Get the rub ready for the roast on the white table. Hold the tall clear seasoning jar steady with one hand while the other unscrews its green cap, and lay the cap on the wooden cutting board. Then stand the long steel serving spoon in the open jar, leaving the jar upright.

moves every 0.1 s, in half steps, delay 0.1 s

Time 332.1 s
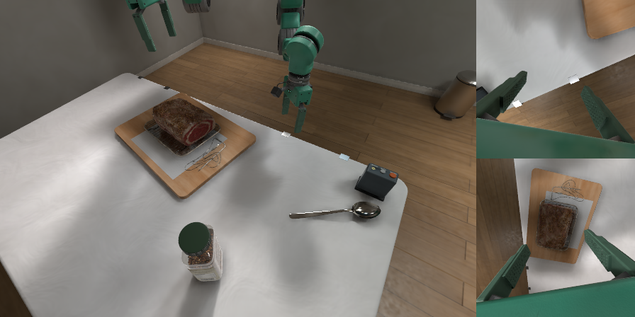C550 R441563417506600496469498405104e447538506 L540630398495600492477506597104e550599492

hold
B500502499
B502509498
B504518496
B506528493
B508537490
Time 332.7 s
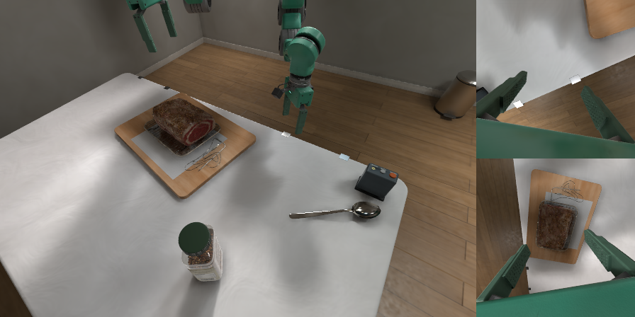C550 R443563416506600496468498405104e449538504 L541630396495600492477506597104e552599489

B509545488
B511552487
B513558485
B514564484
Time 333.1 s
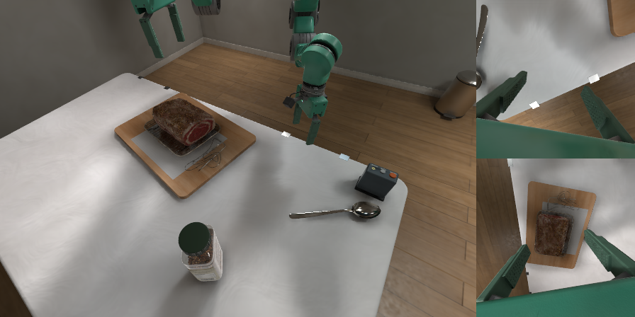C550 R451563404506600496465498406104e460538493 L549630382495600492480506598104e562599475

B515568482
B515570482
B516572481
B516572481
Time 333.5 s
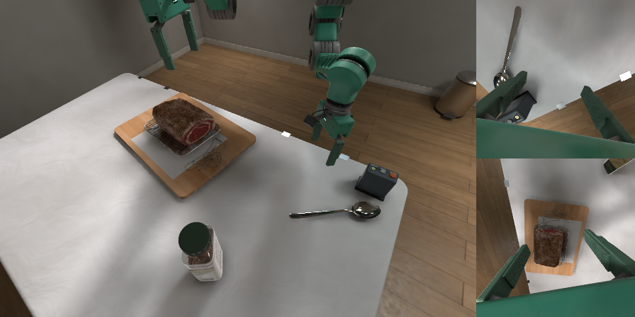C550 R463563386506600495460498408104e476538474 L559630359495600493485506599104e577599451

B516571482
B515569482
B514565483
B513560484
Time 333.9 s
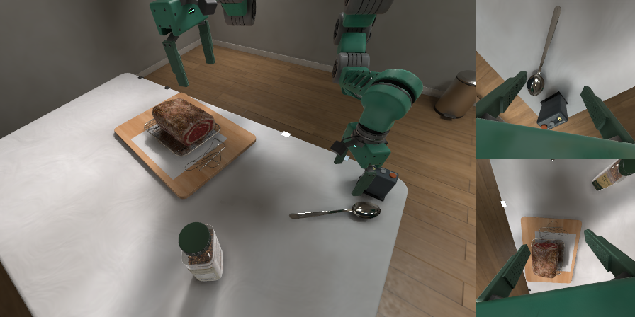C550 R475563366506600495456498410104e493538453 L570630333494600493490506599104e593599425

B512555486
B510548488
B509541490
B507532492
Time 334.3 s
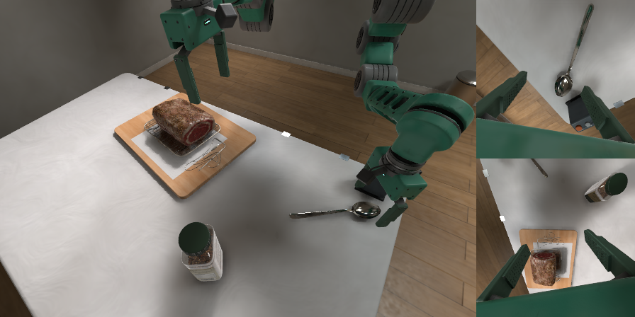C550 R484563350505600495452498412104e505538436 L577630313494600493495506600104e604599404

B505523494
B503513496
hold
hold
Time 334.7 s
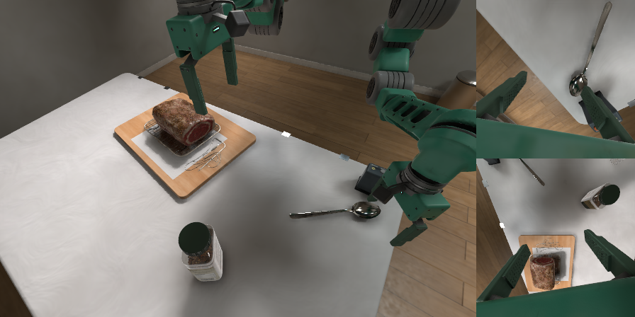C550 R488563342505600495450498413104e510538428 L580630304494600493496506600104e608599394

hold
hold
hold
hold
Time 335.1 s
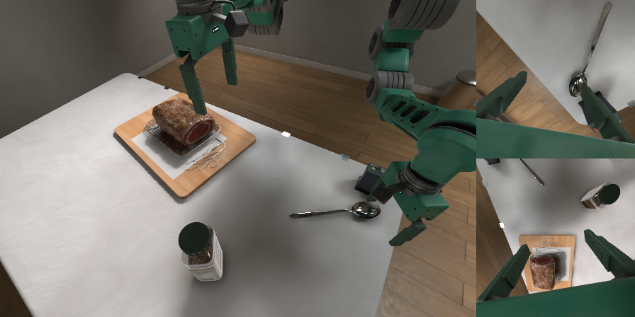C550 R487563343505600495450498413104e510538428 L580630304494600493496506600104e608599394

R500504500500514500488 L495500497493498495500
R498508499501530498500 L488498492486496488500
R498516499504558498500 L476498486470492480500
R497520498505580496500 L463496479457490475500
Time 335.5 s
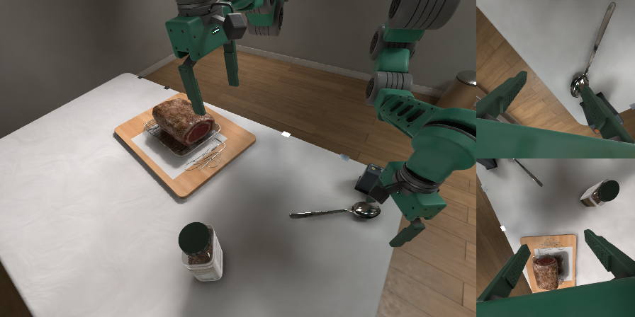C550 R487564342505600495443498418104e510539428 L579630303497599489495511599104e608600395

R498524496505596496500 L454492475444488479500
R498526496505600496500 L449488472438488484500
R498526496507602497500 L446486470434490493500
R498528496507604497500 L442484472434492503500
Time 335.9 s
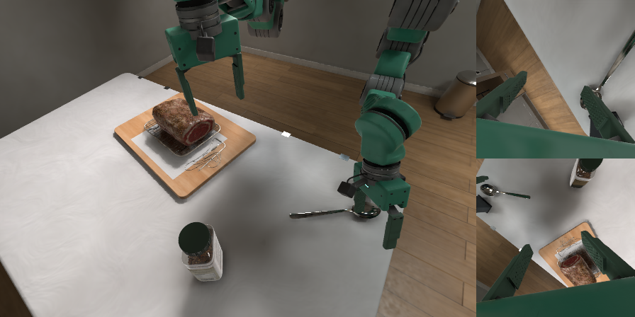C550 R487568342504600495406502465092e510544427 L571628299513589457492544589104e608607401

R497526498505604496500 L438484474435496513500
R498526496505604496500 L435482475438500520500
R497526498505606496500 L431484477440506527500
R498528496504606498500 L432484480443510534500
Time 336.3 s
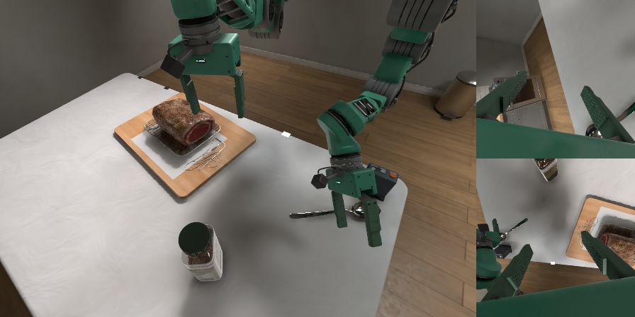C550 R486573341504600496407505535092e510548426 L559625294511563423484577562104e613614409

R498526496504604498500 L429488483448516540500
R498528496504602498500 L428492484453520543500
R496526495504604498500e501514498 L425494485460526548500e514514512
R498524496504604498500e502506501 L425498489468532551500e511514512
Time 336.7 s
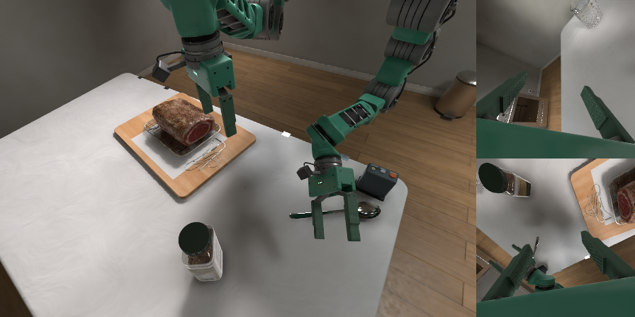C550 R486579341503600497453504588092e510554425 L544622290491532406467588534104e618618414

R497526498504606498500 L425504492476538552500
R497528498506604499500e502506501 L424508494485542550500e499510504
R498526496504604498500e502502504 L422510493494544547500
R498524496503600499500e502504501 L427514493502546543500
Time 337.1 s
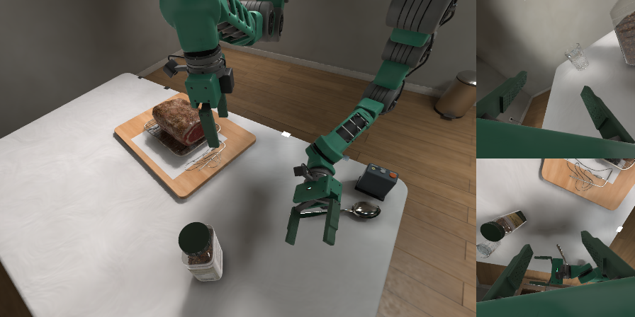C550 R485584340502600498523502597092e510556425 L529622289461508408445578530104e619621415

R497522498503584499500e500514500 L443516495506540533500e485502487
R498514499503562499500e499510497 L461512497507530525500e488498489
R499512497501548498500 L466510496508526520500
R498514499501546498500e500506500 L463508497509528518500e476428471
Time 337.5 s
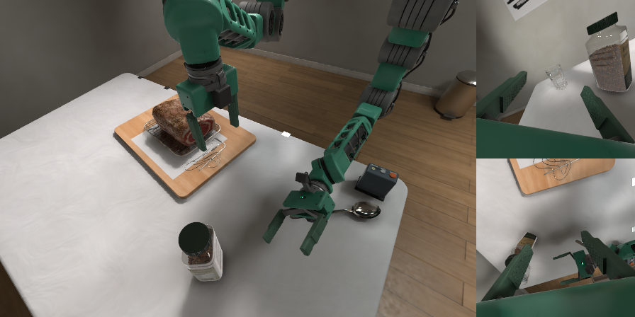C550 R485588339502600498572500569092e510557425 L517625289439499421439564546104e616622412

R499512497500556500500e502506501 L456514501515536520500e483450479
R498524499503574499500 L439536507526548518500
R498518496503590499500 L429526507535554517500
R495522494503598499500 L432532504541554511500
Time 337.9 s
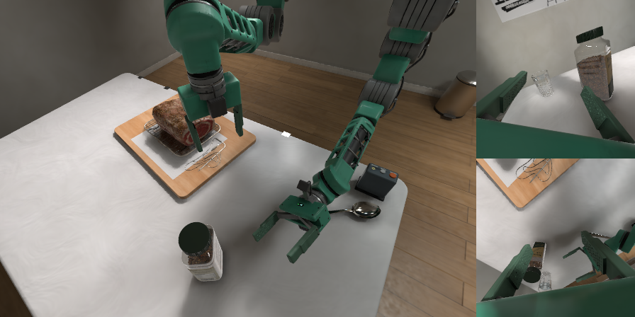C550 R485592339502600499593499536092e510560425 L510627289425496434442552563104e611612406

R498526496502602501500 L438530506542550502500
R498528499502604501500 L442534506546548493500
R498528496503604499500 L443532505548544487500
R496524495503600499500 L449530504547538481500e452440408
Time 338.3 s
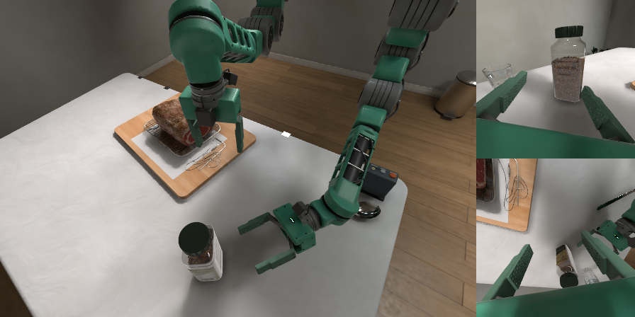C550 R484596338500600499595499468092e510567423 L496634290407508465469528591104e602604391

R497520498502588501500 L458526505544532479500e456452419
R498516499502564501500e501500503 L472518505532522481500e469478442
R500514500500540500500e501494506 L485518504520514485500e481500468
R500502500500520500500
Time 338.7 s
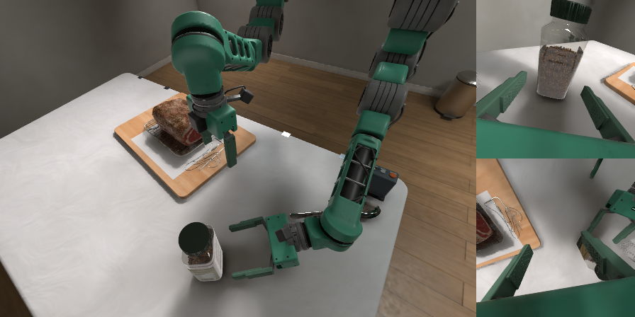C550 R483601338500600500560500420092e509571422 L488639291404526491492503600104e594596376

hold
hold
hold
L488502499
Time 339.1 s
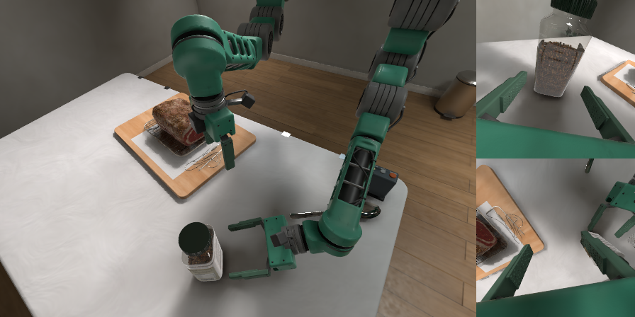C550 R483601338500600500553500415092e509569423 L487640291405530495495500600104e593596374

Re500498500 L474506499e488508492
L451512498
L435516496
L423518495
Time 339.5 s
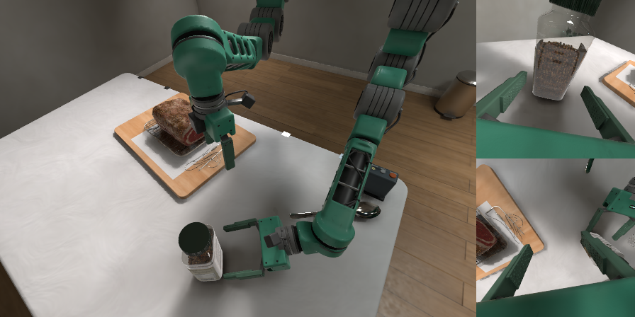C550 R483601338500600500553500415092e509569423 L482641291405530495495500600104e590597372

R500500500 L423518495500500500494
L439516497
L461510497
L484506499
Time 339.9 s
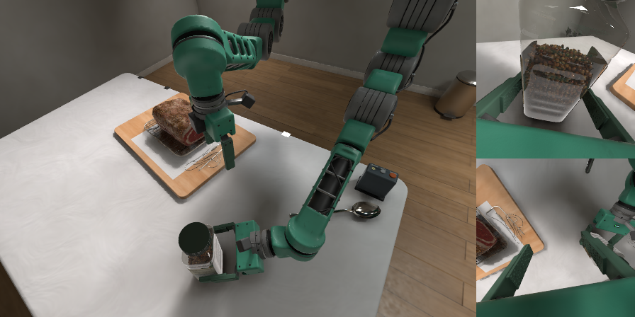C550 R483601338500600500553500415092e510569423 L468644290405530496496500600104e581595365

L496502499
hold
L500500500500500500460
L500500500500500500460
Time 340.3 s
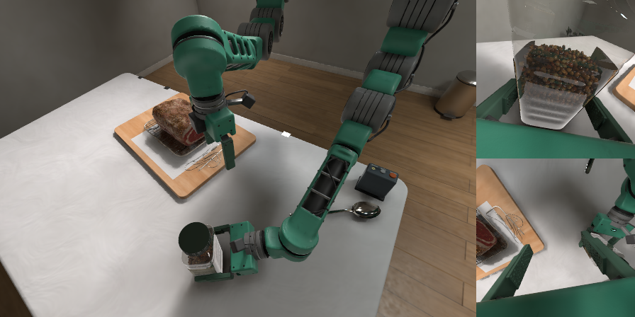C550 R483601338500600500553500415092e510569423 L466645290405530495495500600098e580594365

L499500502500500500460
L499500502500500500460
L499500502500500500490
L499500502500500500490
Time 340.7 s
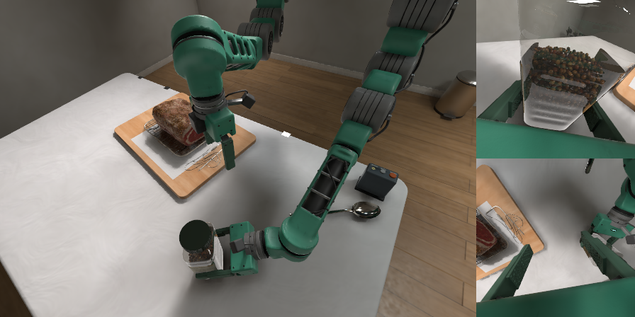C550 R483601338500600500553500415092e510569423 L466645290405530495495500600084e580594364

L499500502500500500490
hold
hold
hold
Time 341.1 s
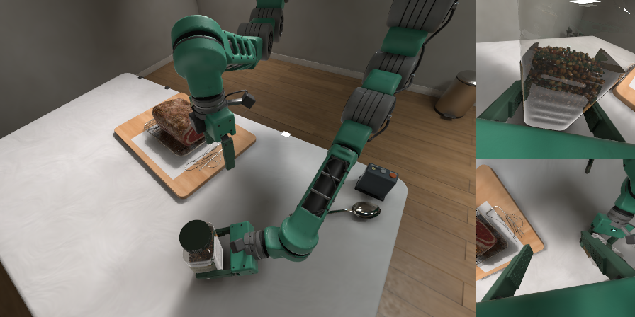C550 R483601338500600500553500415092e509569423 L466645290405530495495500600084e580594365

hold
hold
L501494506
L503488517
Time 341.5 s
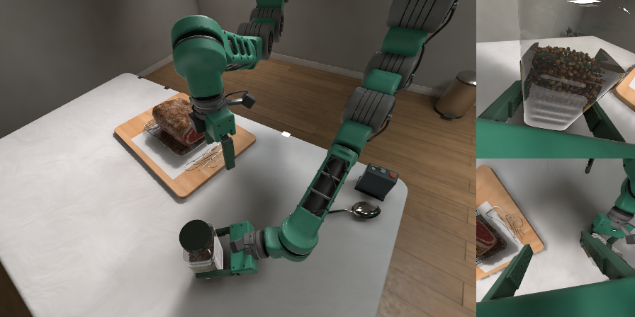C550 R483601338500600500553500415092e509569423 L466645290405530495495500600084e580594365

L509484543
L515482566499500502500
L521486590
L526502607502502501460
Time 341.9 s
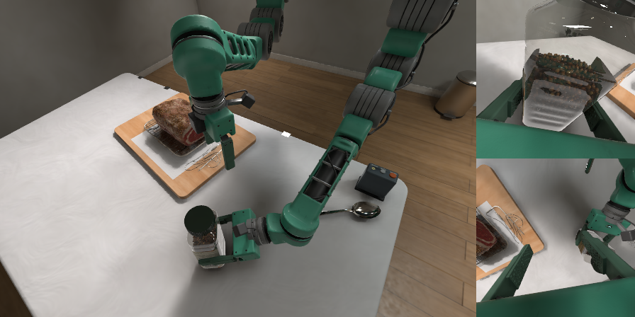C550 R483601337500600500553500415092e509569423 L468642299405530494494501600086e584596372

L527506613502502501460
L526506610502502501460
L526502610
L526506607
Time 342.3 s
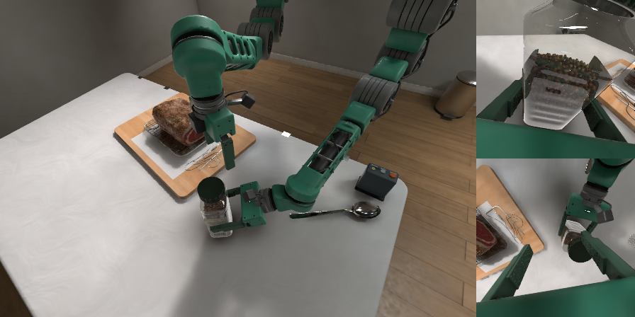C550 R483601338500600500553500415092e509569423 L473642321405529495495500600087e595600389

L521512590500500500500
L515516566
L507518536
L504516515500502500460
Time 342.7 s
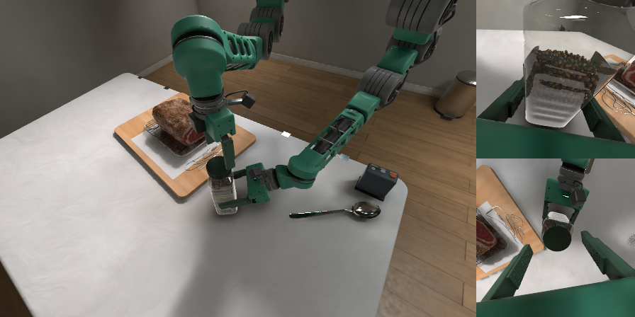C550 R483601338500600500553500415092e509569423 L477643336405529494494500600084e605600401

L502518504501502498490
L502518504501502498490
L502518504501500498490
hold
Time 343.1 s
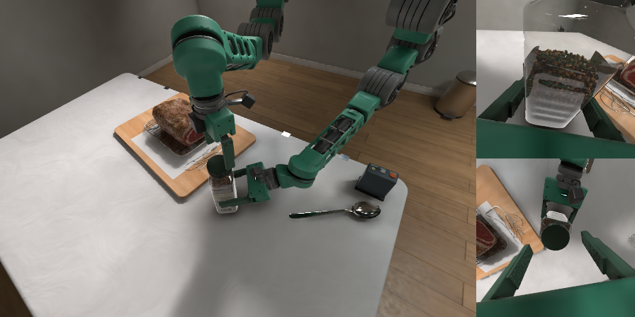C550 R483601338500600500553500415092e510569423 L477643337404528495495500600084e605601402

hold
hold
hold
hold
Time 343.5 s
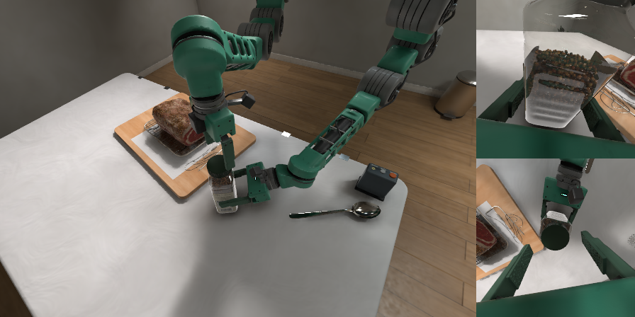C550 R483601338500600500553500415092e510569423 L477643337404528495495500600084e605601402

R496514499500506500500
R491530499500510500500
R490552500500512500500
R494558501498508499485
R499554502
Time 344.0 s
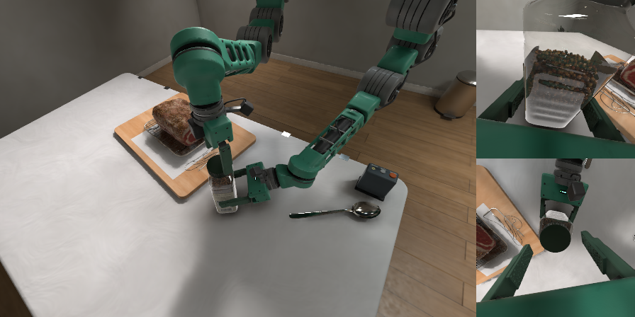C550 R482606337500600500548500412092e509572423 L477643337404528495495500600084e605601402

R499536502500502500500
R500518500
hold
hold
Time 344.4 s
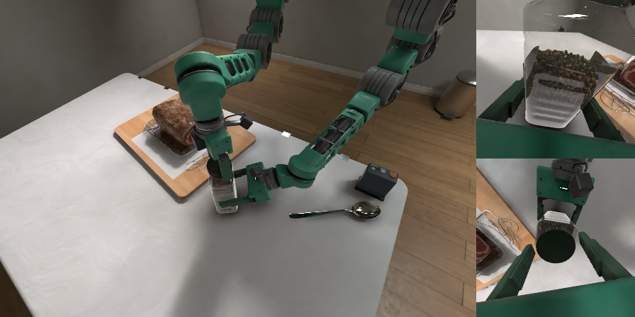C550 R482614337500600500546500411079e509577424 L477643337404528495495500600084e605601402

R499500502500500500460
R501500503500500500460
R501500503500500500460
R502500501500500500460
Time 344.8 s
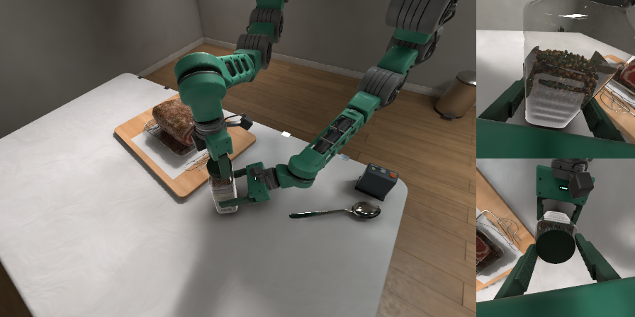C550 R481614337500600500546500411065e509577424 L477643337404528495495500600084e605601402

R502500501500500500490
R502500501500500500490
R502500501500500500490
hold
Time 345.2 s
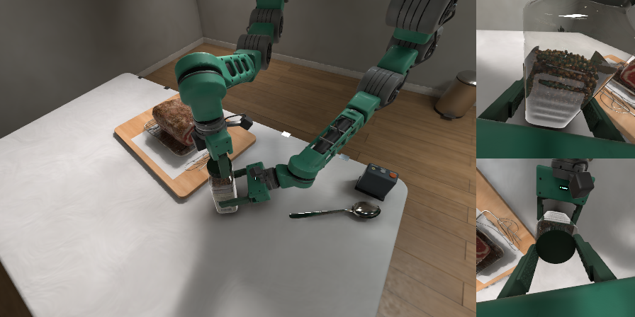C550 R482614337500600500546500411063e509578424 L477643337404528495495500600084e605601402

hold
hold
hold
hold
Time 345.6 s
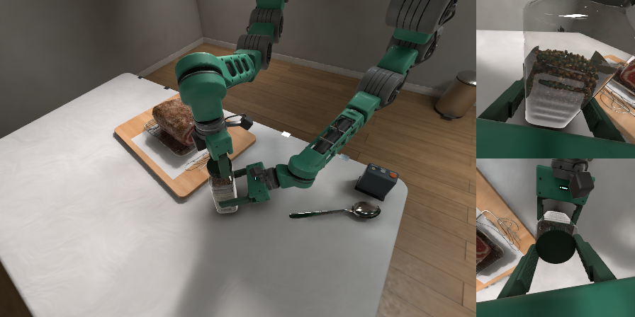C550 R482614337500600500546500411063e509578424 L477643337404528495495500600084e605601402

R500500500500474500500
R500500500500444500500
R501500503500406500500
R499498502500380500500
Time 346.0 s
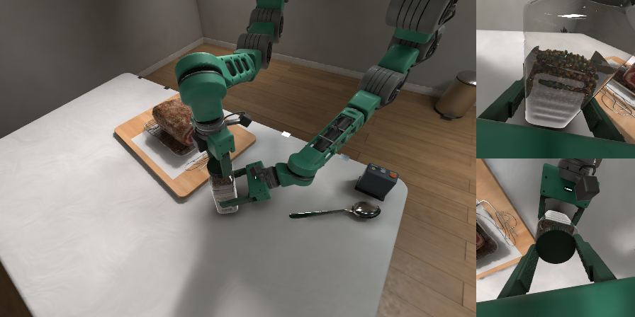C550 R482614337500600500563500422063e509577424 L477643336405528491491500600084e606601403

R499498502500368500500
R500498500500368500500
R500498500500374500500
R502498501498374499500e501480506 Le497506498
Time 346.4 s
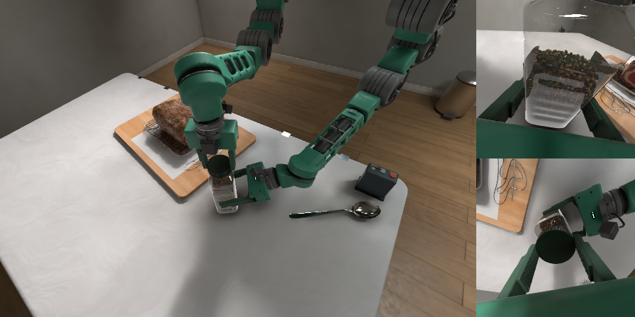C550 R481614337500600500600500498063e509575424 L477643337404528494494500600084e606601402

R502498501498374499500
R502498501498374499500
R503498499498374499500
R503498499498376499500
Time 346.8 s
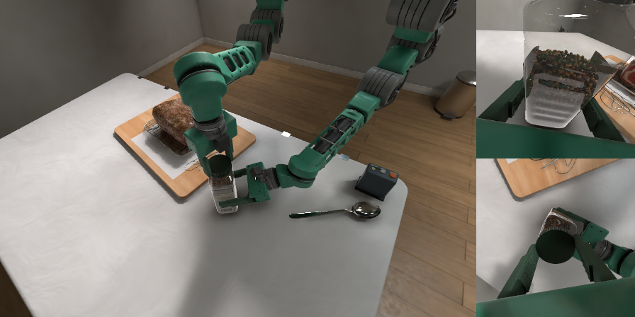C550 R481614337500600500567500575063e509571425 L477643337404528494494500600084e606601402

R503498499498376499500
R502498501498374499500
R503498502498374499500
R503498502498376499500
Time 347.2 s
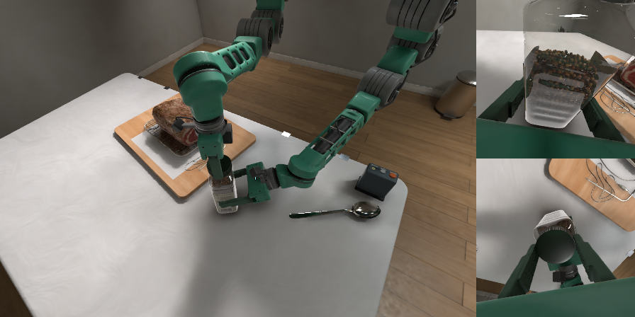C550 R481614337499600500487500599063e510567426 L477643337404528495494500600084e606601402

R502500501501376498500e500494500
R502500501501376498500e499502497
R503498502501374498500e498506499 Le497498498
R503498502498374499500
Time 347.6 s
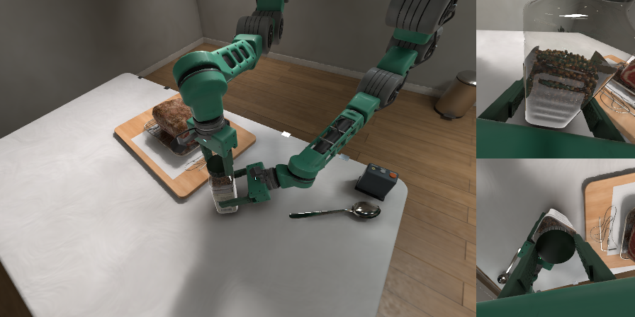C550 R481614337499600500417500556063e510566426 L477643337404528495495500600084e606602402

R502498501499374497500e499496502
R502500501501374498500e498500499
R503498502501374498500
R502498504500374500500e502498501
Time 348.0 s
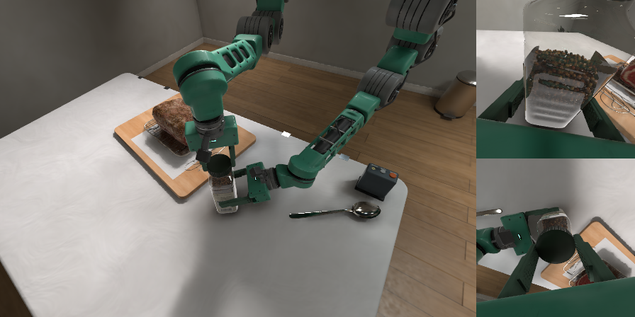C550 R481614337499600500403499474063e510566426 L477643337404528495495500600084e606601402

R501498503501374498500
R501498503501376498500
R501498503500374500500
R501498503500384500513
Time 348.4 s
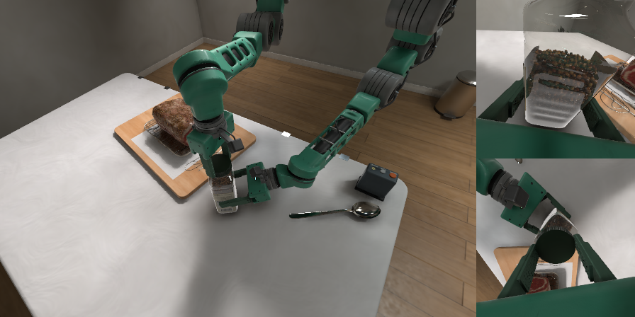C550 R482613337500600500456500410063e510564426 L477643337404528495495500600084e606602402

R501500503501422498500
hold
R501500503500494500500
hold
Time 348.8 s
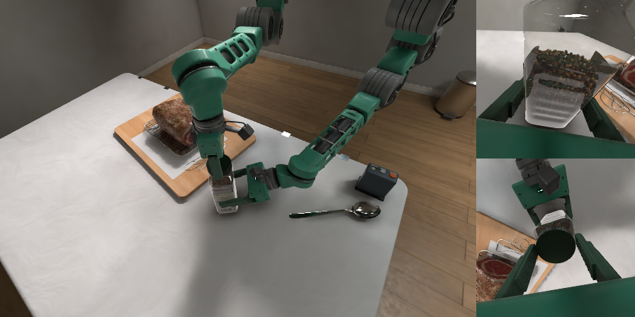C550 R482613337500600500500500400073e510560427 L477643337404528495495500600084e606602402

Re497538493
R500500500500508500500
R500500500500546500500
R500500500500588500500
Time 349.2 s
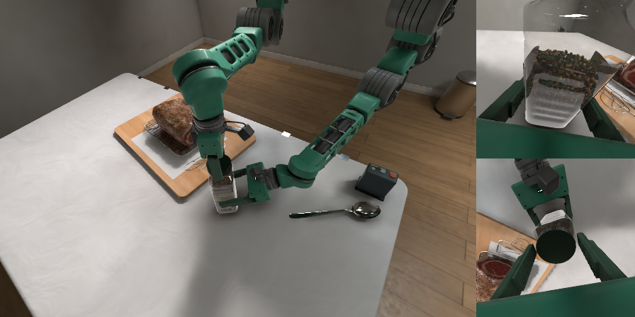C550 R482613337500600500497500400076e510561427 L477643337404528495495500600084e606602402

R501502503501614498500
R501500503501612498460
R501502503500574500460
R500502500500530500460
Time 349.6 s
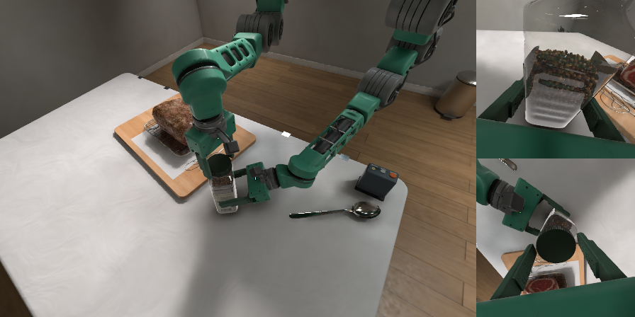C550 R481613337500600500431500427076e510565426 L477643337404528495495500600084e606602402

R502502501
hold
R501502503500500500460
R501502503500500500490
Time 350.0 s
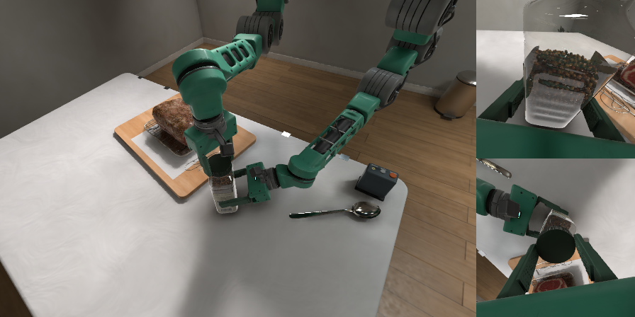C550 R482613337500600500427500431064e510566426 L477643337404528495495500600084e606602402

R501502503502500501490
R501502503502500501490
hold
R501502503500500500500
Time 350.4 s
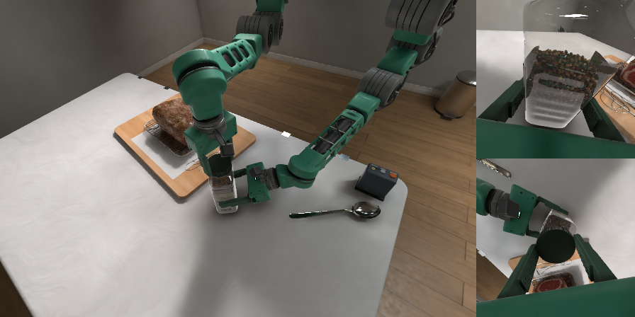C550 R482613337500600500427500432064e510566426 L477643337404528495495500600084e606602402

hold
R501502503500492500500
R501500503500454500500
R501498503500412500500
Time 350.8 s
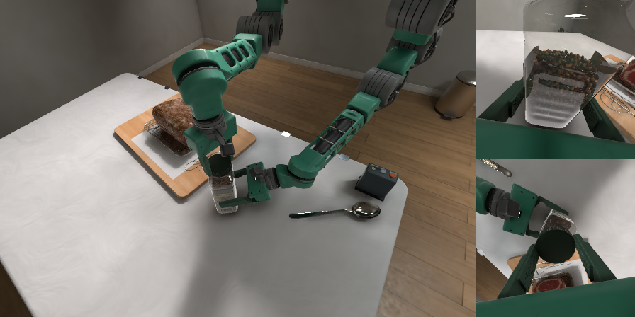C550 R482613337500600500430500429063e510566426 L477643337404528495495500600084e606602402

R501496503500386500500
R501494503500388500500
R501494503500426500500
R500498500
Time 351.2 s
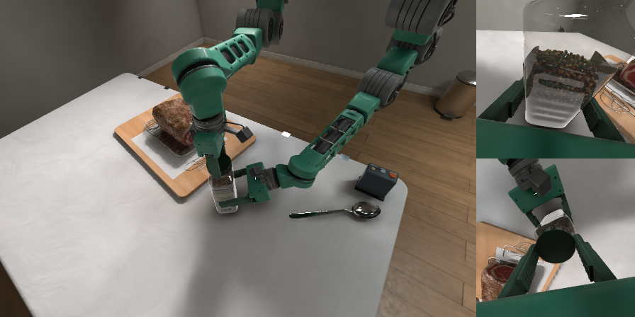C550 R482612337500600500494500400063e510561427 L477643337404528495495500600084e606602402

Re501534496
R500502500500500500500
Re500530500
R501500503
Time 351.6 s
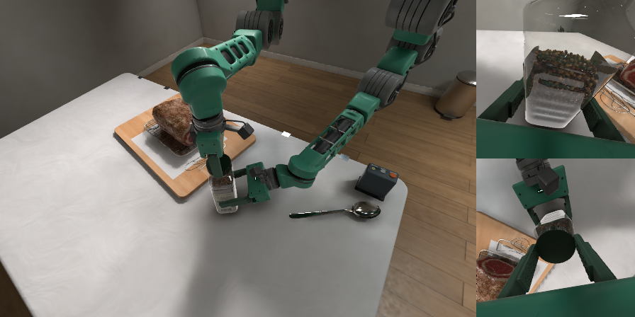C550 R482612337500600500500500400063e510563426 L477643337404528495495500600084e606602402

hold
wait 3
R501502503
hold
hold
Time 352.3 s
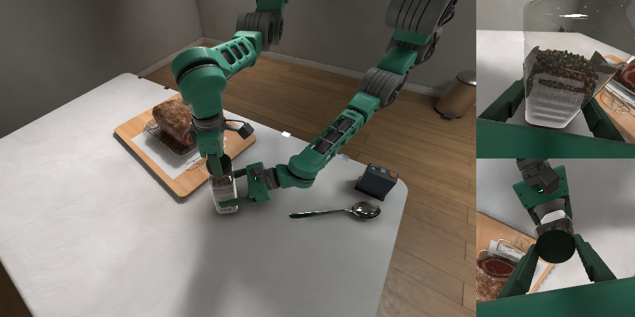C550 R482612337500600500500500400063e510564426 L477643337404528495495500600084e606602402

R501500503
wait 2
R500488500
R501476506500502500500 L502518504501500498520
R504466532500512500500e504510522 Le500502500
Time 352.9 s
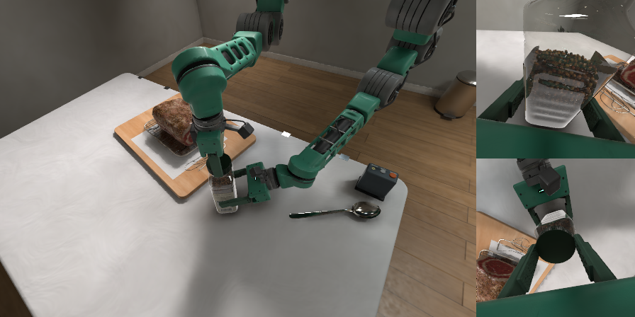C550 R482612337500600500500500400063e510564426 L477643337404528495495500600084e606602402

R510474563500522500500
R516494586502532501500
R517516595503536499500e519540579
R518532600504538498500e521540585 L499504502500500500500
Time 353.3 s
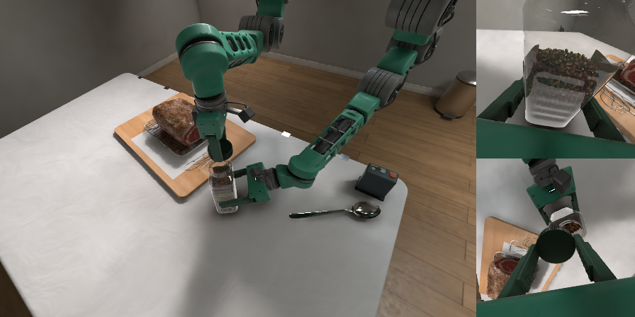C550 R483607347500600499487499401063e512569434 L477645337404529495495500600088e606602402

R517538599503538499500e524540589
R517546599503540499500e525556587 Le500498500
R516554601503542499500 L512498501
R517566602501546498500 L524492500
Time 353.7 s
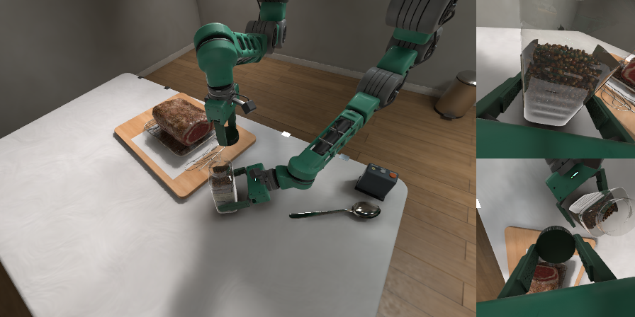C550 R487614366500600499462499407063e517578452 L477645337404529495495500600104e605601402

R518578605503548499500 L546482500
R519590606503550499500 L575476501
R518596607503552499500 L603472491499502494476
R519600606501552498500 L621478476497504483500
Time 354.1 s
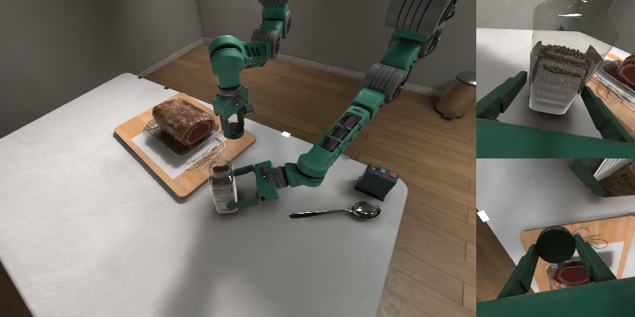C550 R490628386500600499435499424063e523592471 L486642337404529495495500600104e610599406

R516594593501548498500 L629482458495506475500
R512584574503540499500 L632488445495506465500
R509570547502526501500 L634496439495504458500
R505556525502514501500 L638496437495500451500
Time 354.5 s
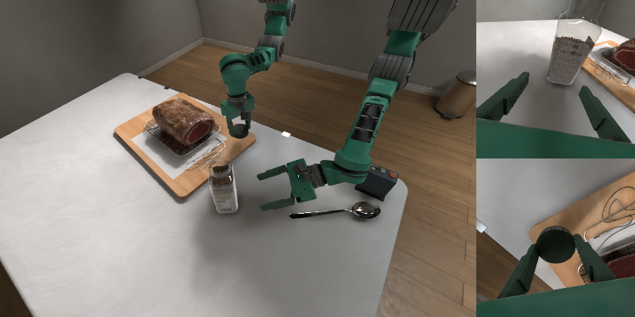C550 R494646405500600500414500449063e529603490 L511639331410543497498503600091e615595413

R503540509500504500500 L643500441496498446500
R501526503 L649500442496498439500
R500516500500500500519 L651504451498496433500
R500508500500500500500 L655506466502492426500
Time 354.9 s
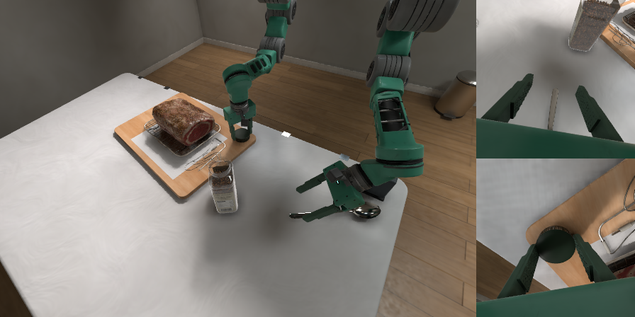C550 R494655408500600500411500454063e531607494 L539638319430571495500507600080e614596412

R500504500 L655516490505492423500
L649524520509494424500
L636536543511496425500
L612548553511498435500
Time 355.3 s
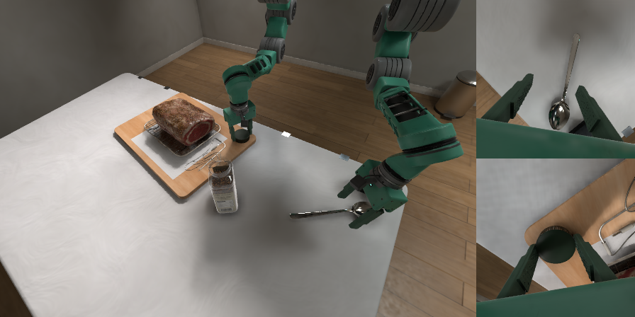C550 R494656408500600500411500454067e531607494 L569641316472596495499505600080e613596409

R500494500 L579554545510500451500
R500478500 L542550527505500475500
R501458503496500502500 L514536507
R502436508487500508500 L503520499
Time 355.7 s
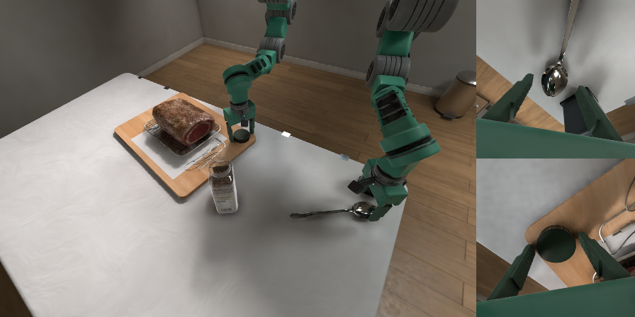C550 R494654408500600500411500454082e531607494 L585650325505600500499500600080e614596413

R503430517474500516500
R507438522461500524500
R508450527452500530500
R510452528447500531500
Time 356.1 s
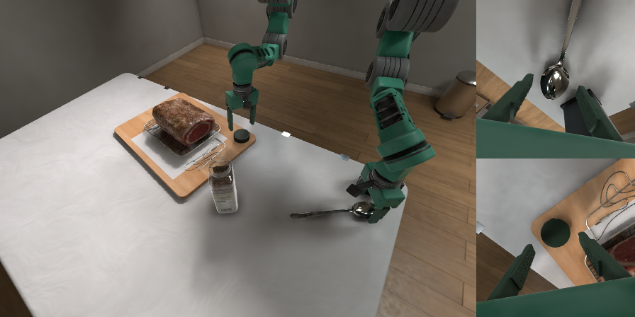C550 R495642411490598484412484456082e536606505 L586653324505600500498500600080e614597413

R510450528448500530500
R509458523459500525500
R505472513471500517500
R502486504e506496533 Le497556493
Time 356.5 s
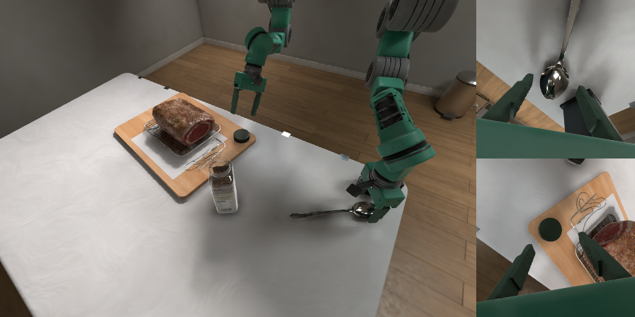C550 R497632417471584454418453466082e544605532 L586653325505600500498500600080e614597413

Re501526506
R500500500499500502500
Re497524493
hold
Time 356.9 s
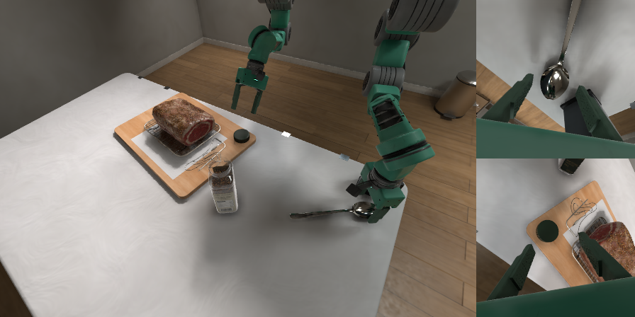C550 R497630417468580448420448469082e545606536 L585653324505600500498500600080e614604412

Re498514492
R498500499
hold
hold
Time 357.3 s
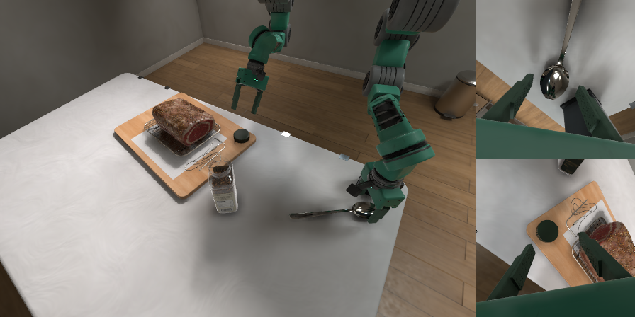C550 R497630417468579448420448469082e545608536 L586653325505600500498500600080e614604412

hold
hold
hold
R498500499
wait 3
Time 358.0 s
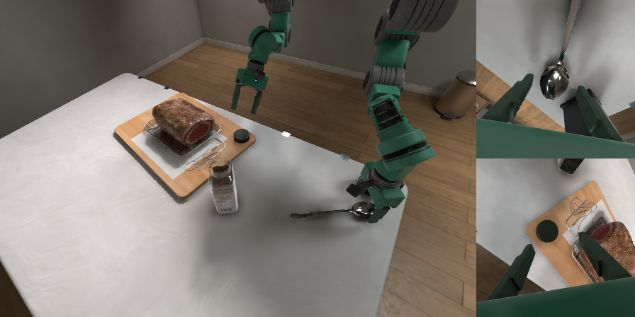C550 R497631417468580448420448469082e545608536 L586653325506600500498500600080e614604412

L500500500500506500500
L503500499500512500500
L504498498500516500500
L505498496500514500500
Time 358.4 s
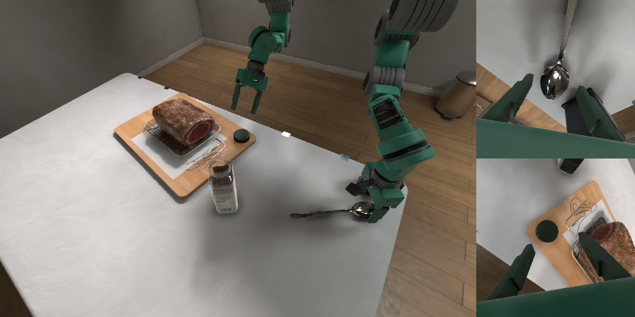C550 R497631417468580448420448469082e545608536 L586653325505600500504500600080e614604413

hold
L500500500500504500500
hold
hold
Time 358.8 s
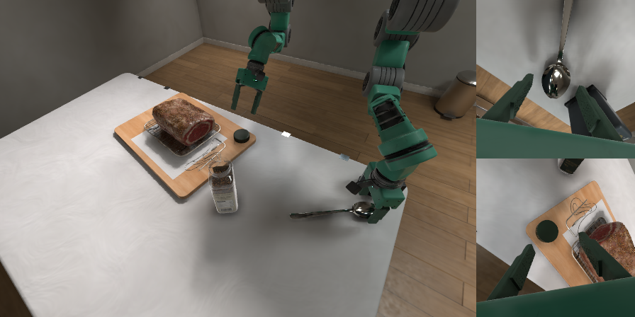C550 R497631417468580448420448469082e545608536 L586652324505600499509500600080e614605412

hold
L500498500500494500500
L502498501500486500500
L502496501500482500500
L502498501500484500500
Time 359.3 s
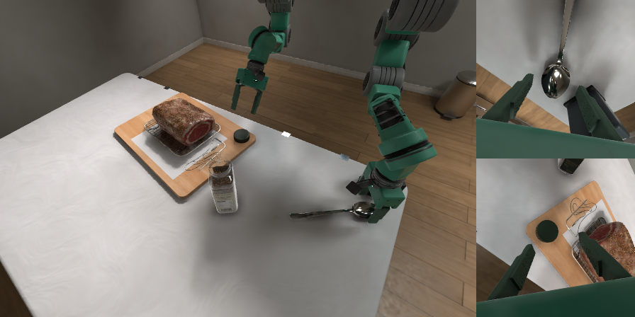C550 R497631417468580448420448469082e545608536 L586652324505600500505500600080e614604413

L500498500500490500500
hold
hold
hold
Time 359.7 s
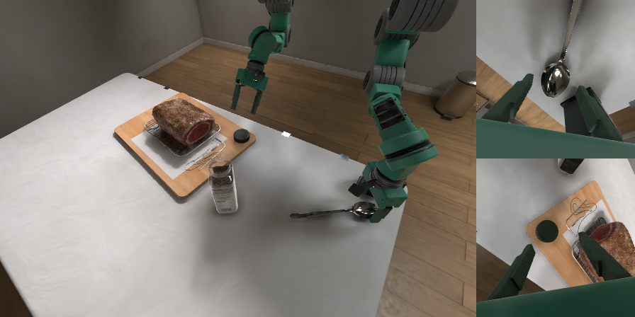C550 R497631417468580448420448469082e545608536 L586652324506600500497500600080e614604412

L500508500
L502518501
L502534504
L501542503502500501492
L501538503
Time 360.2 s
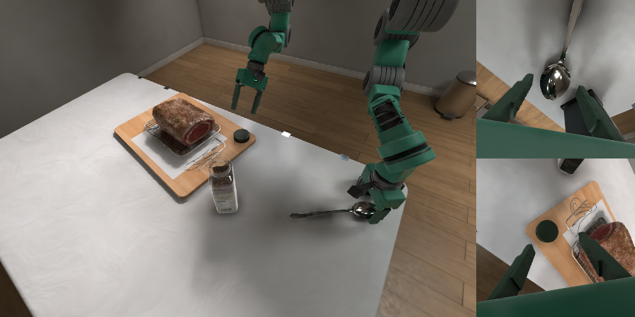C550 R497631417468580448420448469082e545608536 L587655325505600500497500600080e614605413

L501528503
hold
L499506502
hold
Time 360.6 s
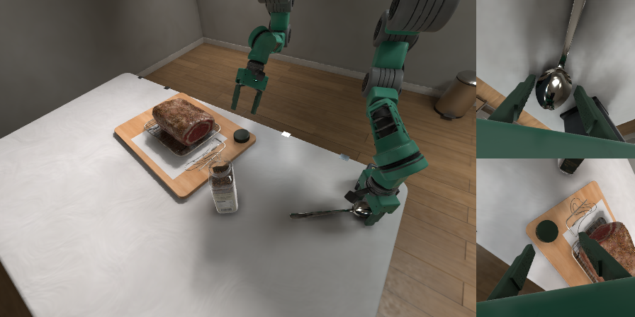C550 R497631417468580448420448469082e545608536 L587661325505600501497499600072e614606414

L501500498500500500479
hold
L500500500
hold
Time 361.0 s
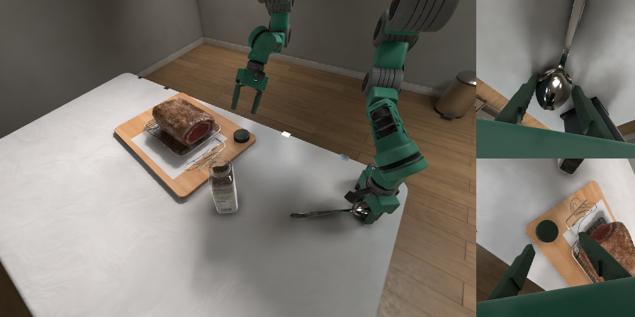C550 R497631417468580448420448469082e545608536 L587661325505600501497499600060e614606414

hold
hold
hold
hold
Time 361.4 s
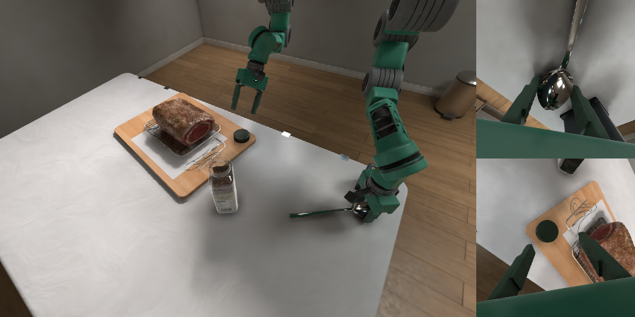C550 R497631417468580448420448469082e545608536 L587661325505600501497499600056e614606414

L500476500
L497448501499502502500
L484418499495508504500
L468404500492520509500
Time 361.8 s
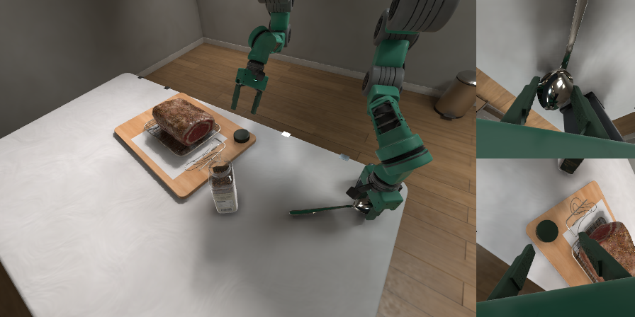C550 R497631417468580448420448469082e545608536 L586655325504600500498500600056e614605414

Re500498500 L441398501486538517500e504490505
L418402502479556524500
L403404503470564526500
L397402504466566525500
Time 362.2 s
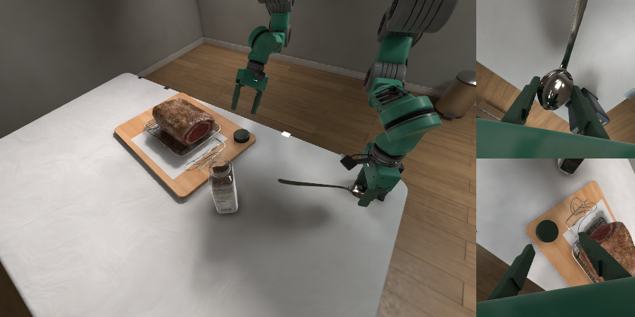C550 R497631417468580449420448469082e545608536 L574635325491599489526513596056e615603415

L399404506462564520500
L398402503459564518500
L398402503455562515500
L400400504452560513500
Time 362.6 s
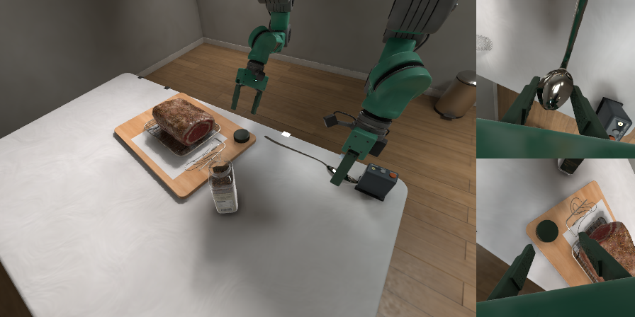C550 R497631417468580449420448469082e545608536 L554616327469591472560542568056e616605415

L401400507449558511500
L402398505445556509500
L402398505442552506500
L401396507438548506500
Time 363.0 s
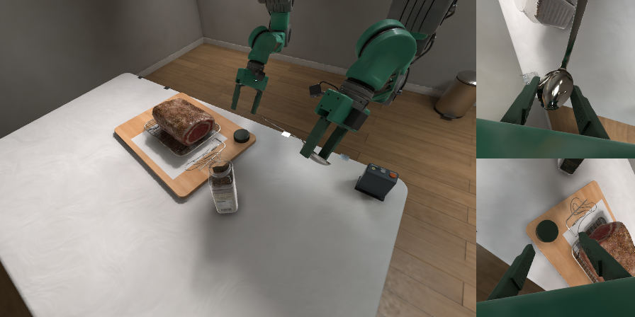C550 R497631417468580449420448469082e545608536 L534596328450576458575562522056e615608411

L401396507434544503500
L403396506434542501500
L402396508431538498500
L404400509429534497500
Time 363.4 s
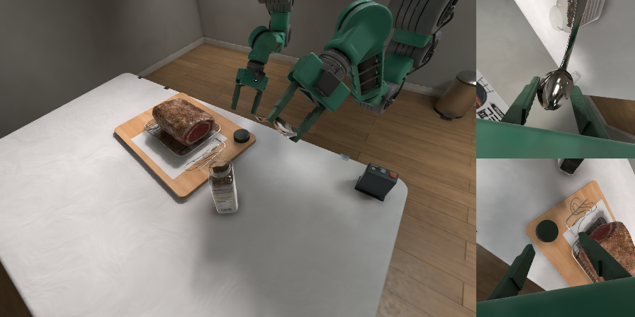C550 R497631417468580448420448469082e545608536 L515576329434553447573561470056e608611405

L403404511427528496500
L401406510427524496500
L396416511426520495500
L396432511427516493500
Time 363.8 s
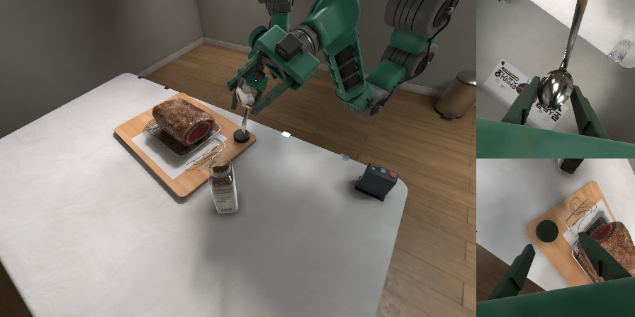C550 R497631417468580449420448469082e545608536 L495557331424527440566534433056e598611400

L404458512434510493500
L423480510449506496500
L455496505470504498500
hold
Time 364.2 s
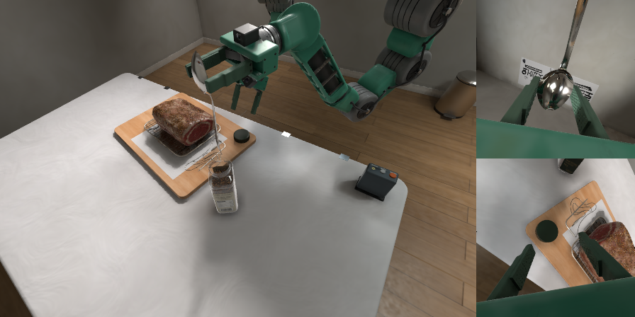C550 R497631417468580449420448469082e545608536 L477548334421505439561501421056e590612398

L500502500
hold
hold
L498514499
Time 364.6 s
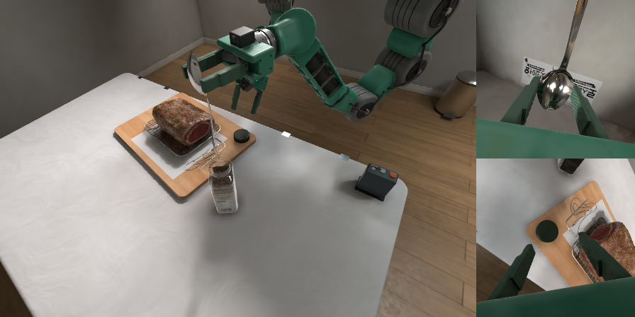C550 R497631417468580448420448469082e545608536 L477549334421503439561500421056e590613399

L498532499
L498556499
L501572498502498501500
L501594498
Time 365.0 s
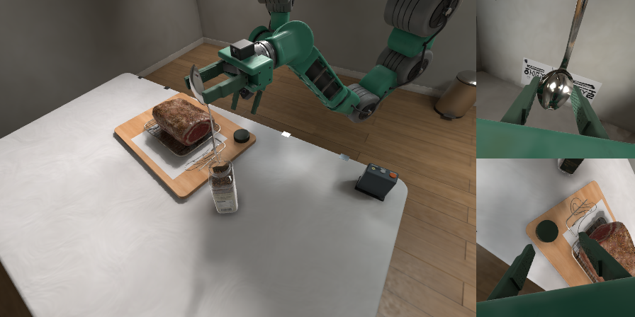C550 R497631417468580448420448469082e545608536 L477556334421503439561500421056e592614400

L500608500
L500616500
L500616500
L500616500
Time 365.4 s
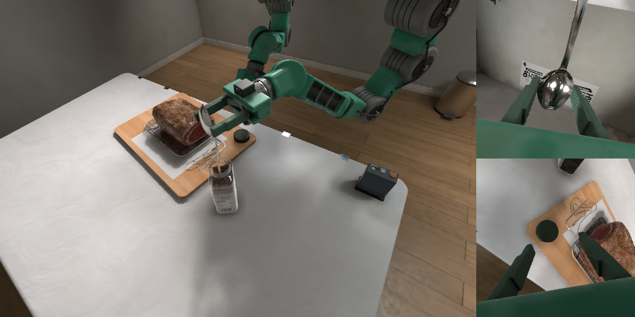C550 R497631417468580448420448469082e545608536 L477577334421504439561500421056e602620404

L500614500
L499596502
L499574502
L500548500
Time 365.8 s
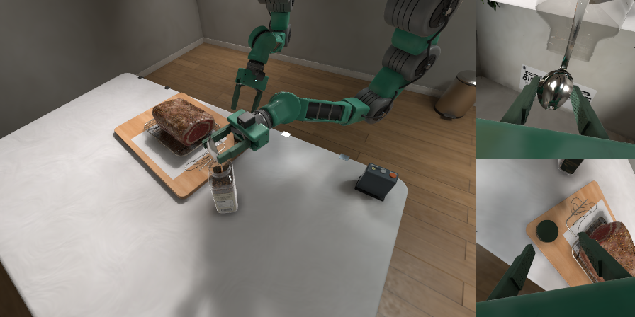C550 R497631417468580448420448469082e545608536 L477598334421503439561500421056e610623407

L500532500500500500524
L501516498
hold
hold
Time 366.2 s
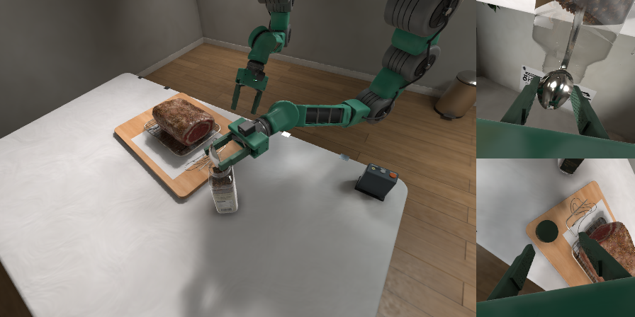C550 R497631417468580448420448469082e545608536 L477603334421503439561501421056e612624408

hold
hold
hold
hold
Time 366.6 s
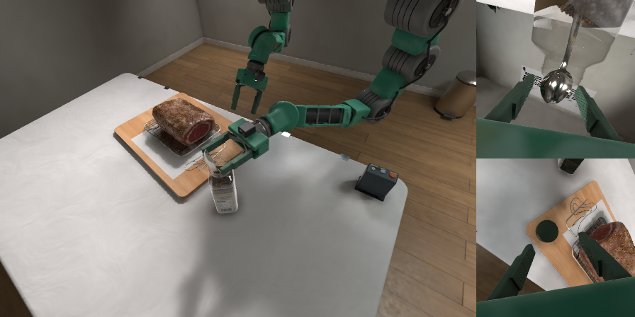C550 R497631417468580448420448469082e545608536 L477604334421503439561501421080e612624408

hold
hold
hold
L515494513
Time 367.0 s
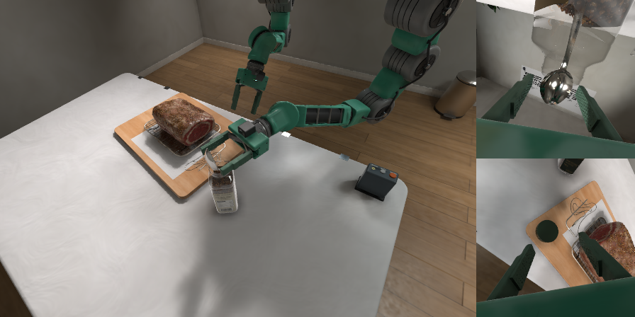C550 R497631417468580448420448469082e545608536 L477604334421503439561501421080e612624408

L534486528
L561476549
L579470562
L590466570
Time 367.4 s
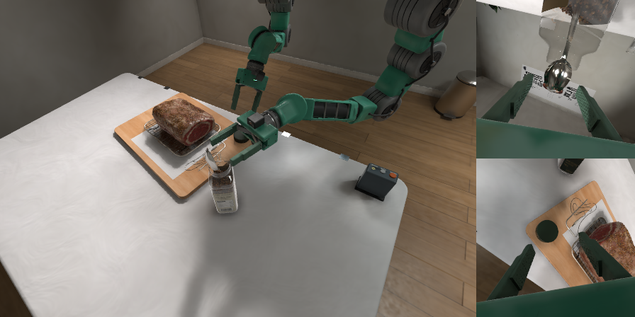C550 R497631417468580448420448469082e545608536 L485600340421503439561501421080e618624410

L589468569
L572472554
L550478540
L525488520
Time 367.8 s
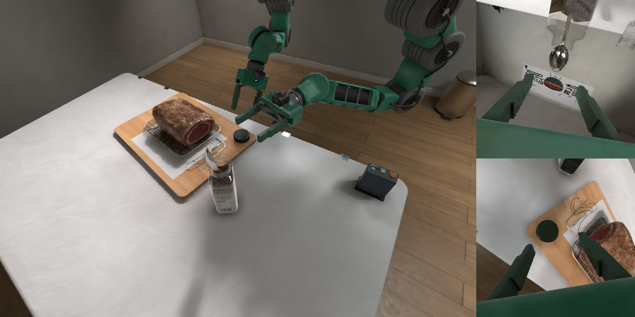C550 R497631417468580448420448469082e545608536 L501594352421504439561501421080e637619415

hold
hold
hold
L500500500
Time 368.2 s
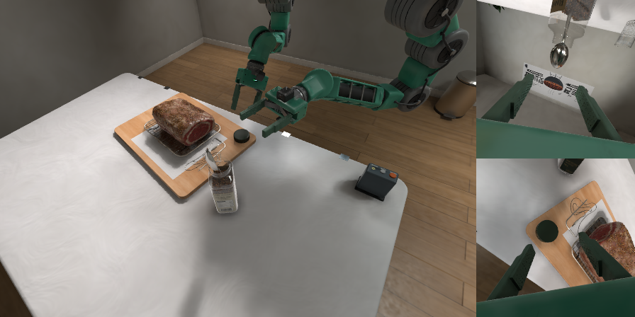C550 R497631417468580448420448469082e545608536 L503593354421503439561501421080e641618415

hold
hold
hold
hold
hold
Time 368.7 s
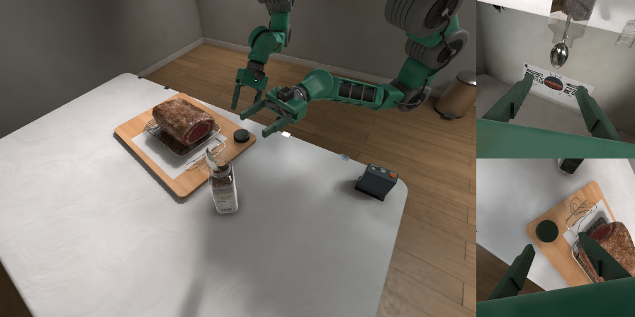C550 R497631417468580448420448469082e545608536 L503593354421503439561501421080e641618415

hold
hold
hold
hold
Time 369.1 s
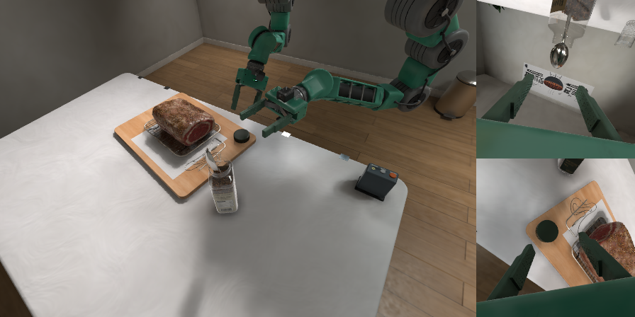C550 R497631417468580448420448469082e545608536 L503593354421503439561501421080e641618415

hold
hold
hold
hold
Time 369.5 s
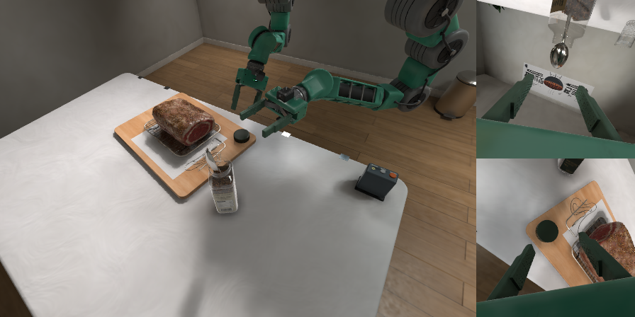C550 R497631417468580448420448469082e545608536 L503593354421503439561501421080e641618415

hold
hold
hold
hold
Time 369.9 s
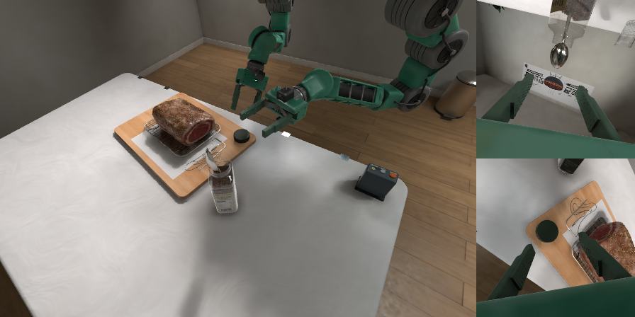C550 R497631417468580448420448469082e545608536 L503593354421503439561501421080e641618415

done
